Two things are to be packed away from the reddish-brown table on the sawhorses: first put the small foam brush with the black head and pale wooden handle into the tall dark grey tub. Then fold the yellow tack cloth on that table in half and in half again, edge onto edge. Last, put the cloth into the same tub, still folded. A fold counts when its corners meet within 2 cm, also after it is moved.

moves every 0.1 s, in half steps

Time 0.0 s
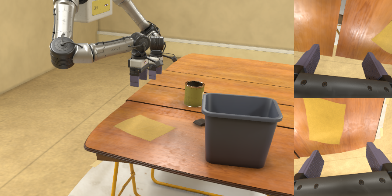C521 R497637653500600500467500406094e420599626 L518660748500600500467500406094e511619830

hold
L500492500
L500480500
L500460500
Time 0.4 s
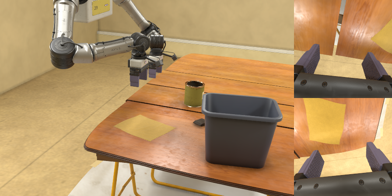C521 R497637653500600500467500406094e420599626 L518657748500600500467500406094e512618830

L500438500
L500440500e524480494
L502456501e532472498
L500476500e525476501
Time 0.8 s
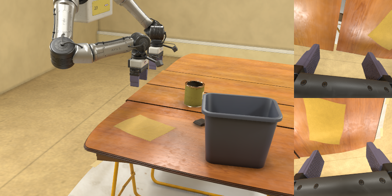C521 R497637653500600500467500406094e420599626 L518646748500600500467500406094e517614829

L500490500
hold
hold
hold
B500499503
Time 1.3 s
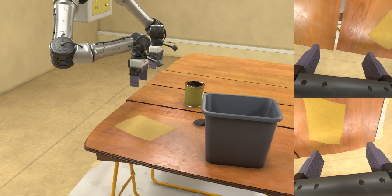C521 R497637653500600500467500406094e420598626 L518645748500600500467500406094e518613829

B500495509
B500491518
B500486528
B499481538
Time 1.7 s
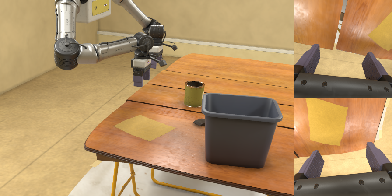C521 R501637654500600500472500404094e426598622 L517645750500600500472500404094e513613830

B499476546
B498472553
B496468560
B494465566
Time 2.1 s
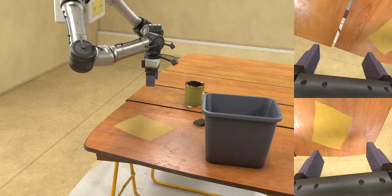C521 R513637656500600500487500401094e444598613 L514645754500600500487500401094e497613833

B492462570
B489460574
B486459578
B484458579
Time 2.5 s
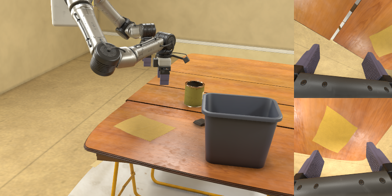C521 R524637662500600500507500400094e468598605 L506645757500600500507500400094e469613831

B481459580
B478461580
B477463578
B476466575
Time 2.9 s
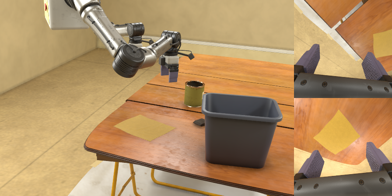C521 R531638672500600500531500405094e490599604 L490645760500600500531500405094e437613823

B475470571
B475473566
B477477561
B479481555
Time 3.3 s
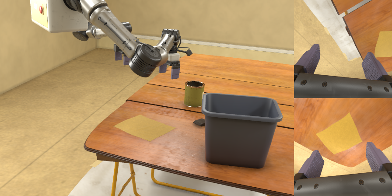C521 R531638684500600500552500415094e505599608 L471645760500600500552500415094e408613811

B481485547
B484488538
B488491530
B491495521
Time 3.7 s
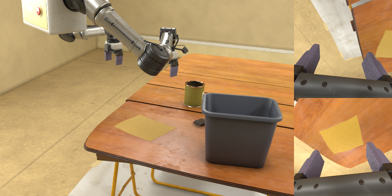C521 R529638692500600500563500422094e512599612 L459645760500600500562500422094e391613803

B495498511
hold
hold
hold
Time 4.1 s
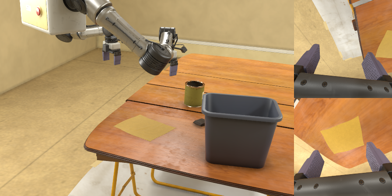C521 R528637693500600500564500423094e513598613 L458645760500600500564500423094e388613802

hold
hold
hold
R514500502500500500487
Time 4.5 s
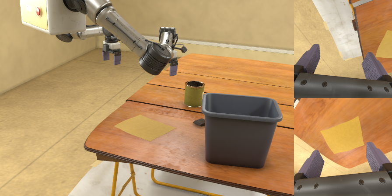C521 R528637693500600500564500423094e513598613 L458645760500600500564500423094e388613802

R532500505500500500466
R559498510
R582496512500502500500
R592496513
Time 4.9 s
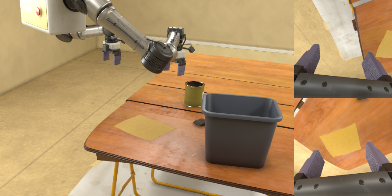C521 R541637695500600500564500423088e515598618 L458645760500600500564500423094e388613802

R596496514
R598498515
R598498515501502498500
R598496515
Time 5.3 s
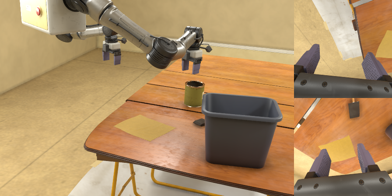C521 R559637698499600500563500423060e520595628 L458645760500600500564500423094e388613802

R598496515
R596496514501502498500
R590496513
R566498510
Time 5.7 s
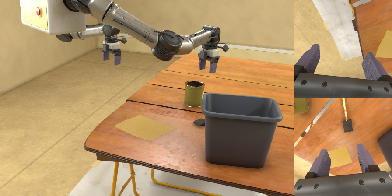C521 R582636701499600500562501422060e525591642 L458645760500600500564500423094e388613802

R542500507
R520500502
hold
hold
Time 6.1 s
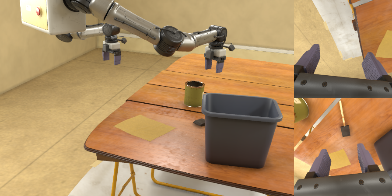C521 R588636702500600500562500422060e527588648 L458645760500600500564500423094e388613802

hold
R500504500 L500502500
R500510500e502508501 L500510500e500510500
R500522500e502520501 L500522500e500522500
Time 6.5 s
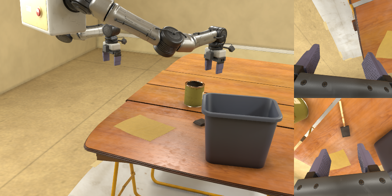C521 R588637702500600500562500422060e527589648 L458646760500600500564500423094e388613801

R500532500e502532501 L500532500e500534500
R498540499e499540502 L500540500e500540500
R500548500e499542502 L500548500e498542499
R500550500e499542504 L498550499e496542499
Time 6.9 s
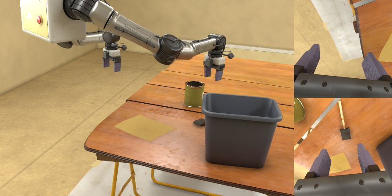C521 R588647702500600500562500422060e527597648 L458657760500600500564500423094e388622801

R500542500e499540502 L500542500e498540499
R500538500e500538500 L500538500e500538500
R500536500e502536501 L502536501e502538501
R500538500e500538500 L500538500e500538500
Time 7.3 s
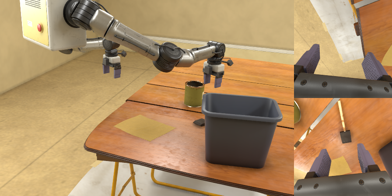C521 R588656702500600500562500422060e527606648 L458665760500600500564500423094e388630801

R500538500e500538500 L500536500e500538500
R498536499e500538500 L500536500e500538500
R500534500e500536500 L500536500e502538501
R500538500e501538502 L500538500e500538500
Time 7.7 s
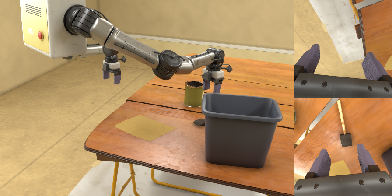C521 R588664702500600500562500422060e527614648 L458674760500600500564500423094e388639801

R500538500e499538502 L500538500e500538500
R500536500e500536500 L500536500e502536501
R500536500e502536501 L500536500e502538501
R500540500e500540500 L500540500e500540500
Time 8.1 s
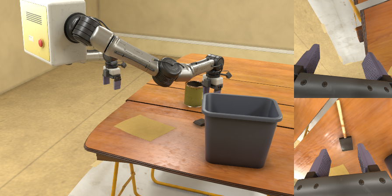C521 R588672702500600500562500422060e527623648 L458682760500600500564500423094e388647801

R500540500e500540500 L500538500e500540500
R500540500e499540502 L500540500e500540500
R500538500e500538500 L500540500e500540500
R500538500e500538500 L500538500e500538500
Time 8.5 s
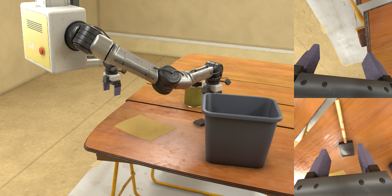C521 R588681702500600500562500422060e526631648 L458691760500600500564500423094e388656801

R500534500e502536501 L500532500e501536502
R500526500e502534499 L500524500e503534503
R500514500e502522499 L500514500e503524503
hold
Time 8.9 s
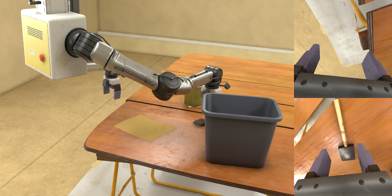C521 R588686702500600500562500422060e527638647 L457695760500600500564500423094e388663802

hold
hold
hold
hold
R500518500500500500493 L500502500
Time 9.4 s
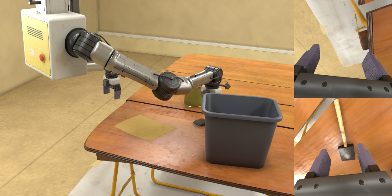C521 R588686702500600500562500422060e527638647 L458695760500600500564500423094e388663802

R500536500
R498552501
R498556501500502500500
R500550500
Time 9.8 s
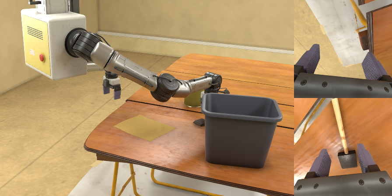C521 R588696702500600500562500421060e525642650 L457695760500600500564500423094e388663802

R501540498
R500530500500500500493
R500524500
R500512500500500500496
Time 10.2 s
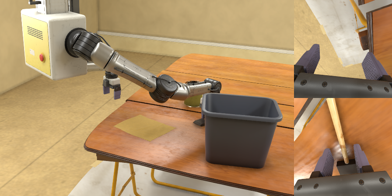C521 R588703702500600500561500421046e524643653 L458695760500600500564500423094e388663802

R500504500
R500500500500500500493
hold
R500500500500500500493
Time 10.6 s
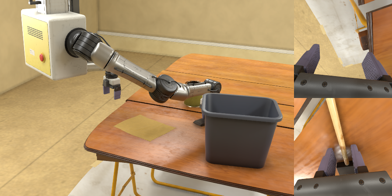C521 R588703702500600500561500421035e524644653 L458695760500600500564500423094e388663802

hold
R500500500500500500493
hold
R500500500500500500493
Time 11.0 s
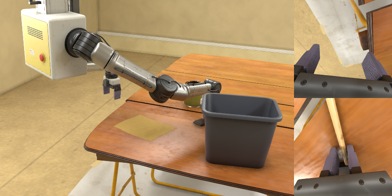C521 R588704702500600500561500421021e524644653 L458695760500600500564500423094e388663802

hold
R500500500500500500495
hold
R500500500500500500497
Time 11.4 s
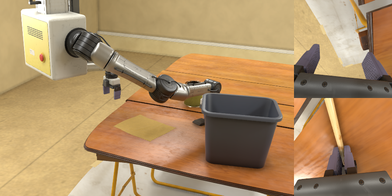C521 R588704702500600500561500421009e524644653 L458695760500600500564500423094e388663802

hold
R500500500500500500497
R500500500500500500497
R500500500500500500497
R500500500500500500497
R500500500500500500497
R500498500
R500484500500500500497
R501466498
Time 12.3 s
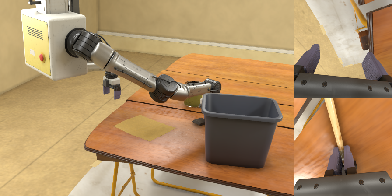C521 R588702702500600500561500421009e524643652 L457695760500600500564500423094e388663802

R502444494500504500500
R504428487500508500500
R505416476500516500500
R506410464500522500500
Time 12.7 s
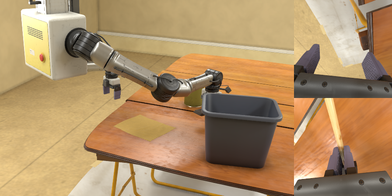C521 R588687699500600500556500417009e526640646 L458695760500600500564500423094e388663802

R506408458500524500500
R506408456499526502500e514464458
R508410450499526502500
R511414445500526500500
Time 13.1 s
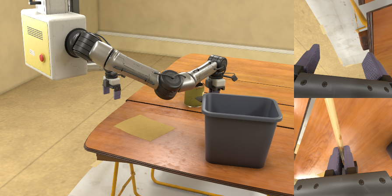C521 R589669691500600500541500409009e529633636 L457696760500600500564500423094e388663802

R510418441500528500500
R510422436500528500500
R509426430500526500500e504450447
R511432424499526502500e504436441
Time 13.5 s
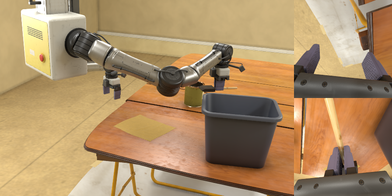C521 R592649675500600500519500402009e530624626 L457695760500600500564500423094e388663802

R513438416499526502500e499444444
R514446413500526500500e495464453
R513456410500526500500
R514464406500528500500
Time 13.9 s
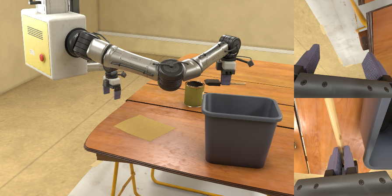C521 R595637656500600500499500400009e528615615 L458695760500600500564500423094e388663802

R515474402500526500500
R516482399500526500500
R516490399500528500500
R513498400498528499500
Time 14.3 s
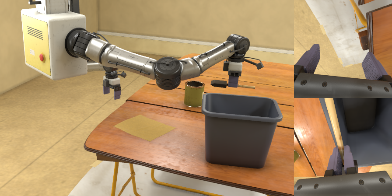C521 R598633634500600500478500402009e525611606 L458695760500600500564500423094e388663802

R513508402498526499500
R513514408500524500500
R511514430500518500500
R508510457500512500500
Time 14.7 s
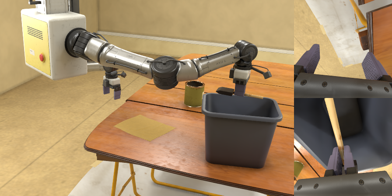C521 R601635615499600500461500408009e523608601 L458695760500600500564500423094e388663802

R503506482
R501502496
R500500500
R500500500498500499500
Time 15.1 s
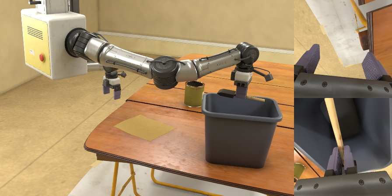C521 R601636612500600500459500409009e523608600 L458695760500600500564500423094e388663802

hold
hold
Re498486493
Re497474489
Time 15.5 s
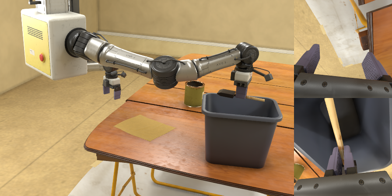C521 R601636612500600500459499409009e522607600 L458695760500600500564500423094e388663802

hold
Re498482493
Re498474491
R500498500
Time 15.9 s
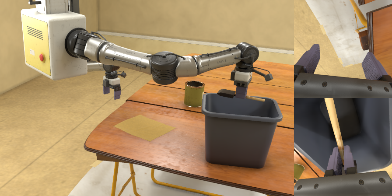C521 R601636612500600499459499409009e522602598 L457695760500600500564500423094e388663802

Re497484495
hold
Re499480496 Le500500500
hold
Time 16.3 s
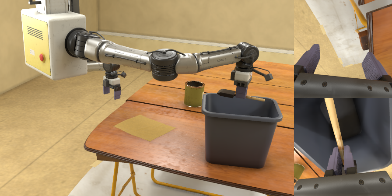C521 R601636612500600499459499409009e522599597 L458695760500600500564500423094e388663802

Re499482498 Le500500500
hold
Re499482498 Le500500500
hold
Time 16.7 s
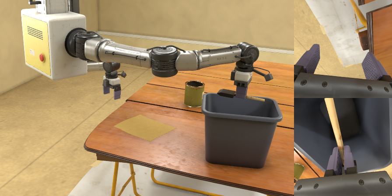C521 R601636612500600500459499409009e521595597 L458695760500600500564500423094e388663802

Re498482499 Le500500500
Re499478502
hold
Re499482502
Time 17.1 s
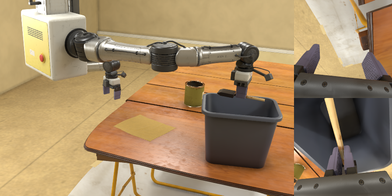C521 R601636612500600500459500409009e521592597 L458695760500600500564500423094e388663802

hold
Re501482502
hold
hold
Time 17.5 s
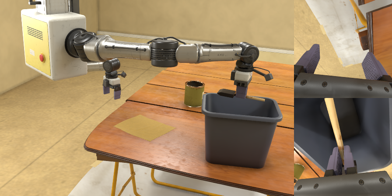C521 R601636612500600500459500409009e521588597 L458695760500600500564500423094e388663802

hold
hold
R501514498
R501532498
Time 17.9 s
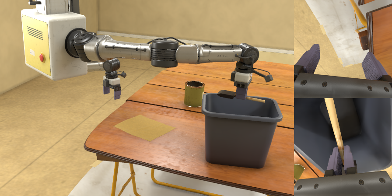C521 R601638612500600500459500409009e521589597 L458695760500600500564500423094e388663802

R500558500
R500578500
R500588500
R500590500
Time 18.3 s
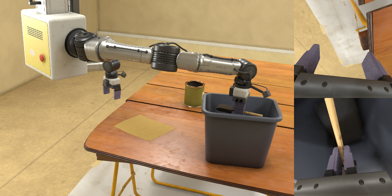C521 R601655612500600499459499409009e522593598 L458695760500600500564500423094e388663802

R500590500
R500590500502500499500e515524521
R500590500
R501588498
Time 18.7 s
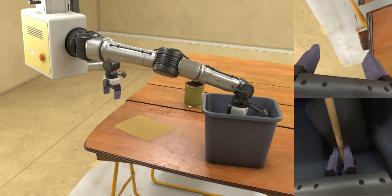C521 R601675612500600501459500409009e525599603 L458695760500600500564500423094e388662801

R501584498
R500576500
R502562501
R502548501
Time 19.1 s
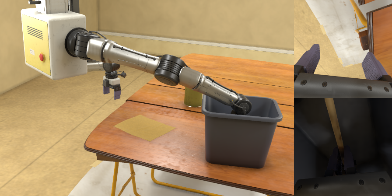C521 R601690612500600501459500409009e528609610 L457695760500600500564500423094e388663801

R500534500
R500526500500500500521
R500514500
R500504500
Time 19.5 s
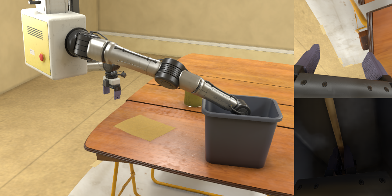C521 R601696612500600501459501409010e528613613 L458695760500600500564500423094e388663801

hold
hold
hold
hold
hold
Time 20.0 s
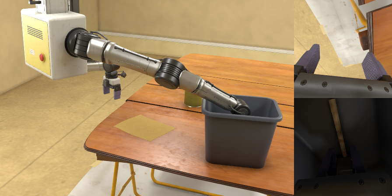C521 R601696612500600501459501409030e528613613 L458695760500600500564500423094e388663801

R500484500
R500466500
R501444498e495458472
R502428499e492448471
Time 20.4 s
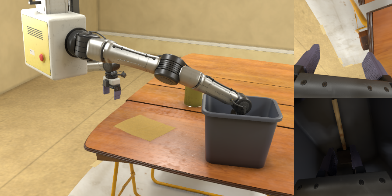C521 R601689612500600501459501409030e527608609 L457695760500600500564500423094e388663801

R500416500
R500408500
R500404500
R500400500
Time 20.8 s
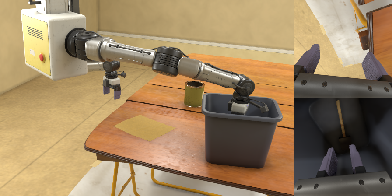C521 R602666612500600501459501409030e524598601 L458695760500600500564500423094e388663802

R500400500
R500400500
R499402502e491472489
R500408500e495468496
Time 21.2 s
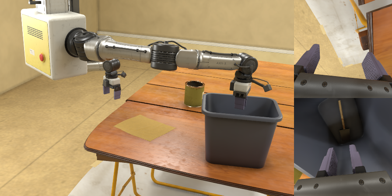C521 R601644612500600501459501409030e521592597 L458695760500600500564500423094e388663801

R500430500e498478499
R500456500
R500482500
R500496500
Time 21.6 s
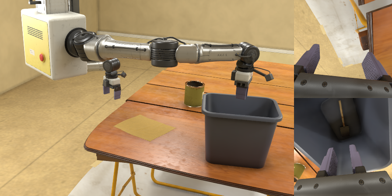C521 R601636612500600501459501409030e521588597 L458695760500600500564500423094e388663802

hold
R500500500
B499499500
B492495501
B479488503
B467480504
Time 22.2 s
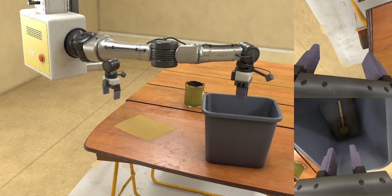C521 R601635610500600501459501409030e520588593 L456695758500600500564500423094e386663797

R495502488498500499500 B463478504
B468482503
R502500507 B481489502
hold
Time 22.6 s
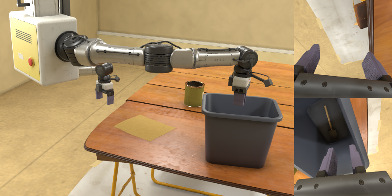C521 R595636594500600500460500408030e515589579 L449696740500600500565500424094e380663782

hold
hold
hold
hold
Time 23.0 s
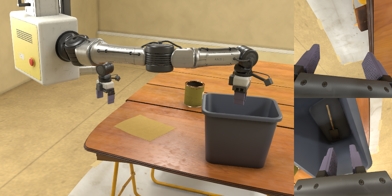C521 R596636596500600500460500408030e516588580 L450695743500600500565500424094e380663783

hold
hold
hold
hold
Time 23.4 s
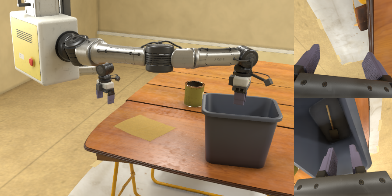C521 R596636596500600500460500408030e516588580 L450695743500600500565500424094e380663783

R493498504500494500500 L502498494500502500494
R483496510500488500500 L503496490500506500460
R471492515500478500500 L503496488500508500460
R461488520500470500500 L504496487500510500460
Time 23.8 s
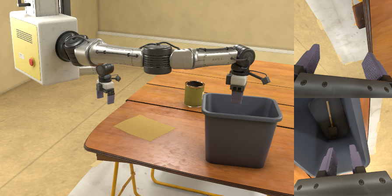C521 R592635598500600500469500405030e513589576 L450695741500600500562500422094e381663782

R456490525500466500500 L507494481500512500500e521488506
R453490526500464500500 L509492474500516500460e530478511
R453492526500464500500 L510490472500518500460e532482505
R453494526500464500500 L511490470500518500461
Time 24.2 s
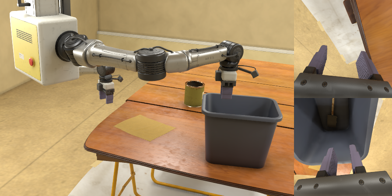C521 R582632604501600500495500400030e508592569 L452693736500600500553500415061e387660783

R452498524499464502500 L509490469500518500500
R454498524499464502500 L509490469500518500500e532486498
R453500526502464501500 L511492470500518500500e536476506
R453502528502464501500 L512492472500520500500e535480500
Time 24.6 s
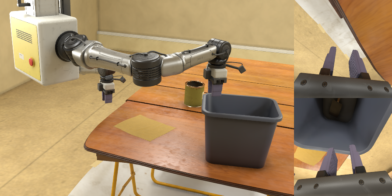C521 R573632609501600500520499402030e504595565 L454691730500600500542500409031e394657783

R453506526499466502500 L509492469500520500500
R454508524499466502500 L509492467500518500500
R454512524500464500500 L509492469500518500500
R455514527500464500500 L511492470498520499500
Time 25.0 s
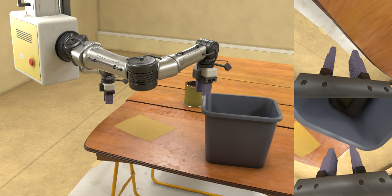C521 R561634615501600500549499413030e501598561 L457689722500600501527500404031e401655780

R456514525500464500500 L511492470498520499500e535482493
R456516525500464500500 L509492467500518500500e542470499
R456520525499464502500 L511492470500518500500e537476494
R456522523501464502500 L511494470500518500500
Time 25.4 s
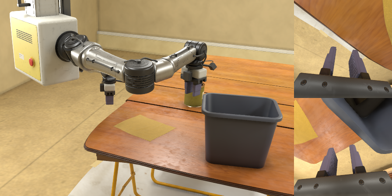C521 R552638621501600499571499429030e498600559 L459688715500600500512500401031e408651779

R456524523502466501500 L511494470500520500500
R459526522500466500500 L509494467500520500500
R461528522500464500500 L509494467500518500500
R461530522500464500500 L511496470500518500500
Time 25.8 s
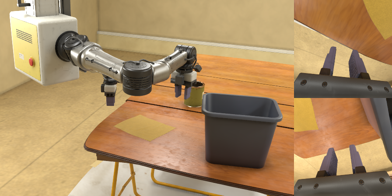C521 R542643626501600500587499451030e497601558 L461686708500600500497500400031e414650775

R461530520499464502500 L511496470500518500500
R463532521499464502500 L511496470500518500500
R465534521500464500500e499506502 L511496468500520500500
R465536519500464500500e500508500 L509496467500520500500
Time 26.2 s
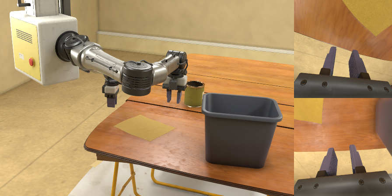C521 R534651630500600499597500477030e497601558 L463686701500600500483500401031e420649770

R465536519502466501500 L509498467500518500500
R466538517502466501500 L509498467500518500500
R468538518500464500500 L511500468500520500500
R468540518500464500500 L511500468500520500500
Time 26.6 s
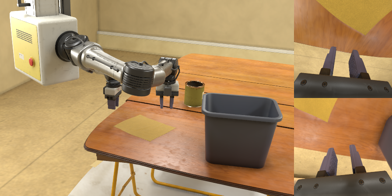C521 R527658634500600500600500500030e498601559 L465685695500600500471500404031e425648764

R470542517500464500500 L511500470498518499500
R471542515500464500500 L511502470498518499500
R470542517500464500500 L509502467500520500500
R473542515500464500500 L509504469500520500500
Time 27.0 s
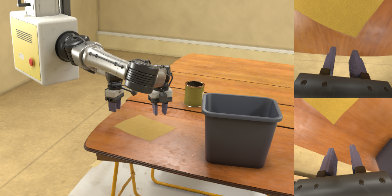C521 R520668638500600500595500531030e501600562 L468686687500600500455500411031e429647759

R473544515500464500500 L511504470500518500500
R473544515502464501500 L510506472500518500500
R475546514502464501500 L508506471500518500500
R475546514500466500500e522506527 L508506471500516500500
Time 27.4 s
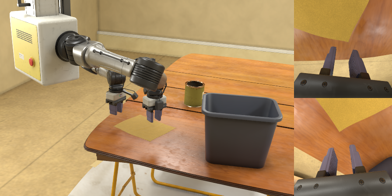C521 R514678641500600500583500556030e506599567 L470687680500600500443500418031e433646753

R476544512500466500500e522512525 L508506477500514500500e506502485
R478542512500468500500e518514524 L506504485500510500500e508492486
R483532510500476500500 L503504488500508500500
R490520507500484500500 L503504488500506500500
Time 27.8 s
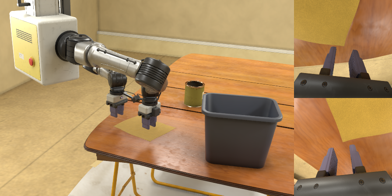C521 R510687644500600500569500572030e510602572 L471688677500600500437500423031e435645750

R497508503
R498502499500498500500
hold
R500500500
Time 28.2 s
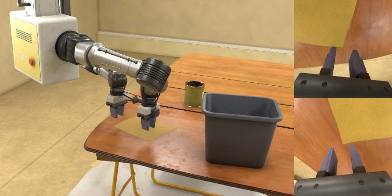C521 R509688644500600500565500576030e511602573 L471688676500600500435500424031e435645749

R500502500500500500497 L502502501500500500497
R495508505 L505510495
R487518509 L509518490501502498500
R479530515502502499500 L516530486
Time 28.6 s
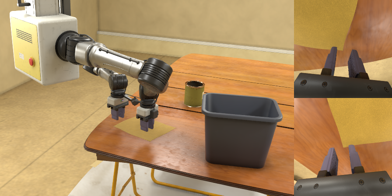C521 R507691646500600500565500576027e512603575 L473691674500600501435501424028e435645747

R476540520 L522538481502500499500
R478540519502500499500 L517540482502500499500
R484536512 L512536487
R490532507 L508532492
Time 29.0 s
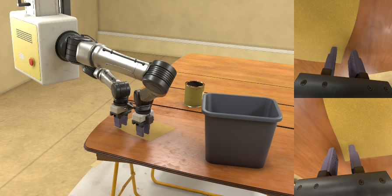C521 R503699649501600502565498576027e516607582 L476699671501600502435502424028e436648742

R495528503e502520507 L503528497
R500522500 L500522500
R500516500 L500516500
R499508502 L500508500
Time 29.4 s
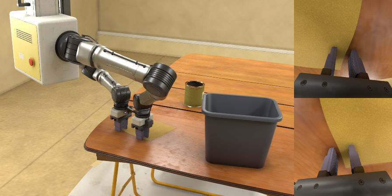C521 R502704649501600502565498576027e517610584 L477704671501600502435502424028e435650740

hold
hold
R502504501500500500495 L501504502500500500494
R503504503500500500489 L503504505500500500488
R505504505 L504504507
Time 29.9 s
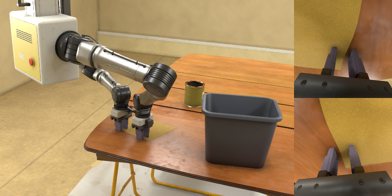C521 R503704650502600502565497576027e517610584 L477704671501600502434502425028e435650740

R505504505500500500483 L506504510500500500482
R503504505 L506504510
R501504502498500501495 L500504506500500500480
R503504505498500499495 L501504504
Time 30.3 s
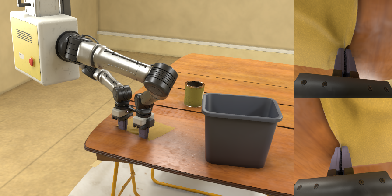C521 R504704651502600502565498576002e518611585 L478704672502600502434503425002e435649741

R503504505500500500500 L502504507
R503504503 L502504507
hold
hold
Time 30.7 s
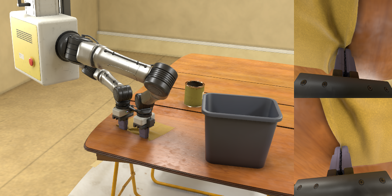C521 R505704652502600502565497576002e518611585 L479704673502600502434502425002e435649741

hold
hold
R505492505498500501500 L502492507499500502500
R509476511 L506478514
R517460521495500503500 L517460521497500503500
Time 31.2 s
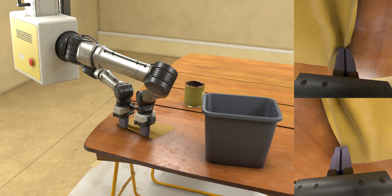C521 R506700653501600501565499576002e518610586 L480700675501600501434501425002e435648742

R522452525492500506500 L524450527494500507500
R532452534489500509500 L530450535492500508500
R538456544489500511500 L536456543492500508500
R544466552486500513500e530484562 L541466553489500509500e505474528
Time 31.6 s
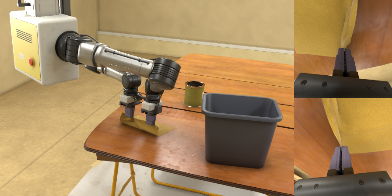C521 R513690662493599493565510575002e522607591 L487690683495600494434492425002e437643748

R547478555482500514500 L546478559487498511500e503476526
R550498558479500515500 L549498562486498513500
R548516557478500519500 L548516559484500514500
R543528554480500519500 L543528554484500512500
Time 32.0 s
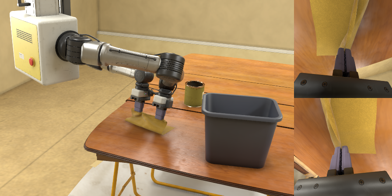C521 R522690673482596479563528573002e528606611 L496690694486598484436479426002e437640751

R538534548481500515500 L538536550486500513500
R533538538484500512500 L532540540489500511500
R527538530487500511500 L525540530490500507500
R519534520490500507500 L517536521492500506500
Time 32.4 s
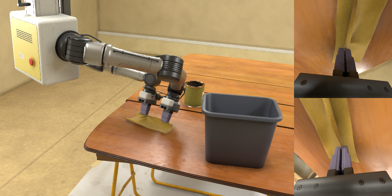C521 R530698682471590467559543568002e529613629 L504697703479594475438467429002e439640746

R513528514493500504511 L510530515496500505511
R507514506 L506518508
R504504501
R502500499
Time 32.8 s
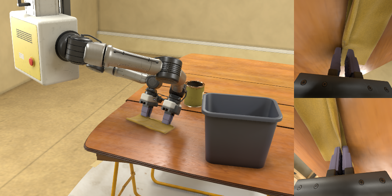C521 R531701684469588464558547567008e528616634 L506701706476593473439464429013e440640742

hold
hold
R498498499500500500513 L499500498500500500513
R492494492 L492496492
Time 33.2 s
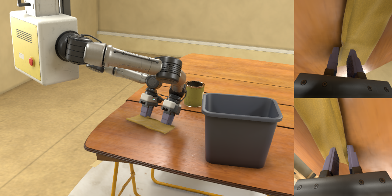C521 R531701684469588465558547567026e528616634 L505701705476593473439464429025e440640742

R488490484e504486485 L487494486
R491494487 L491496489
hold
R499498502
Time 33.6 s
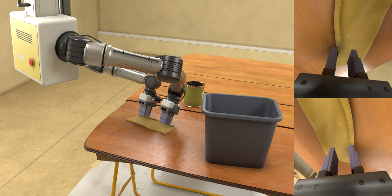C521 R529700681470588464558547567026e529614631 L504700703476593473439464429026e439641744

hold
hold
hold
R505486505 L503484505500500500503
R509472511500502500500 L505466512501500498520
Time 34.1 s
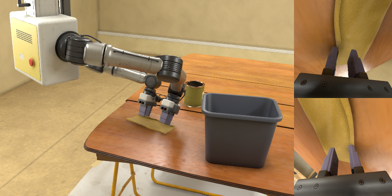C521 R530699682469588464558547567026e529614631 L504699704476593473439464429026e439641744

R513464512499508496500 L501450525508500492500
R513464506498514491508 L490442535516500486540e488474565
R507476498499522487500 L477444537522500481540
R501490490499530483511 L468454541525500478540
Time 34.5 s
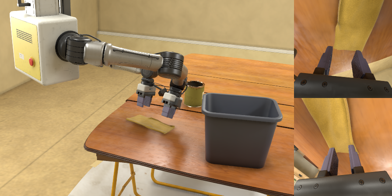C521 R532692684471590466565544562026e530610629 L503689709484597481437475427044e437636757

R498496485499532483500 L465462544525500478540
R498496485499532483500 L466466553524500482536
R500496485499532483500 L479478575515500490500
R500496485500532484500 L490492595
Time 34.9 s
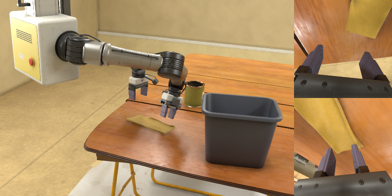C521 R532691680476593473585534541037e530608623 L495680723500600500435500424085e430632772

R500496485500532484500e499486473 L493500606500500500500
R498496485500532485500 L493500606
R500496485502532486500 L494500602e464482546
R500496485502534486500 L496500596
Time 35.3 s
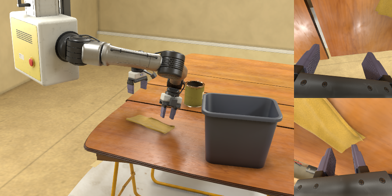C521 R532690677481596478595524521037e529605616 L494680743500600500435500424094e421629783

R500496485502534486500 L496500574
R498496485503534488500 L497500547
R499496483503534488500 L498500520
R500496484503534488500
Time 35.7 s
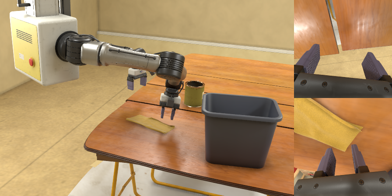C521 R531689674486598484599514496037e528605609 L493680758500600500435500424094e417628787

R500494485503532488500
R499494487503532488500
R499496487505534489500
R500496485505534491500e492494471
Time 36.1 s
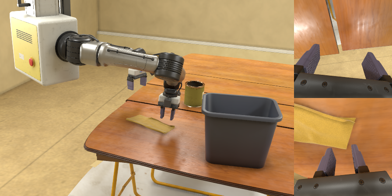C521 R531688671492599491595505468037e526604603 L493680758500600500435500424094e417628787

R498496485507534491500e491494473
R500494485507534491500e490492468
R500496485507534491500
R500496485507532491500
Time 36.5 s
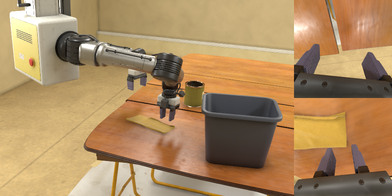C521 R531687667497600497583501445037e524603597 L493680758500600500435500424094e417628787

R499496489505524495500
R500498494503516497500
hold
hold
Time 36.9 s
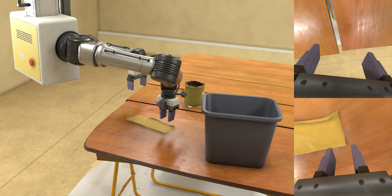C521 R531686666500600500575500434037e523603593 L493680758500600500435500424094e417628787

hold
R503510505501498502497
R505524512
R509538519503496503500
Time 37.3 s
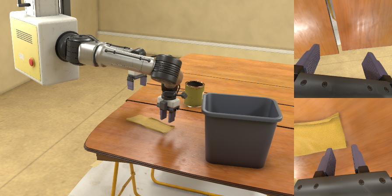C521 R532689667499600500576501435037e523604595 L493680757500600500435500424094e417628787

R512548524505494505500
R511546522505496505500
R508542517503496503500
R506536508
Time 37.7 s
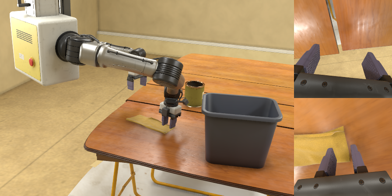C521 R534698671496600503577505437034e525609602 L493680758500600500435500424094e417628787

R501530502502500501500
R499522502e502504509
R499516502500500500494
R499510502
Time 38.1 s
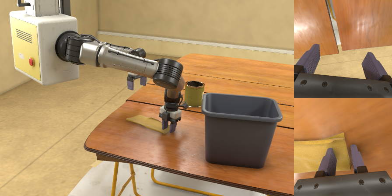C521 R534704672495600504578506437034e526611604 L493680757500600500435500424094e417628787

R497508503500500500488
R494508507
R492508508501498502482
R487506511
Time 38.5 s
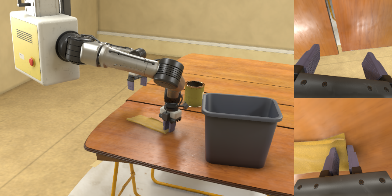C521 R535704672496600503578505437017e526611605 L494680757500600500435500424094e417628787

R485506510501500502493
R488506507
R491506504501500502495
R491506504500498500495
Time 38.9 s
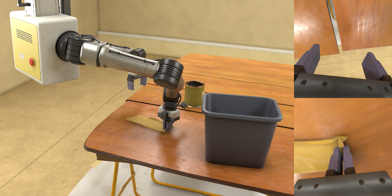C521 R533704674495600504578506437006e526611605 L493680758500600500435500424094e417628787

R491506504500500500500
hold
hold
R496506499500498500490
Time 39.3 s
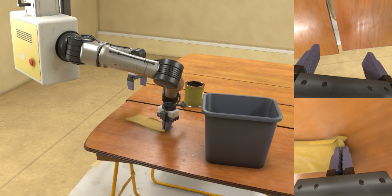C521 R532704674495600504578506437004e526611605 L493680758500600500435500424094e417628787

hold
hold
hold
hold
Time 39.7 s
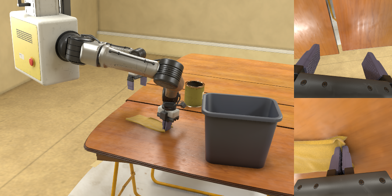C521 R532704674495600504578506438003e526611605 L493680758500600500435500424094e417628787

R491494504498502499500
R485478508496502499500
R481462515495500495500
R478450519494500492500
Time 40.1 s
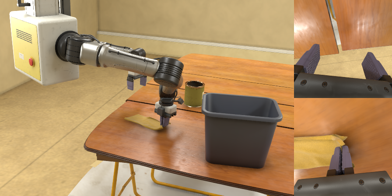C521 R529698677498600502578503437003e526610606 L493680758500600500435500424094e417628787

R470448527490502491500
R460452532489504489500e512478539
R452460538487504486500 L499500502
R446468545484502483500
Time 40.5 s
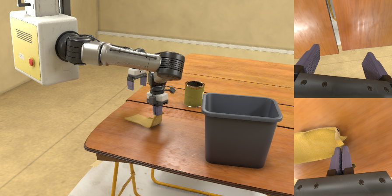C521 R519688684507599493576490436003e529606613 L493680758500600500435500424094e417628787

R443484548482502483500
R441498548481504480500
R444514545481506478500e497518613
R447526541481504478500e491520614
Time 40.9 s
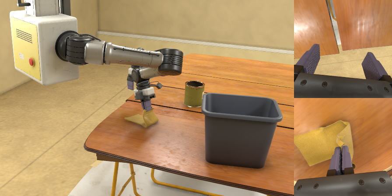C521 R507688694522595478571469436003e530608635 L493680758500600500435500424094e417628787

R454534539483504481500
R457536536483504481500
R463536529486502484500
R468536524489502487500
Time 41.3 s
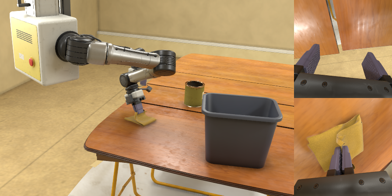C521 R499695701533589468565454439003e525615657 L493680758500600500435500424094e417628787

R479532517491502489500
R484524512494502492510
R492514506497500495500
hold
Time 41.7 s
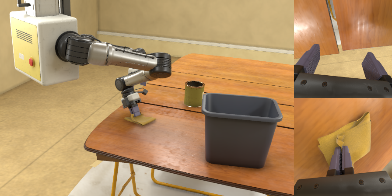C521 R495701704538585463561447441004e521620665 L493680758500600500435500424094e417628787

R502500501
hold
hold
R501498498500500500513
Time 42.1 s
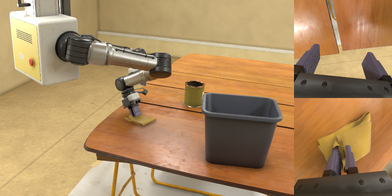C521 R495701704538585463561447441013e521620665 L493680758500600500435500424094e417628787

R507494491
R514490487
R511492491
R503494497
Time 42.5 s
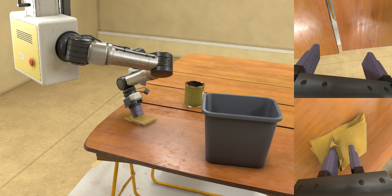C521 R497699702538585463561447441026e522619663 L493680758500600500435500424094e417628787

R492486506
R486474513501500502500e499482512
R485462508506500508503
R489458495513498514505
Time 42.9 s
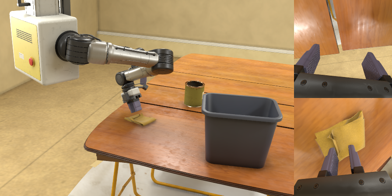C521 R494693704535587466563451440026e523615663 L493680758500600500435500424094e417628787

R496466476519498520500
R507476460524498525505
R512482456525498528500
R512482458524498527503
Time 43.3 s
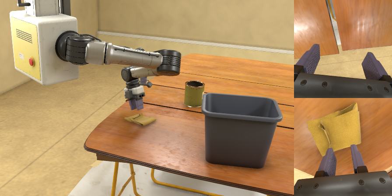C521 R496687695518597483571476434037e529611643 L493680757500600500435500424094e417628787

R509482459524496527500
R509482461522496525500
R509486469517498519500
R505492481511500511500
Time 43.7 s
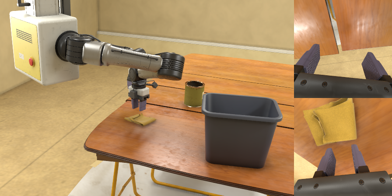C521 R498684688502600498575498434037e529608621 L493680757500600500435500424094e417628787

R502496492507500506500
hold
hold
hold
R497512512498500499489
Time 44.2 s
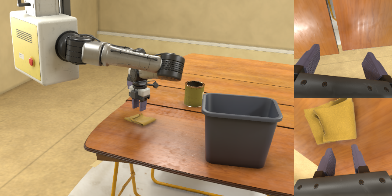C521 R498683687500600500575500434037e529608617 L493680758500600500435500424094e417628787

R495524526e504508538
R493536542
R492542550
R492544550500498500500
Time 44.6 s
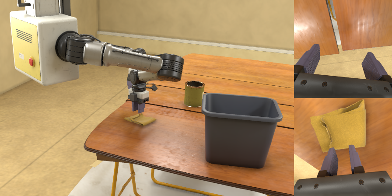C521 R496691695500600499575500434026e529612628 L493680758500600500435500424094e417628787

R493544546
R495542534
R497538520
R498530508
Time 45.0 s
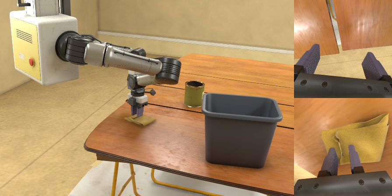C521 R495700703500600499576500434026e528619637 L493680758500600500435500424094e417628787

R499524502
R500514500
hold
hold
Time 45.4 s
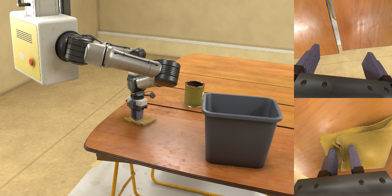C521 R495703703500600499576500435026e527621638 L493680758500600500435500424094e417628787

R501500498500500500494
hold
hold
hold
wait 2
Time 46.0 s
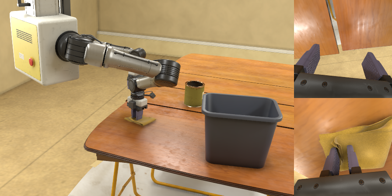C521 R495703703500600499576500435020e527621638 L493680758500600500435500424094e417628787

R500498500500500500492
hold
hold
R500500500500500500494
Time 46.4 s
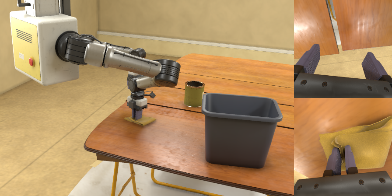C521 R495703703500600499576500435012e527620638 L493680758500600500435500424094e417628787

R500502500500500500494
hold
hold
R500500500
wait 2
R500502500500500500495
hold
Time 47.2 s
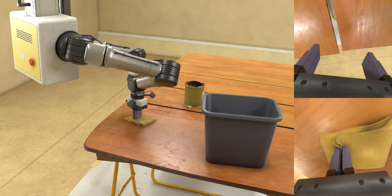C521 R495703703500600500576500435004e527620638 L493680758500600500435500424094e417628787

hold
hold
hold
hold
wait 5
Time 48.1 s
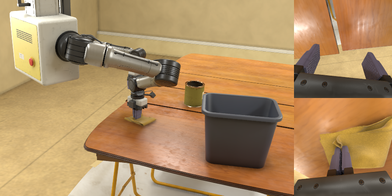C521 R495703703500600500576500435002e527620638 L493680758500600500435500424094e417628787

R501494498499500498500
R502484499495500495500e503484511
R504476501492500492500
R506468502489500489500
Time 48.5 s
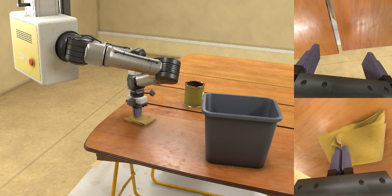C521 R495700703503600497576496435002e528618640 L493680757500600500435500424094e417628787

R507464498489500487500
R509462496489500487500
R512464495487500486500
R512464495487500486500
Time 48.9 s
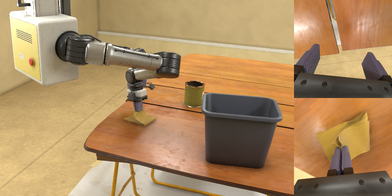C521 R498691702514598488574481436002e528613643 L493680758500600500435500424094e417628787

R512462495487500486500
R514464494487500486500
R514472494489500487500e502472515
R510480494492500492500
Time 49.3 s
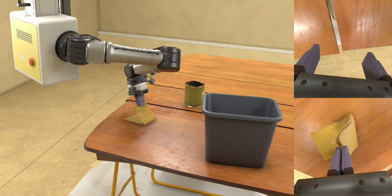C521 R500685701523595480572470438002e528607647 L493680758500600500435500424094e417628787

R502488499495500495500
R500496500
hold
hold
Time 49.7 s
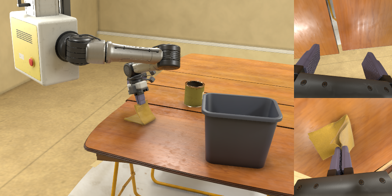C521 R501682701526594477571465439002e528606648 L493680758500600500435500424094e417628787

hold
R495510505497500497500
R487520511493500494500
R479528515492500492500
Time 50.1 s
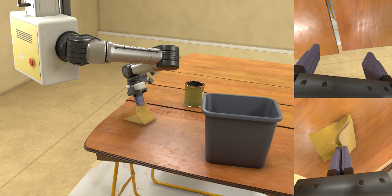C521 R499685702529592475570461440002e527608651 L493680758500600500435500424094e417628787

R474532518491500489500
R477534516491500489500
R479532517493500490500
R481532515494500492500
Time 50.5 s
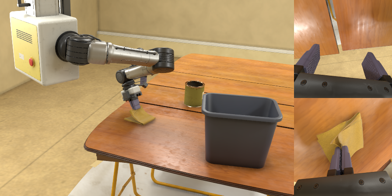C521 R494693706536588469566452442002e523614663 L493680758500600500435500424094e417628787

R482532514495500495500
R484530512495500495500
R485528510495500495500
R487526509
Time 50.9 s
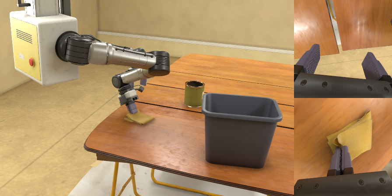C521 R491699709539585466564448444002e519619669 L493680758500600500435500424094e417628787

R490520507499500498500
R495512505
hold
hold
hold
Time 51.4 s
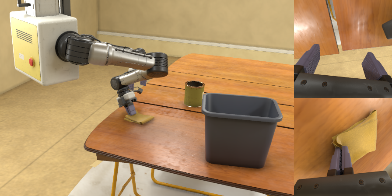C521 R490701709540585465564447444002e517622672 L493680758500600500435500424094e417628787

hold
R500500500500500500511
hold
hold
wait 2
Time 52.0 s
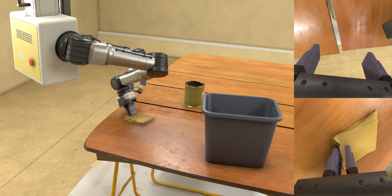C521 R490701709540585465564447444013e517622671 L493680758500600500435500424094e417628787

hold
R501498498500500500509
R508494494e505488497
R511492491
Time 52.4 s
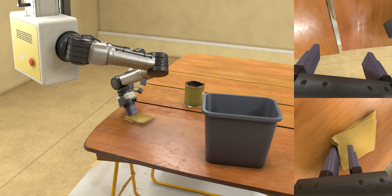C521 R490701709540585465564447444022e518621671 L493680758500600500435500424094e417628787

R508492494
R501494498
R492488506
R484476512499500502503
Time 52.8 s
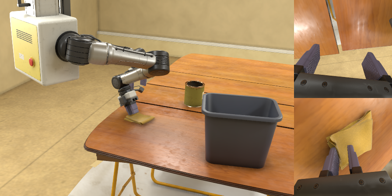C521 R491699708540585465564447444022e518619670 L493680758500600500435500424094e417628787

R484464504506498508500
R489458489513498514507
R501466467519498522500
R512476451522498527504
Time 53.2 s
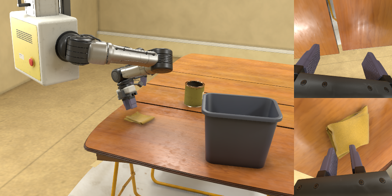C521 R488692707534590471568456442029e523615663 L493680758500600500435500424094e417628787

R518478445523498529500
R517478447523498529504e528476379
R515478448524498527500
R513480452522498525500
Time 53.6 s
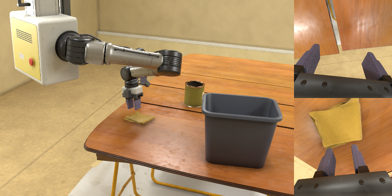C521 R492686694511599491577486437037e529610636 L493680758500600500435500424094e417628787

R511484461515498519500
R507490475511498513500
R503494490
R501498498501500502503
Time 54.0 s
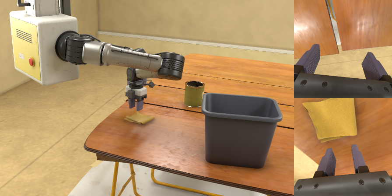C521 R494683688500600500578500438037e529608621 L493680757500600500435500424094e417628787

hold
hold
hold
hold
hold
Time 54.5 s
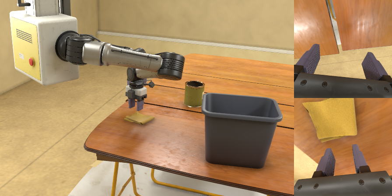C521 R494683688500600500578500438040e529608621 L493680758500600500435500424094e417628787

R508514500499498502500
R518528501501496502500
R529542500505496505500
R534552499505496505500
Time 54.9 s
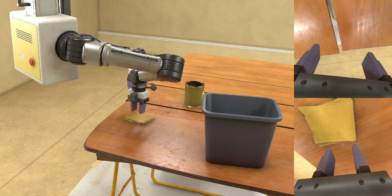C521 R497689689498600501580503440040e529610619 L493680758500600500435500424094e417628787

R534554497505494505500
R530550498505494505500e497514497
R519544499
R510536501
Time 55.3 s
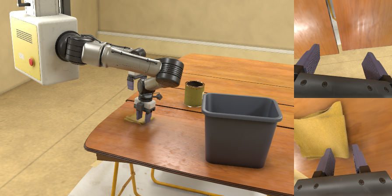C521 R503699688494600504581507442040e528614618 L493680758500600500435500424094e417628787

R502528501
R500520500500500500493
R498510501
R495510503500500500487
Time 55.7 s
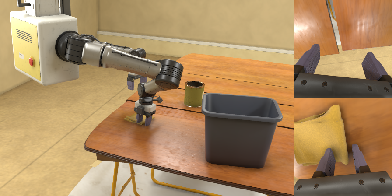C521 R504703688494600504582507443040e528616619 L493680757500600500435500424094e417628787

R493508504
R492508506501500502481
R485508510
R485506510501498502490
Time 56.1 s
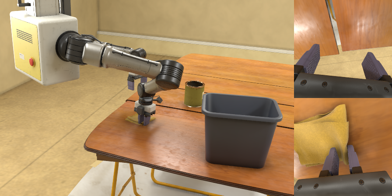C521 R504704688495600504581506442022e528617620 L494680757500600500435500424094e417628787

R485506508
R488506505499500502495
R491506504
R493506502500500500495
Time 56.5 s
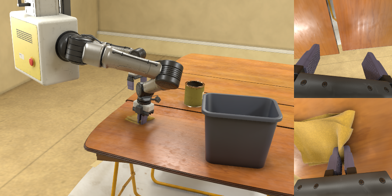C521 R502704690494600504582507443009e528617622 L494680758500600500435500424094e417628787

R491506502500500500495
R493506502
hold
hold
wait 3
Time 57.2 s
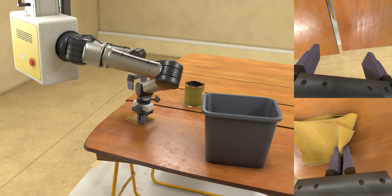C521 R501703691494600504582507443006e528617622 L494680758500600500435500424094e417628787

R494492500
R493476502
R495456505
R495440505e506468493
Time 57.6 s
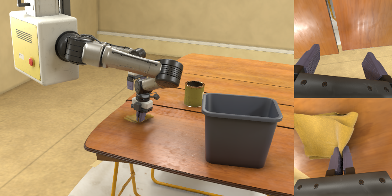C521 R500700691494600504582507443006e528615621 L493680758500600500435500424094e417628787

R495432505e507458496
R493428504
R492424506
R495422505500502500500
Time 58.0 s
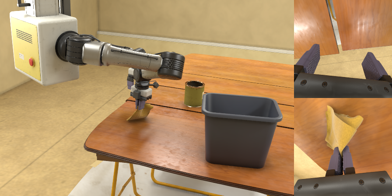C521 R498682692494600504582507443006e529606620 L493680758500600500435500424094e417628787

R505418497500506500500
R518416486498510499500
R537422473497516497500
R552426463497522497500e488458440 Le500500500
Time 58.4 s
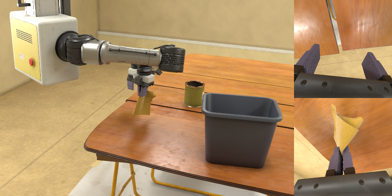C521 R502664689495600504577506436006e529598612 L493680758500600500435500424094e417628787

R558428456497526497500e483464433
R562430455497526497500e481470434
R562432455497526497500
R564434456497526497500
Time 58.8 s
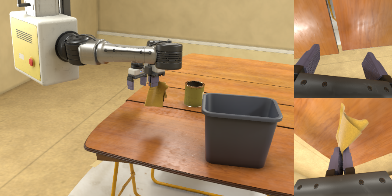C521 R516648680498600502563503422006e525591598 L493680758500600500435500424094e417628787

R565436454497526495500
R565436452497526495500
R565436452497526495500
R567438452497526495500
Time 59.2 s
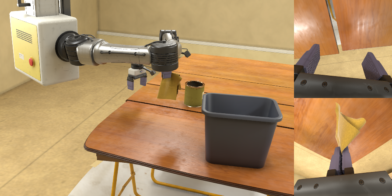C521 R530634669501600501546500411003e520589588 L493680758500600500435500424094e417628787

R570442451497526495500
R570444449497526495500e486488477
R570446449497526495500e487486480
R573448448499526496500
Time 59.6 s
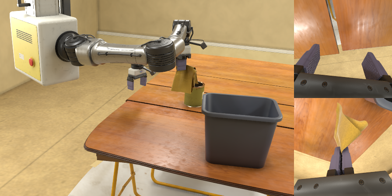C521 R545621658504600499528498404003e517586582 L493680758500600500435500424094e417628787

R575454446499526496500
R575458446498526493500
R578460445498528493500
R578464443500526494500
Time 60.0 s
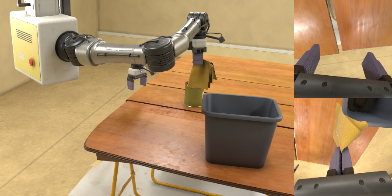C521 R562612646507600497508496400003e516586581 L493680758500600500435500424094e417628787

R581472442500526494500
R583480440500526494500
R585488441500526494500e506486514
R585494441500526494500
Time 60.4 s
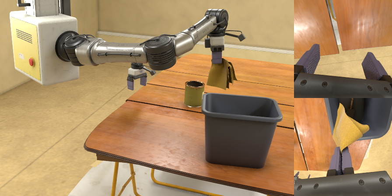C521 R578607634510599496490497401003e517584583 L493680758500600500435500424094e417628787

R585504441500526492500
R585516443500526492500
R580526445500526494500
R572532450500524494500
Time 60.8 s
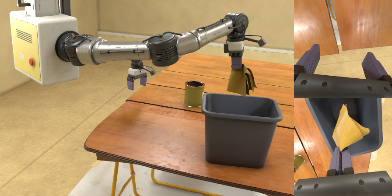C521 R598609619513599494468499405003e520583589 L493680758500600500435500424094e417628787

R556528462500518494500
R538518475499512496500
R519510491
hold
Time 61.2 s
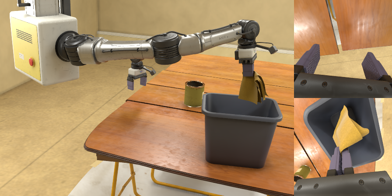C521 R607613613515599493459500409003e523583595 L493680758500600500435500424094e417628787

R499500502499500498500
R500500500
hold
hold
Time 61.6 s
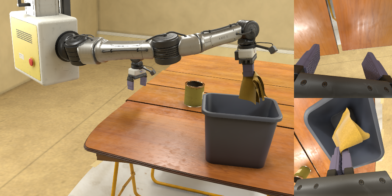C521 R607614613516598492459500409003e523584594 L493680758500600500435500424094e417628787

hold
hold
hold
hold
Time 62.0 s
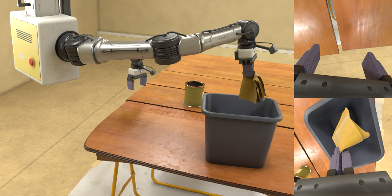C521 R607614613516598492459500409003e523584594 L493680758500600500435500424094e417628787

hold
hold
hold
hold
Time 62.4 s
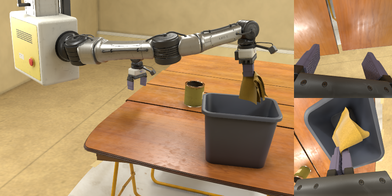C521 R607614613516598492459500409003e523584594 L493680758500600500435500424094e417628787

Re498492499
hold
Re499480502
hold
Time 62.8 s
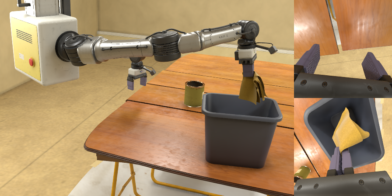C521 R607614613516598492459499409003e522581594 L493680758500600500435500424094e417628787

Re498478501
Re496476501
Re497474503
hold
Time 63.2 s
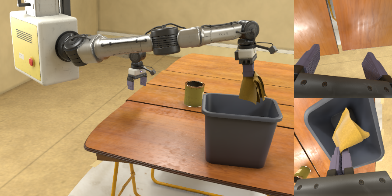C521 R607614613516598492459500409003e521576595 L493680758500600500435500424094e417628787

Re496480505
Re496474507
hold
hold
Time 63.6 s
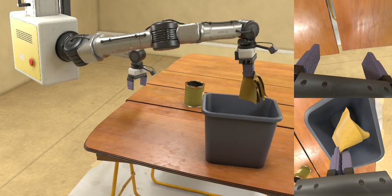C521 R607614613516598492459500409003e521572596 L493680758500600500435500424094e417628787

hold
R501516502504500499500
R505536505507500498500
R506560510511500497500e503542482
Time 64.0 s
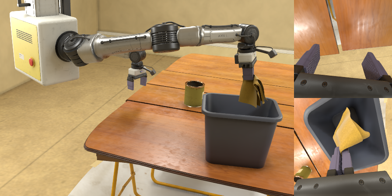C521 R607617614517599495459502409003e521574595 L493680758500600500435500424094e417628787

R509576513516500496500e505558481
R509584511518500497500
R511584511516500496500
R511586511516500494500
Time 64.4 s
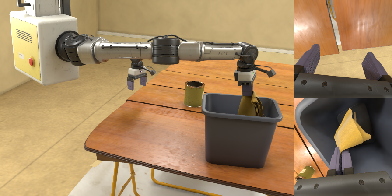C521 R610637617519598508459515410003e522585592 L493680758500600500435500424094e417628787

R511586513518498495500
R509584513518498495500
R511584513516500494500
R511584513516500494500
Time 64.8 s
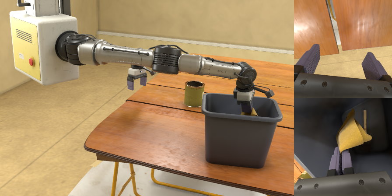C521 R612656620523595521461528413003e523594593 L493680758500600500435500424094e417628787

R511584513518500497500
R507582510516500496500e510546524
R504576507511500497500e509542525
R497556497501500502500
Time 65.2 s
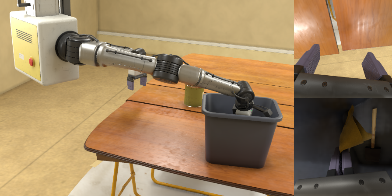C521 R613674622524592530461537416003e525604598 L493680758500600500435500424094e417628787

R487534488492498508500
R485520481487498509500
R483516481487500511500
R483514481487500511500
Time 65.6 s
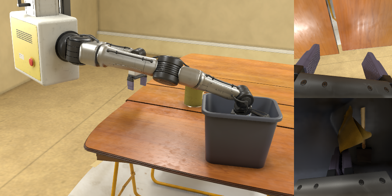C521 R610678618518596522460528413003e525606600 L493680758500600500435500424094e417628787

R482512483485498510500
R480512482485498510500
R483514481485500510500
R483514479485500510500
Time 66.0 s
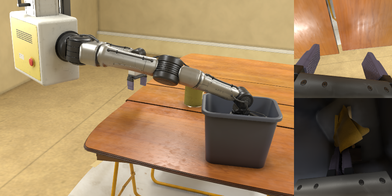C521 R606681614510599510459513410003e525606601 L493680758500600500435500424094e417628787

R482514483485500510500
R483516485487500509500
R487518486487500509500
R489518487487500509500
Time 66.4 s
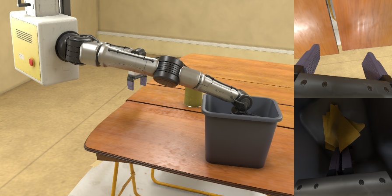C521 R603684611504600501458502409003e526607602 L493680758500600500435500424094e417628787

R488520490488500507500
R488522490488500507500
R489522489488500507500
R492518492490500506500
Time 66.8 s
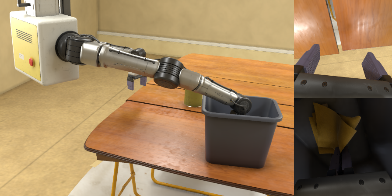C521 R600689608498600491459491409003e526610606 L493680758500600500435500424094e417628787

R493514494493500504500
hold
hold
R500500500
hold
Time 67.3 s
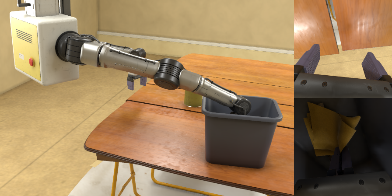C521 R599691607496599488459488410003e526612607 L493680758500600500435500424094e417628787

hold
R498502499500504500500
R496504499499508498500
R497506497499510498500
R495506496499514498500
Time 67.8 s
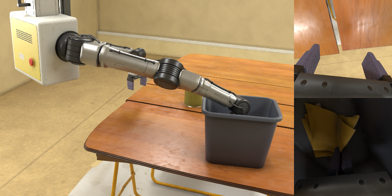C521 R599692607497599488454488412003e526612606 L493680758500600500435500424094e417628787

R495508496499516496500
R495506496499514496500
R493506496499514498500
R495508496499514498500
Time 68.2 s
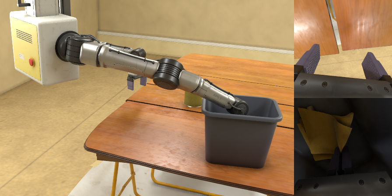C521 R597693606498599487444489418003e526611604 L493680758500600500435500424094e417628787

R495508496499514496500
R493508496499514496500
R495506496499512498500
R497504497501510498500e496506491
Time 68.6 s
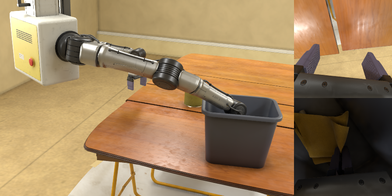C521 R596695606500599487436489424003e525610602 L493680758500600500435500424094e417628787

hold
hold
hold
hold
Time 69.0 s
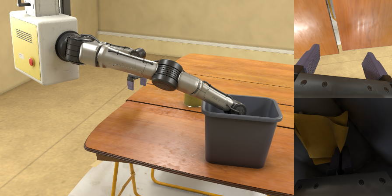C521 R596695605500599487434490425003e525611601 L493680758500600500435500424094e417628787

R505492504500494500500
R510482507502490499500
R514474510505484497500
R518466511507480498500
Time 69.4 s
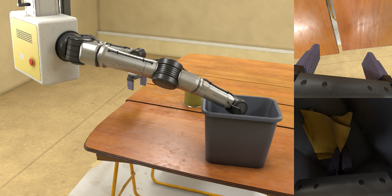C521 R598691607502599490442493419003e525609600 L493680758500600500435500424094e417628787

R521454514507478498500
R520442518505478495500
R520426518502482492500
R520410516501486490500
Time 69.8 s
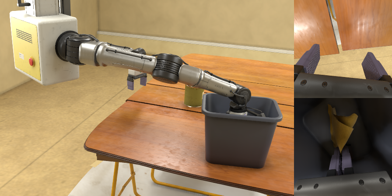C521 R603676611508599493454498411003e525604598 L493680758500600500435500424094e417628787

R517402515500490492500
R511398511500492494500e493452479 Le500502500
R508394508501492496500
R505390505501494498500
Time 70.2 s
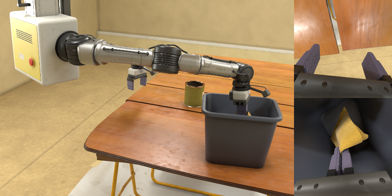C521 R605653613513599495460500408003e523594593 L493680758500600500435500424094e417628787

R501390504500496500500
R499392504500496500500
R498392506500496500500e496458501
R492392512499494502500
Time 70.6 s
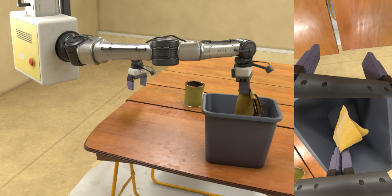C521 R605629614513599495463500407003e521586591 L493680758500600500435500424094e417628787

R480400528499488504500
R465414544499482504500
R450430561499478504500
R441446571498476506500
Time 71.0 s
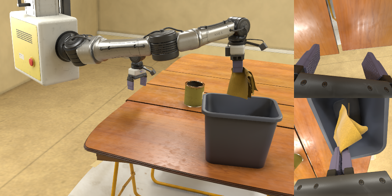C521 R596611625511599496477499403003e520579590 L493680758500600500435500424094e417628787

R434464579500474506500e493484494
R431480583500474506500e495486496
R429496584500474506500e498494499
R429508584500474506500e501496504
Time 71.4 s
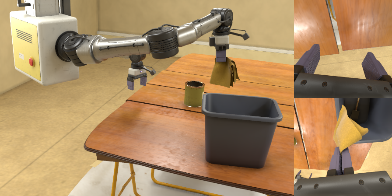C521 R583607641508600497494498400003e519577589 L493680758500600500435500424094e417628787

R431520583500474506500
R431530583503474505500
R431538583503474505500
R432544581500472506500
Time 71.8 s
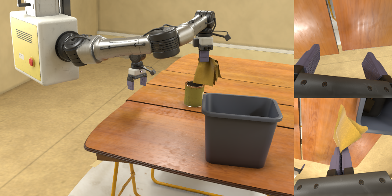C521 R566613660505600499516498401003e520577592 L493680758500600500435500424094e417628787

R437548578502474507500e513500529
R437552576503474505500e514498533
R438556574503474505500
R438558572503474505500
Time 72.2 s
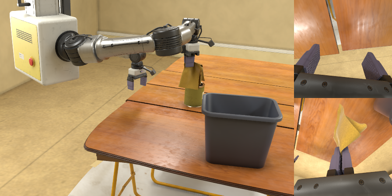C521 R552625677502600501535500406003e523577599 L493680758500600500435500424094e417628787

R441560571503474505500
R441560569503474505500
R441564569503474503500e515506556
R444566567503476503500
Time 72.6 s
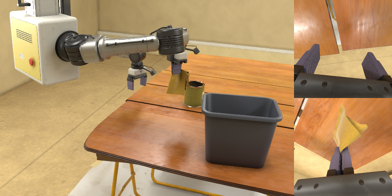C521 R539639692499600502553503415003e527580610 L493680758500600500435500424094e417628787

R446566566503476503500
R445566563503474503500
R445570563503474503500
R447572564503474503500
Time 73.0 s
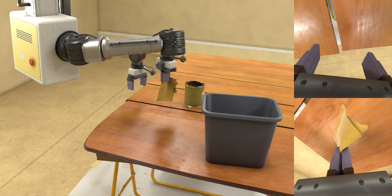C521 R529652705496600504566505425003e530585624 L493680758500600500435500424094e417628787

R447572562503474503500e504530574
R451572555505476504500e501530565
R472570534507484506500
R492570506509490511500
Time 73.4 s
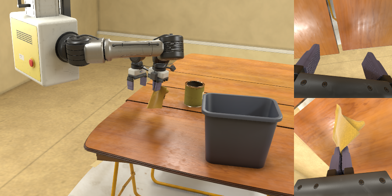C521 R519670716491599507578511439003e530593637 L493680758500600500435500424094e417628787

R509562484511496511500
R521556470509500511500
R527550464507500510500
R527546462506500508500
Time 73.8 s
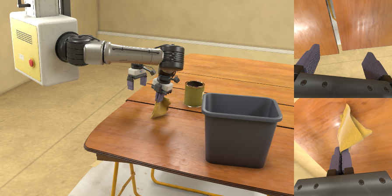C521 R523682710482598513578522441003e530602631 L493680758500600500435500424094e417628787

R528544460506500508500e498520464
R528544458508500508500
R528542460506500508500
R528538460506500508500
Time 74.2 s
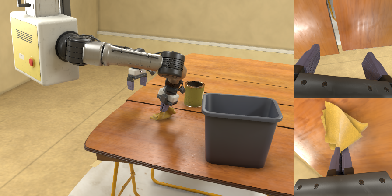C521 R529691702477596517576528442003e530608623 L493680758500600500435500424094e417628787

R527532462506500508500
R527530462506500508500
R525528461506500508500
R525524461506500508500
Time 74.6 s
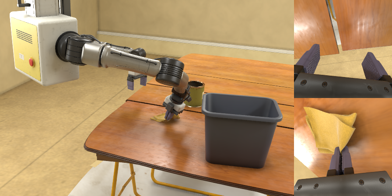C521 R534698693471593521574536443003e528613616 L493680758500600500435500424094e417628787

R522520467506500508500
R518516474505500505500
R510510486
hold
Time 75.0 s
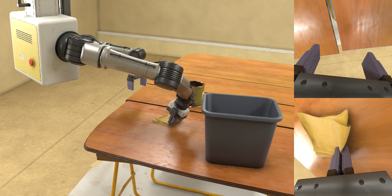C521 R538701688467591525573541445003e527616612 L493680758500600500435500424094e417628787

hold
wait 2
R500500500500500500510
hold
hold
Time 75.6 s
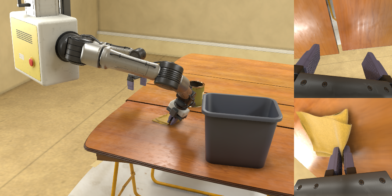C521 R538701688467591524573541445012e527616612 L493680758500600500435500424094e417628787

hold
R495498503500500500511
R487494509e503490505
R487492511
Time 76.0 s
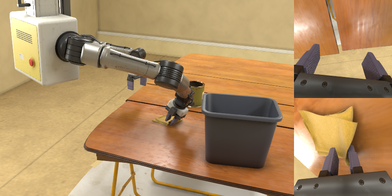C521 R537700689467591524573541445024e527615613 L493680758500600500435500424094e417628787

hold
R500492500
R506478493
R512462495497500495500
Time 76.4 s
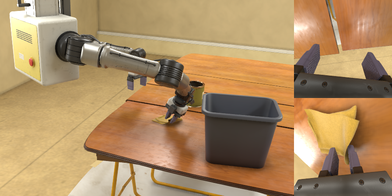C521 R537697689468592524573540444024e527613612 L493680758500600500435500424094e417628787

R512452503491500489500
R501454517485500481500
R492464527480500474500
R489472532478500473503
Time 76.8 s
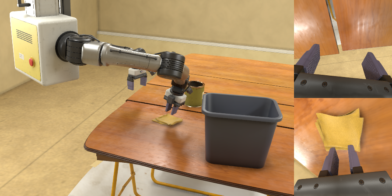C521 R537688692481597515577524441024e529606615 L493680758500600500435500424094e417628787

R489476532478500473500e510468555
R491478526482500476500e508470554
R495484519486500482500
R497492510493500490500
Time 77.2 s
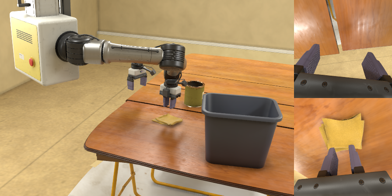C521 R535683698499600501579501439027e530600625 L493680758500600500435500424094e417628787

R497496503
hold
R500500500500500500500
hold
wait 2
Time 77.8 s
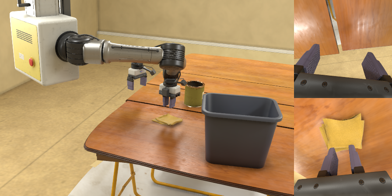C521 R535683698500600500579500439027e530600626 L493680758500600500435500424094e417628787

R495512509500502500500
R488524520500506500500
R481536530500508500500
R480544536500508500500
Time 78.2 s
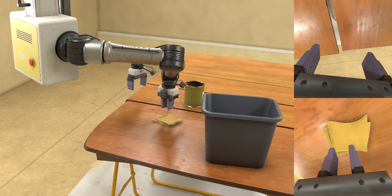C521 R533688702500600500577500436027e530602630 L493680758500600500435500424094e417628787

R480548536500510500500
R480546534500510500500
R487540523500506500500
R492536512
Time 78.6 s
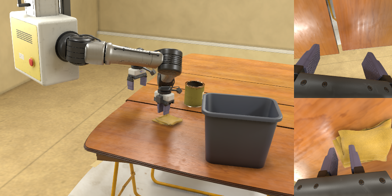C521 R529698709500600500573500432027e529609639 L493680758500600500435500424094e417628787

R497528503e497510512
R500522500
hold
R500504500
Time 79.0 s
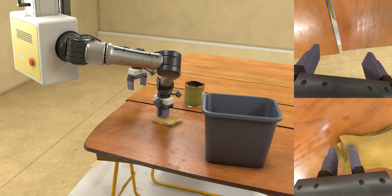C521 R529703709500600500573500432027e529611641 L493680758500600500435500424094e417628787

R500500500500502500493
hold
R500500500500500500500
hold
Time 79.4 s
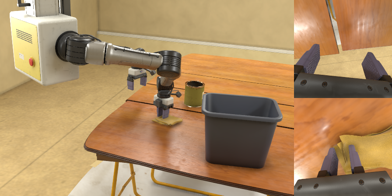C521 R529703709500600500572500431027e529612641 L493680758500600500435500424094e417628787

hold
hold
R500500500500500500493
hold
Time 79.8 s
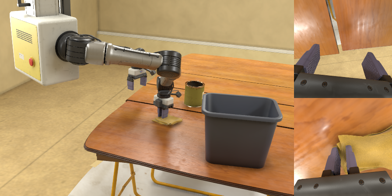C521 R529703709500600500573500431013e529612641 L493680758500600500435500424094e417628787

R500500500500500500487
hold
hold
hold
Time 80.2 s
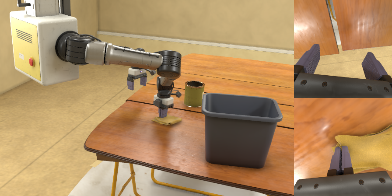C521 R529703709500600500573500431002e529612641 L493680758500600500435500424094e417628787

hold
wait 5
R503490497497498497500
R504480493495496495500
R507472491492494492500
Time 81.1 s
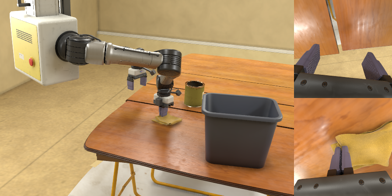C521 R529700708503600497574496433002e529610641 L493680758500600500435500424094e417628787

R509468490491492489500
R510466488489492487500
R513466485489492487500
R516464482487492486500
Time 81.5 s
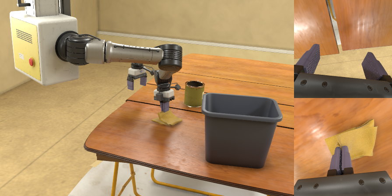C521 R531693706511599491577485437002e530604641 L493680758500600500435500424094e417628787

R519464478487492486500e502468501
R522462475488492484500e502464499
R523464475488492484500
R519470478491494487500
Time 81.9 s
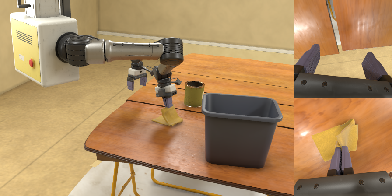C521 R536684700525595483578470445002e530597640 L493680758500600500435500424094e417629787

R513476485492496492500
R507490491495498495500
hold
hold
hold
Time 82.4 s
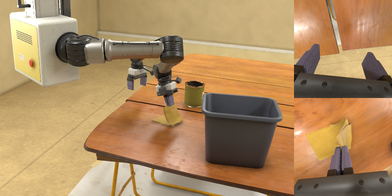C521 R538682699528594481577466447002e530595639 L493680758500600500435500424094e417628787

R510496494503500505500
R520494487506500510500
R534490476510502515500
R543492466514502518500
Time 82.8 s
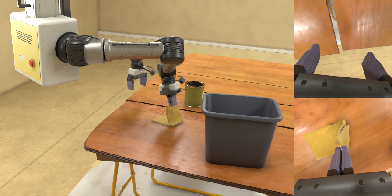C521 R541681697523596483579472446002e531595633 L493680758500600500435500424094e417628787

R551500460515502521500
R555510459515504519500
R554520461512504516500
R552530463509502513500e497516474
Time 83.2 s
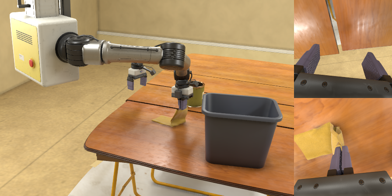C521 R552682688509599494580489441002e530599620 L493680758500600500435500424094e417628787

R547538465507502510500
R542540468506504508500
R535542472505502505500
R529544479
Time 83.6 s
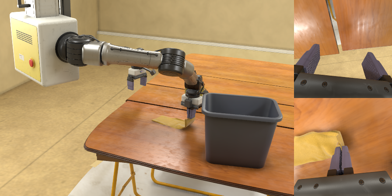C521 R563692680500600499580499439002e530604618 L493680758500600500435500424094e417628787

R524544482502500501500
R521544485
R518538486
R513528491500500500511
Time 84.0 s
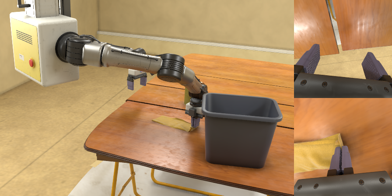C521 R567701677500600500580500439002e529610620 L493680758500600500435500424094e417628787

R505514495
R501506498
hold
hold
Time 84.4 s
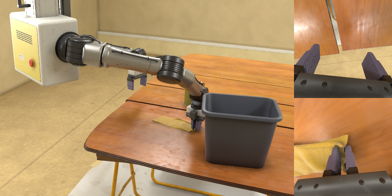C521 R568703676500600500580500439013e529611620 L493680758500600500435500424094e417628787

hold
R500500500500500500507
R500500500
hold
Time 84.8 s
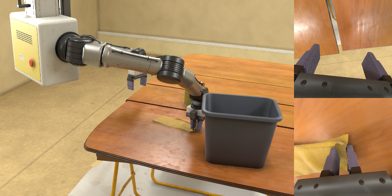C521 R568703676500600500580500439020e529611620 L493680758500600500435500424094e417628787

hold
R500496500
R500484500
R500470500500502500500e504478495
R497458503500510500500
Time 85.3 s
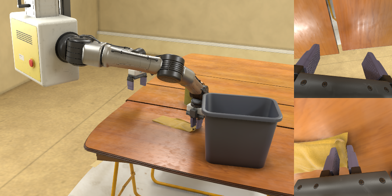C521 R568700676500600500579500439020e529609620 L493680758500600500435500424094e417628787

R493452509500516500500
R489464511500524500500
R485478517500532500500
R483486516499536502500
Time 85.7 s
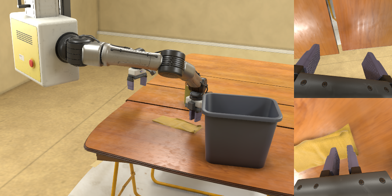C521 R566692678500600500569500428020e530605618 L493680758500600500435500424094e417629787

R483486518500536500500
R483486516500534500500
R483486516500534500500e501486504
R483486516500536500500e501484504
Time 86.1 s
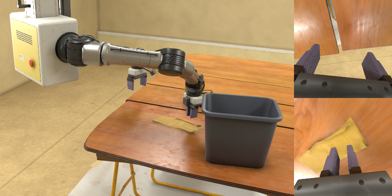C521 R562689682500600500544500410020e530602618 L493680758500600500435500424094e417629787

R483484516500534500500e501486504
R485486517500534500500
R486486515500532500500
R489490511500524500500
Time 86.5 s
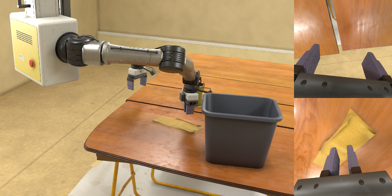C521 R559686685500600500520500402020e530600620 L493680758500600500435500424094e417629787

R494494507500514500500
R497498503499506502500
hold
hold
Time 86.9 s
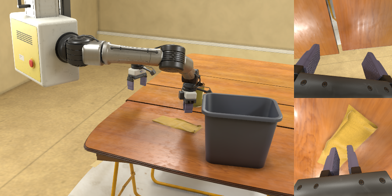C521 R558685686499600500513500401020e530600620 L493680758500600500435500424094e417629787

hold
R502504499500506500480
R505506495502512499500
R508510494502518499500
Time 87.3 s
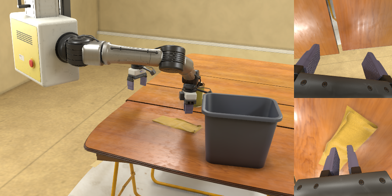C521 R558685686500600500509500400020e530600620 L493680758500600500435500424094e417629787

R510512493500522500500
R510512493500524500500
R510512494500524500500
R510514493500524500500
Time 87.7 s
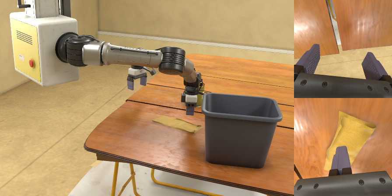C521 R561688684500600501489501401000e530602620 L493680758500600500435500424094e417629787

R510514493502524501500e501502504
R512514493502524499500
R512512493501524498500
R510514493500524500500
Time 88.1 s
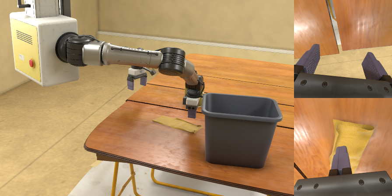C521 R563691683501600501471502404000e530603620 L493680758500600500435500424094e417628787

R510514493500524500500
R510514493500524500500
R510514493500524500500
R510514493502524501500
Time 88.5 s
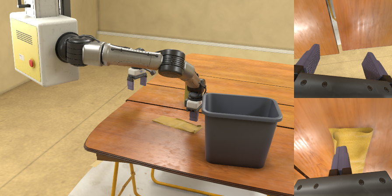C521 R566695681500600502454502411000e530605621 L493680758500600500435500424094e417628787

R510514493502524499500
R510516493501522498500
R510520494500520500500
R507526498500512500500
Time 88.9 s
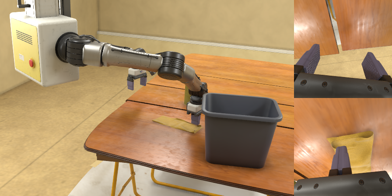C521 R568699680501600502440502420000e530608621 L493680758500600500435500424094e417628787

R502530499500504500500
R500526500
R500520500500500500510
R501510502500500500508e501502511
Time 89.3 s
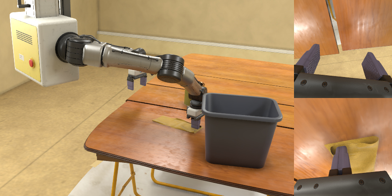C521 R568703680501600502439502421000e529611623 L493680758500600500435500424094e417628787

R505502505500500500513
R504504507
R503504505500500500514
R501504504
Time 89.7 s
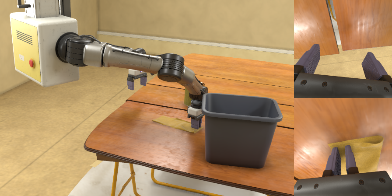C521 R569703681501600502439503421018e530611625 L493680758500600500435500424094e417629787

R501504504500500500511
R501504504
R501504504500500500505
R503504505
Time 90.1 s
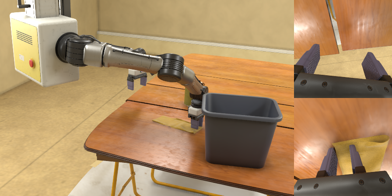C521 R570703682502600502439502421030e530611626 L493680758500600500435500424094e417629787

R501504504
hold
R499502502
hold
R499500502
R500488500
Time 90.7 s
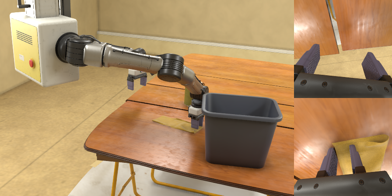C521 R570703683502600502439502421030e530612627 L493680758500600500435500424094e417629787

R500470500502498501500
R498456499502490501500
R495454496500480500500
R493466494498472499500
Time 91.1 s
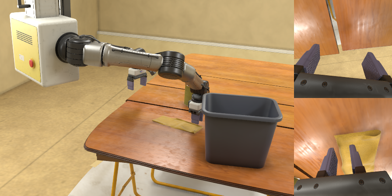C521 R570696682501600503444503418029e530607623 L493680758500600500435500424094e417629787

R491482495498466499500e501486490
R491488495499464502500e499486489
R491490495499462502503e499492489
R491488493498462499500e500492492
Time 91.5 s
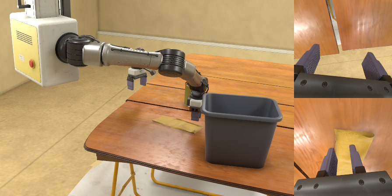C521 R568692681500600502470502405029e530604620 L493680758500600500435500424094e417629787

R489488495498462499500
R491488495500464500500
R491490493500464500500
R491488493500464500500
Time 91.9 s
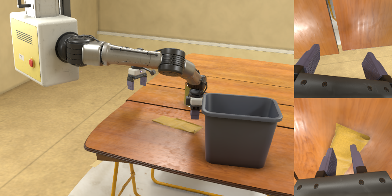C521 R566689680500600501498501400032e530603618 L493680758500600500435500424094e417628787

R491488495498462501500
R491488495498462501500
R491488495500464500500
R491488493500464500500e499490489
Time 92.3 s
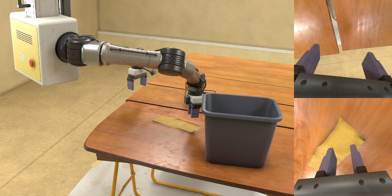C521 R564687679500600501523501403032e529602615 L493680758500600500435500424094e417628787

R491490493500466500500e501488496
R493492496500474500500e500494494
R496494499500484500500e499496496
R498496499498492499500
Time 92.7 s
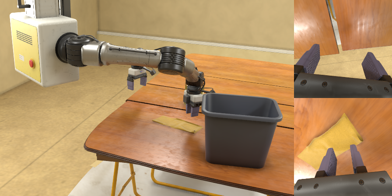C521 R562685678500600500545501411032e529600613 L493680758500600500435500424094e417629787

R500500500
hold
hold
R503506497502496501500
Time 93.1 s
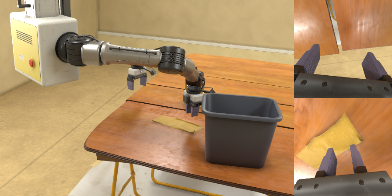C521 R562685678500600500546500411032e529600614 L493680758500600500435500424094e417628787

R507512496501490502500
R510520493501482502500
R514524494504478501500
R515528492503478503500
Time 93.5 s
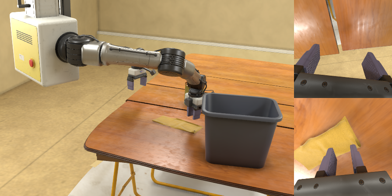C521 R564689676499600502557502418032e529603614 L493680758500600500435500424094e417628787

R515526492503478503500
R515526492504476501500
R515528492504476501500
R513530491501478502500
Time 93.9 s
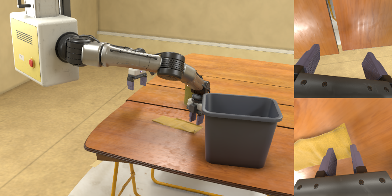C521 R567694675496600503569505428032e529607615 L493680758500600500435500424094e417628787

R512530493501480502500
R509530496502486501500
R505532497
R501528498500498500500
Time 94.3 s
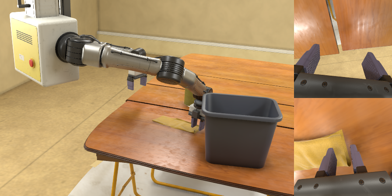C521 R570701673495600504577507437032e529612618 L493680758500600500435500424094e417628787

R500520500500500500495
R498512501
R495506503500500500490
R495506505
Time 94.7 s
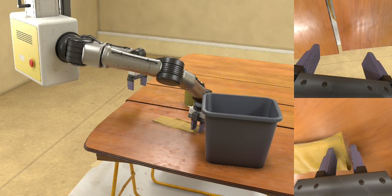C521 R570704673495600504577506437033e529613618 L494680757500600500435500424094e417628787

R492506506499500502483
R487506509
R487504509501498502493
R487504509
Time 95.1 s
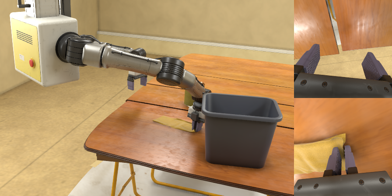C521 R568704675495600504578507437009e529613619 L494680758500600500435500424094e417628787

R493504504500500500495e501494504
R493504502500500500495
R491506504
hold
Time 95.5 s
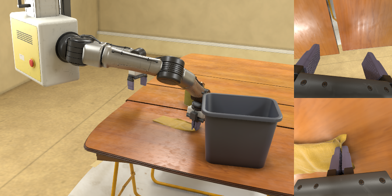C521 R567704676495600504578507438002e529612619 L494680758500600500435500424094e417628787

hold
hold
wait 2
R488492505
R478476512498498499500
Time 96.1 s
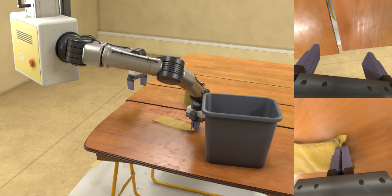C521 R566703676494600504578507438002e529612619 L493680758500600500435500424094e417628787

R467456520497496497500
R462440525497496497500
R458432530497496497500
R454432531499494498500e503456497
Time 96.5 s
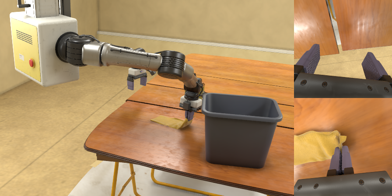C521 R558691682497600502580504440002e529604617 L493680758500600500435500424094e417628787

R450434530499494498500
R448432531497494497500
R443434532499494498500
R439434533498494499500
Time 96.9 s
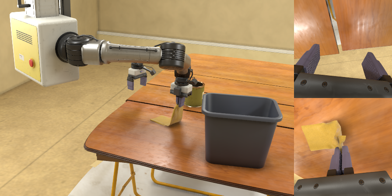C521 R548678688499600500582501443002e529596616 L493680758500600500435500424094e417628787

R433436531498492499500
R428436534500492500500e499464510
R424436533500492500500e500466516
R422436532499492502500e499468525
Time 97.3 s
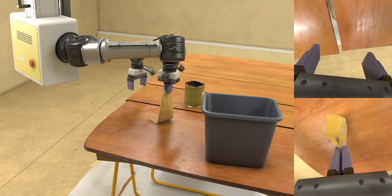C521 R531662695500600500586500449002e529589618 L493680758500600500435500424094e417629787

R424438533499492502500e499464527
R424440533500492500500e498462531
R420444534500492500500
R416452533499492502500
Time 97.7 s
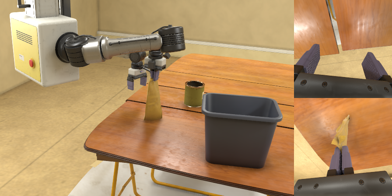C521 R514648703500600500589500454002e529581625 L493680758500600500435500424094e417629787

R414464532499494502500
R411476529500494500500
R407488528500494500500e493480562
R408496526499496502500e489480570
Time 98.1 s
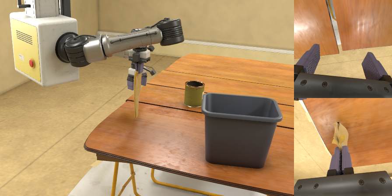C521 R494643709500600500591500458002e528576638 L493680758500600500435500424094e417629787

R408498526499496502500
R409500527502496501500
R409502527502496501500
R408500524499494502500
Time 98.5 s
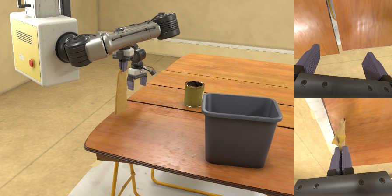C521 R474643715500600500592500461002e524573655 L493680758500600500435500424094e417628787

R408500524
R412506525500496500500e462490585
R425524523500496500500
R443542517500496500500
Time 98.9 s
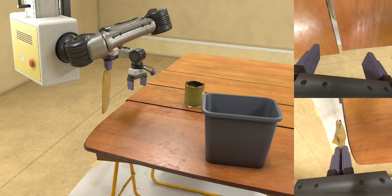C521 R455645720500600500593500464002e516573673 L493680758500600500435500424094e417629787

R464556511
R482564505
R502568499502498501500
R521566493
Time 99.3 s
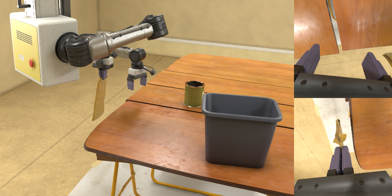C521 R450659722500600500594500465002e514582681 L493680758500600500435500424094e417629787

R539556486
R553548480e528526460
R560544477e530518452
R562542478e526518453
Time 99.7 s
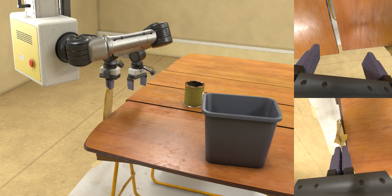C521 R459669718500600500594500466002e520588673 L493680758500600500435500424094e417628787

R560540479
R558540479
R555538480
R557538481
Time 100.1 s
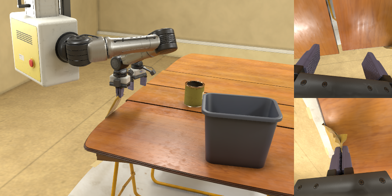C521 R472678714500600500594500466002e525593663 L493680758500600500435500424094e417628787

R555538480
R555540480
R555538482
R553538482
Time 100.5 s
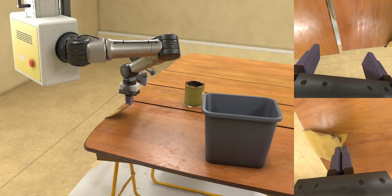C521 R485686709500600500594500466002e528598654 L493680758500600500435500424094e417628787

R553538482e508536457
R553536482e508532457
R544530483e505522468
R532522488e503510480
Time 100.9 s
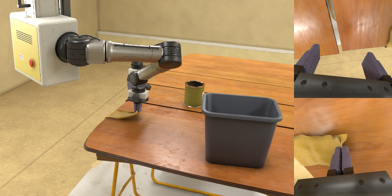C521 R497695705500600500594500466002e529604645 L493680757500600500435500424094e417629787

R518510495500500500500
hold
R499500502
hold
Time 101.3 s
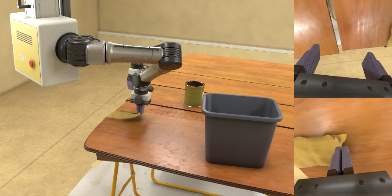C521 R499697704500600500594500466002e529604644 L493680758500600500435500424094e417629787

hold
hold
hold
hold
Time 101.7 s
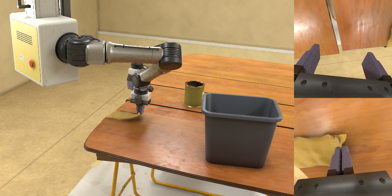C521 R499697704500600500594500466002e529604644 L493680758500600500435500424094e417629787

hold
R509500496
R521500491e501504482
R526500489e502510471
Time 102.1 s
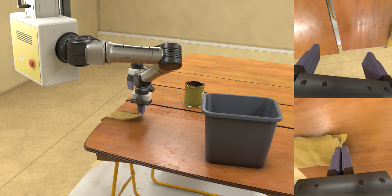C521 R501697704500600500594500466002e530604642 L493680758500600500435500424094e417628787

R521498491e501512473
R505490497e501502490
R488476505499500498500
R476464510497500495500
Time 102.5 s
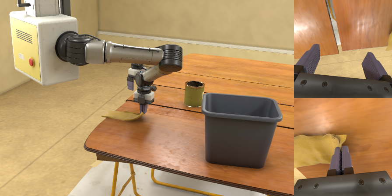C521 R503695703500600500594500466002e530604640 L493680757500600500435500424094e417628787

R467454514498500493500
R459456513498500493500
R454462516498500493500
R449470519496500491500
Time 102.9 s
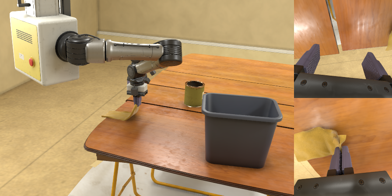C521 R494685706506600498594494466002e529600646 L493680758500600500435500424094e417628787

R447478520495500488500
R447484520494500486500e481490574
R450490517494500484500e477492577
R459500513495498482500
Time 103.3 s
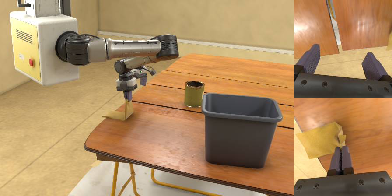C521 R483681710516598494592483466002e525598661 L493680758500600500435500424094e417628787

R468508512493498481500
R472512511493500481500
R473510509492500483500
R477510508494500486500
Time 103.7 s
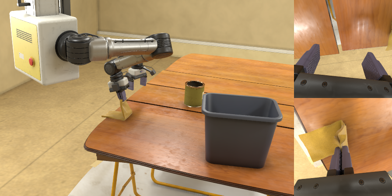C521 R476683713530595489589468468003e519600674 L493680758500600500435500424094e417628787

R484506506497500489500
R491504502498500493500
hold
hold
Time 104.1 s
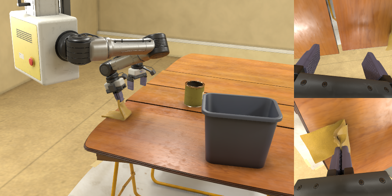C521 R473684713535593487587463469003e517601679 L493680758500600500435500424094e417628787

hold
hold
R493504502499500496500
R486510506497500489500
R477516508494500486500
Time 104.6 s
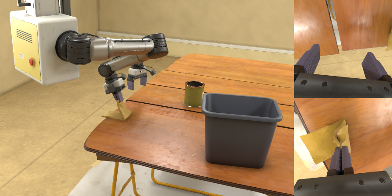C521 R473685713537592486586460469003e514603682 L493680757500600500435500424094e417628787

R473520509492500483500
R475522509493500481500
R477520508495500480500
R479522507495500482500
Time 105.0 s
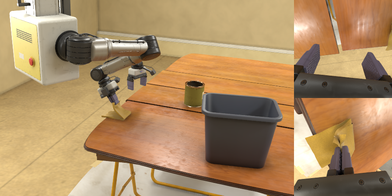C521 R467690716551584481579446471003e506608693 L493680758500600500435500424094e417628787

R481522507494500484500e455520541
R484524506494500484500
R488522505494500484500
R491522502494500486500
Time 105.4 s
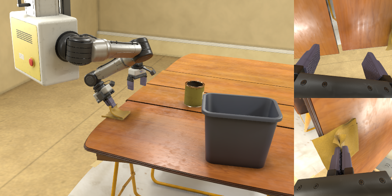C521 R463695717561576478572435474003e497613701 L493680758500600500435500424094e417628787

R491522502496500486500
R491520502497500489500
R493518502496500491500
R495516503496500491500
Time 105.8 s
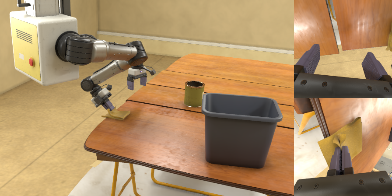C521 R462699717567570475566428476003e491618704 L493680758500600500435500424094e417628787

R498514501498500493500
hold
hold
hold
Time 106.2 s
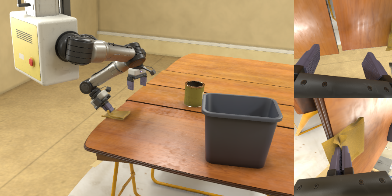C521 R461701718569567475563426477003e489620705 L493680758500600500435500424094e417628787

hold
R505492497500500500519
R509486496
R502490499
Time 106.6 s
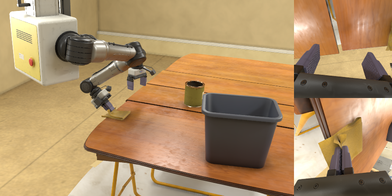C521 R462700717569567475563426477003e490618704 L493680758500600500435500424094e417628787

R488496505
R475500509
R468502512
R466504511
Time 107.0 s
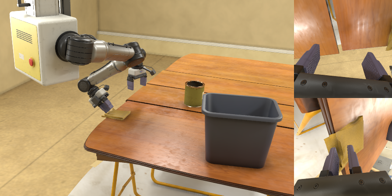C521 R458699719569567475563426477022e487620706 L493680758500600500435500424094e417628787

R466506511
R470506510
R475506509
hold
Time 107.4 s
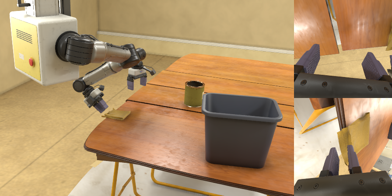C521 R451700721569567475563426477022e481622709 L493680758500600500435500424094e417628787

R498500501
hold
R500500500
R500500500500500500540
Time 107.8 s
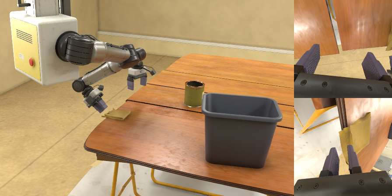C521 R451700721569567475563426477022e481623709 L493680758500600500435500424094e417628787

R500500500500500500540
R500500500500500500540
R500500500500500500540
hold
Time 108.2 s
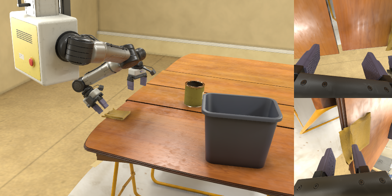C521 R451700721569567475563426477043e481623709 L493680758500600500435500424094e417628787

hold
hold
hold
R502502501
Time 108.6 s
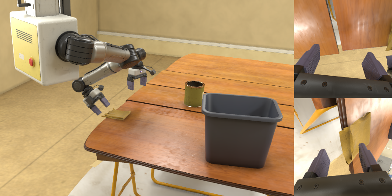C521 R451700721569567475563426477065e481623709 L493680758500600500435500424094e417628787

R507508498499500498500
R516514496499500496500
R526518495499500496500e505500497
R536518491497500495500
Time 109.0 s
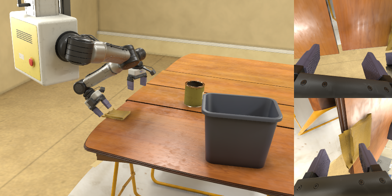C521 R453703721571566474562425477065e481623708 L493680758500600500435500424094e417628787

R541510489
R539502486
R532498488
R523498492500500500497
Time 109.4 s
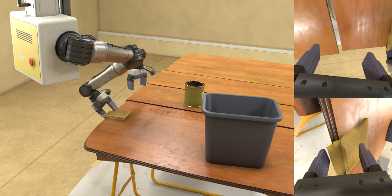C521 R462704718572564474560423478065e486622706 L493680758500600500435500424094e417628787

R511494497
R504488499500500500491
R500484500
R498484501500500500491
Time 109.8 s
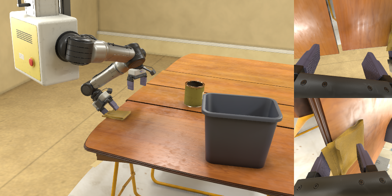C521 R464703718572564474561423478056e488620705 L493680758500600500435500424094e417628787

R498486501
R502490501500500500489
hold
R502500499501500498489
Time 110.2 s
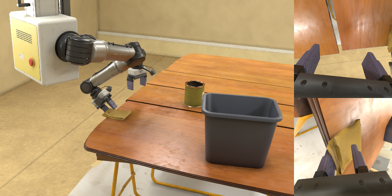C521 R463700718572565474561424478037e489619705 L493680758500600500435500424094e417628787

hold
R498504499500500500493
R498506501
R498506501
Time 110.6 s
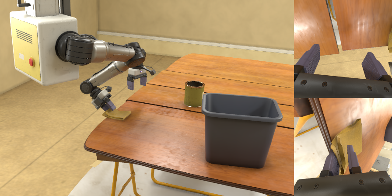C521 R463700718572565474561424478021e488619705 L493680758500600500435500424094e417628787

hold
R498504499
hold
hold
R500504500500500500516
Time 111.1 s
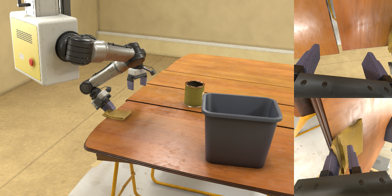C521 R462701718572565474561424478021e488620705 L493680758500600500435500424094e417628787

R500506500500500500521
R501510498
R502514499
R502520499
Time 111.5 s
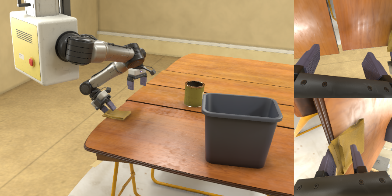C521 R462703718572565474561424478038e487621706 L493680758500600500435500424094e417628787

R502520499
R498514499
R498512501
hold
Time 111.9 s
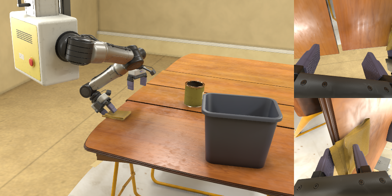C521 R462706718572565474561424478042e486623705 L493680758500600500435500424094e417628787

hold
hold
R496504501500500500523
R493508504499500502526
R488506505505500512500e504494499
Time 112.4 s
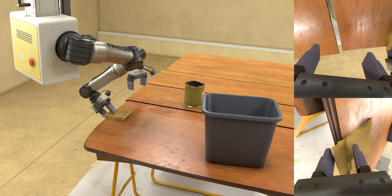C521 R461707718571565474561424478042e486624705 L493680758500600500435500424094e417628787

R486502504510500524500
R491498504512500532500
R493496502513500537500
R493494502513500537500
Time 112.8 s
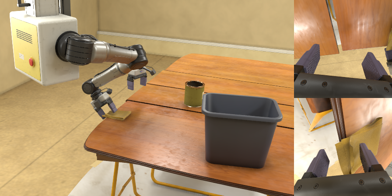C521 R459706719555581480576441472068e493621701 L493680758500600500435500424094e417628787

R491492504513500535500
R493492502513500535500
R495494503513500537500
R496494501513500537500e547492451
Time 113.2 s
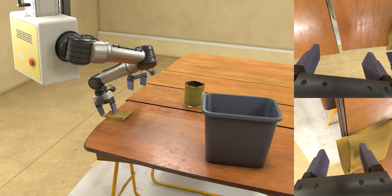C521 R457705720531594488589467468068e504619691 L493680758500600500435500424094e417628787

R493494502513500535500
R488494505511500528500
R486496504507500519500
R484500506
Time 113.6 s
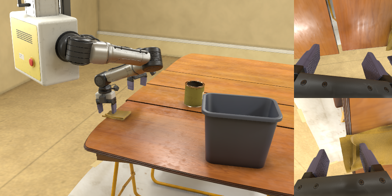C521 R455703721511599496593489466068e511619683 L493680758500600500435500424094e417628787

R481500507
R479500507
R482502505
R491502504
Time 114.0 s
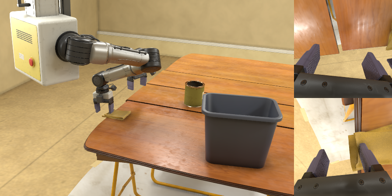C521 R452704722510599496593490466068e509621686 L493680758500600500435500424094e417628787

hold
R500500500
hold
hold
R493504502
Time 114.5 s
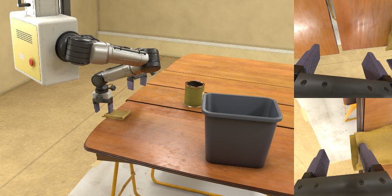C521 R451704722510599496593489466068e508621686 L493680758500600500435500424094e417628787

R491506504497500495500
R495500503492500483500
R502496501489500472497
R512496495489500466500
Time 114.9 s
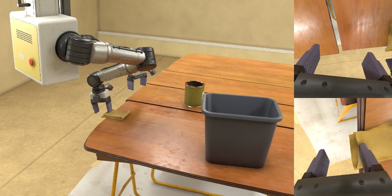C521 R450704723521597492591477467068e503621692 L493680758500600500435500424094e417628787

R521500491487500463494e461488543
R528504489487500463500
R530506490487500463490
R528510489486500463500
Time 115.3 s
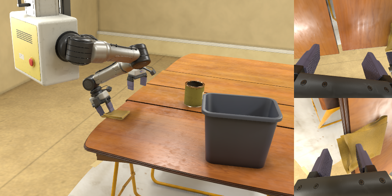C521 R455705720547586483581450470053e495620700 L493680758500600500435500424094e417628787

R525510491487500465487
R525508492487500465500
R523504492487500465487
R514500494492500477500
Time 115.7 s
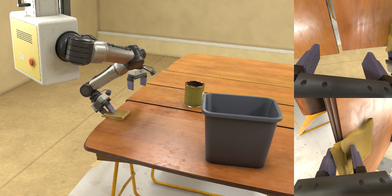C521 R461706719570567474563425477030e487623705 L493680758500600500435500424094e417628787

R507496498497500489489
R505494497
R500494500498500499490
R500492500
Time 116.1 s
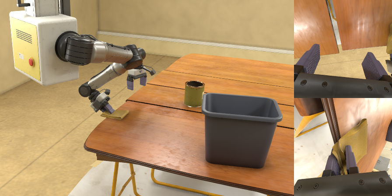C521 R461705719572564473560423478014e485623706 L493680758500600500435500424094e417628787

R503496497
R502494499
R502494501
hold
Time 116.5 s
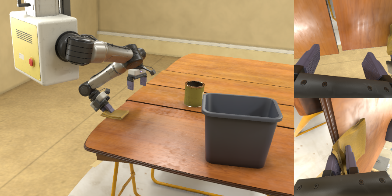C521 R461704719572564473560423478014e486622706 L493680758500600500435500424094e417628787

hold
R502500499
hold
R502500499500500500493
R502498499
R502496499500500500493e499490504
R504496499500500500493
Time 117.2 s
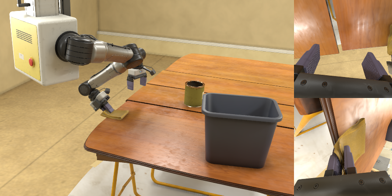C521 R460703719571565473561424478008e486621707 L493680758500600500435500424094e417628787

R506496500
hold
hold
hold
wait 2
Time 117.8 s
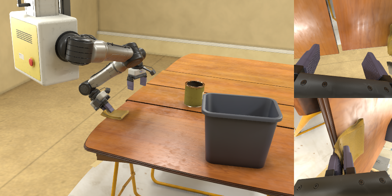C521 R461703719571565473561424478007e486620707 L493680758500600500435500424094e417628787

R507492498503500503500
R511480497504500509500
R514470496506500514500
R514466494507500519500
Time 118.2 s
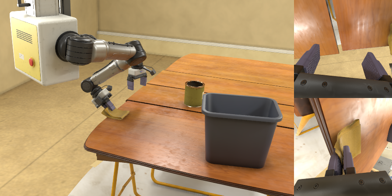C521 R463699718567570475565428476007e491616704 L493680758500600500435500424094e417628787

R517462492507500521500
R521460491507502521500
R524458490508504523500
R527456487509506525500
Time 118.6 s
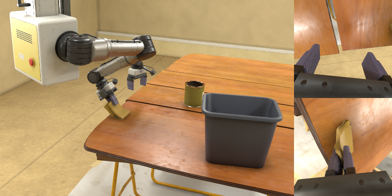C521 R467690716555581479576442471007e503607696 L493680758500600500435500424094e417628787

R532454484511508526500
R536452481512508524500e563452424
R545448473513512520500e561450415
R556442464512516516500e559448400
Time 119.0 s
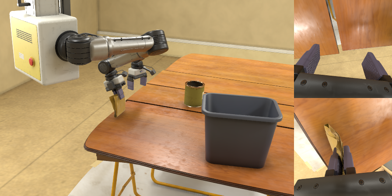C521 R475679712538591484583459461007e517597679 L493680758500600500435500424094e417628787

R562442455512520510500
R566442450512522503500
R568444449511522499500
R570444449511522499500
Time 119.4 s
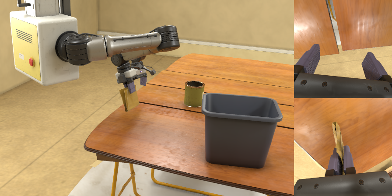C521 R489666701531594488577467445007e527587655 L493680758500600500435500424094e417628787

R570442449511524499500e515458386
R571442447509524498500e507462386
R571442447508524500500e499472384
R568444449510524501500e494480382
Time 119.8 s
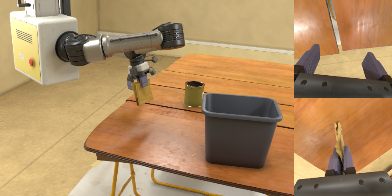C521 R503655691530595489567471432007e529579628 L493680758500600500435500424094e417628787

R568444449511524499500e486484386
R571444447510524501500e480494395
R571446447510522501500e476502400
R571446447510522501500e472504407
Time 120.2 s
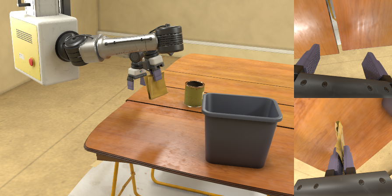C521 R519642680527596492553478418007e525578604 L493680758500600500435500424094e417628787

R573448448508524500500e473510420
R573448448508524500500e472510428
R573450446508524500500
R573452446508524500495
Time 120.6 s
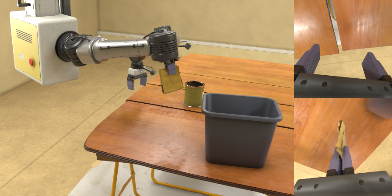C521 R536629666525597495536486408004e519580587 L493680758500600500435500424094e417628787

R574454444510524501500
R576456444510524501500
R576458444508524502500
R578462445508524502500
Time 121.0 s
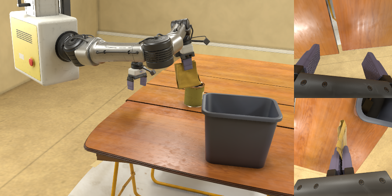C521 R553620654522597497519493402003e514583579 L493680758500600500435500424094e417628787

R579464441508524500500e490500485
R579468441508524500500e493498490
R581474440508526502500e497496497
R583480440508526502500e503496505
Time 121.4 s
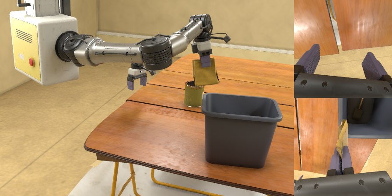C521 R571613641520598500500500400003e513583577 L493680758500600500435500424094e417628787

R583484440508524502500e506494510
R583492440508524502500e508492515
R583502440508524502500e512490522
R583510440508524502500e517490530
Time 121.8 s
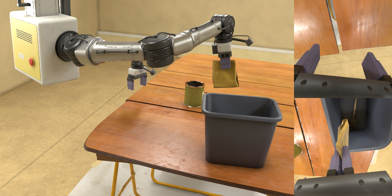C521 R589611627517598503482506402003e515582580 L493680758500600500435500424094e417628787

R580516444506524502500e519494536
R575522446506524502500e523496544
R559518460504518499500e524494542
R538512475502512501500
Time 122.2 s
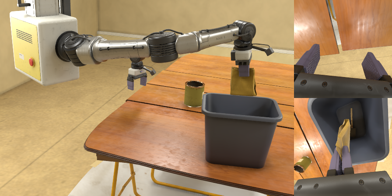C521 R604614615516599505466511407003e519580589 L493680758500600500435500424094e417628787

R517508490
hold
hold
hold
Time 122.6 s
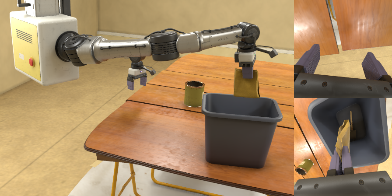C521 R606615614516599505464510407003e521580591 L493680758500600500435500424094e417628787

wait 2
R502500501
Re497486503
Re495478503
Re495478503
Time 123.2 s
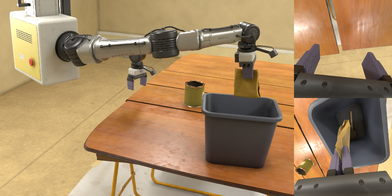C521 R607615614516599505464510407003e520578592 L493680758500600500435500424094e417628787

Re498480506
hold
Re498492501
hold
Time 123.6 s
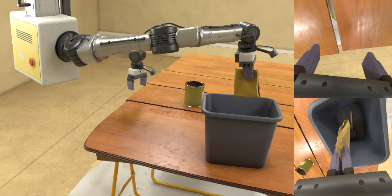C521 R607615614516599505464510407003e520575593 L493680758500600500435500424094e417628787

hold
R500516500502500499500
R499536502504498499500
R501562504507494498500e501542482
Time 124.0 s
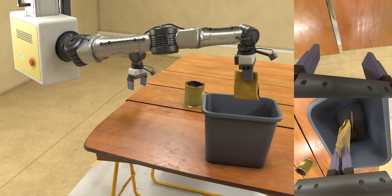C521 R607619614517598506465512407003e520576591 L493680758500600500435500424094e417628787

R502582507511492497500e502560478
R501592504511492497500
R501592504511490497500
R502592507511490497500
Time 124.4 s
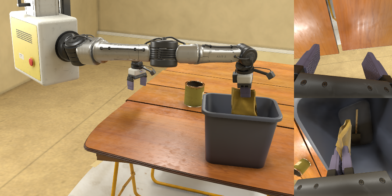C521 R607638616518597515471520406003e520587588 L493680758500600500435500424094e417628787

R502590509511492497500
R503586511511492497500
R504582514511490499500
R503578518511490499500
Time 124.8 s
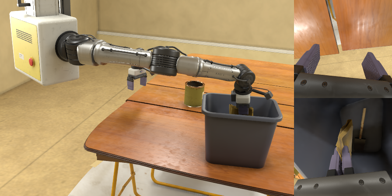C521 R607655617518596523477527406003e522596590 L493680758500600500435500424094e417628787

R503576519511490499500
R503576519511490499500
R503574518511490499500e514544539
R502566507504494501500e510538538
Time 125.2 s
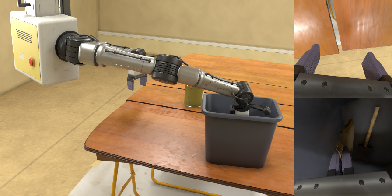C521 R608675622516593533486535408003e524605597 L493680758500600500435500424094e417628787

R499556496496500501500e507530527
R496544484489504501500
R494534476487506503500
R493528473487508503500
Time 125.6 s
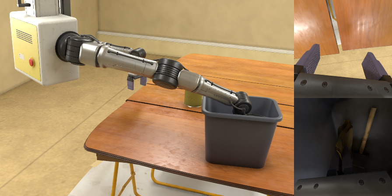C521 R608685619515595527484529406003e525610601 L493680758500600500435500424094e417628787

R493524473487510503500
R492522475487510503500
R492522477489510503500
R491520479489510501500
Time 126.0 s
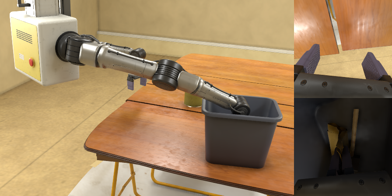C521 R606689614515597518477521405003e525611601 L493680758500600500435500424094e417628787

R493518481489508501500
R495514482489508501500
R496514484489508501500
R496512486491508502500
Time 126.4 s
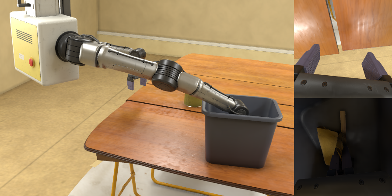C521 R605693610515598509471513405003e525612601 L493680758500600500435500424094e417628787

R497510489494506500500
R498506493496504501500
hold
hold
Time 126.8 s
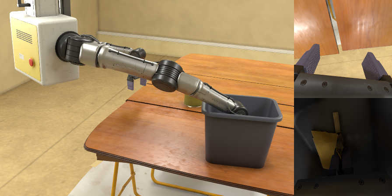C521 R604695608515599504467509406003e525612601 L493680758500600500435500424094e417628787

R500500500500500500511
hold
hold
hold
hold
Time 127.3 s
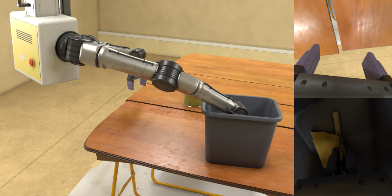C521 R604695608514599504467509406014e525612601 L493680758500600500435500424094e417628787

hold
R500500500500500500514
hold
hold
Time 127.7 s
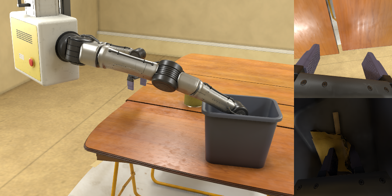C521 R604695608514599504467509406028e525612601 L493680758500600500435500424094e417628787

hold
R500500500500500500514
hold
R500498500
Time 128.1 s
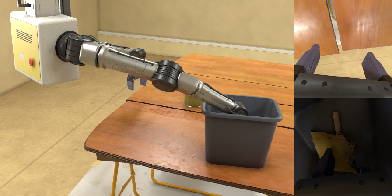C521 R604695608514599504467509406042e525612601 L493680758500600500435500424094e417628787

hold
R500500500500500500513
R500500500
hold
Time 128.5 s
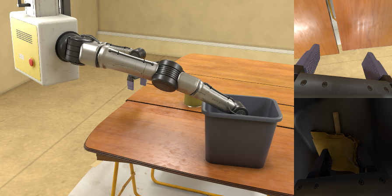C521 R604695608514599504467509406055e525612601 L493680758500600500435500424094e417628787

hold
hold
R500498500
R500494500
R501486498
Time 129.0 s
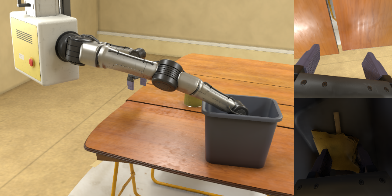C521 R604694608515599504467509406055e525611601 L493680758500600500435500424094e417628787

R499478498498500501500
R497464497495502505500
R496454501493502509500
R492448508496504513500
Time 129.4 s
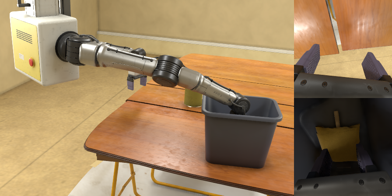C521 R603685608510600500465504406055e525606599 L493680758500600500435500424094e417628787

R486450513500506516500
R481456515503508519500
R477462516505510520500
R481470515504510516500
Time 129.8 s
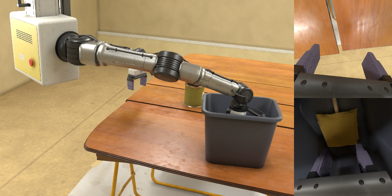C521 R599676612496600502459501409055e525602599 L493680758500600500435500424094e417628787

R487478511503506511500
R492490506502502507500
hold
R500500500
hold
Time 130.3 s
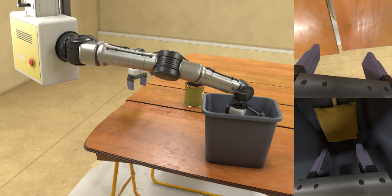C521 R598674613492600503457500410055e525601599 L493680758500600500435500424094e417628787

R500498500
R502488501
R506474500
R511454497501500498500
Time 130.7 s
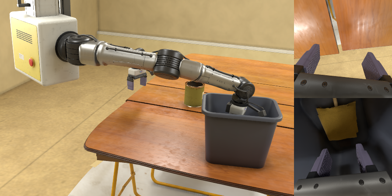C521 R599670613493600504457500410055e525600599 L493680758500600500435500424094e417628787

R515434498499498498500
R518424497499498498500
R519420497499496498500
R518424497
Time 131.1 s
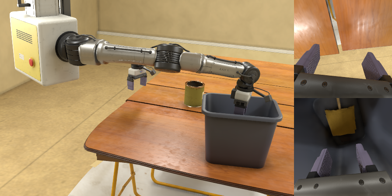C521 R602653612495600503459500409055e525594599 L493680758500600500435500424094e417628787

R515430498499498498500
R511448499
R506466500
R504484501
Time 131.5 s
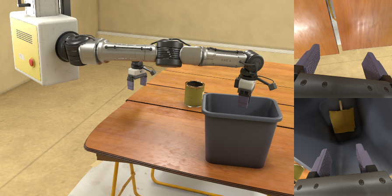C521 R605643611496600502460500408055e526590601 L493680758500600500435500424094e417628787

hold
R500500500
hold
R498498499
R496486499500498500500
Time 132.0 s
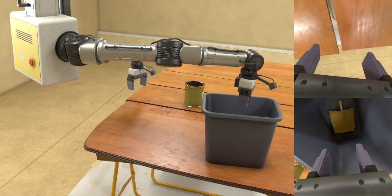C521 R605643612495600502460500408055e526590601 L493680758500600500435500424094e417628787

R490472499501498502500
R477452502502498507500
R463436500504496509500
R446436499505496512500e477468448
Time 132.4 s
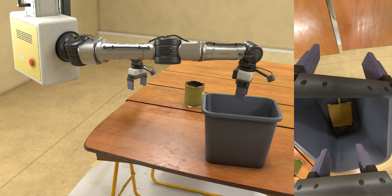C521 R600633612491600504462500408055e523586595 L493680758500600500435500424094e417628787

R438444499506498514500
R448460500505498512500
R465476500504498509500
R483488501
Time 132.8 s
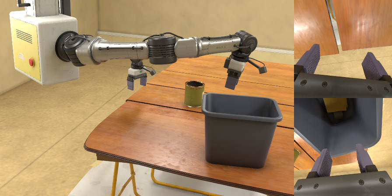C521 R589623612483598507463500407055e518583586 L493680758500600500435500424094e417628787

R496496501
hold
hold
hold
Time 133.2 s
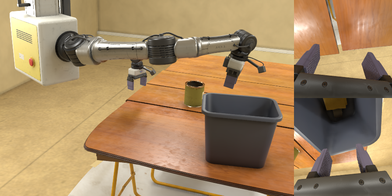C521 R588623612482598507463500407055e518583585 L493680758500600500435500424094e417628787

hold
hold
hold
hold
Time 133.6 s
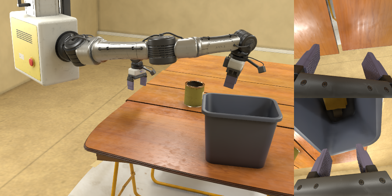C521 R588623612482598507464500407055e518583585 L493680758500600500435500424094e417628787

done
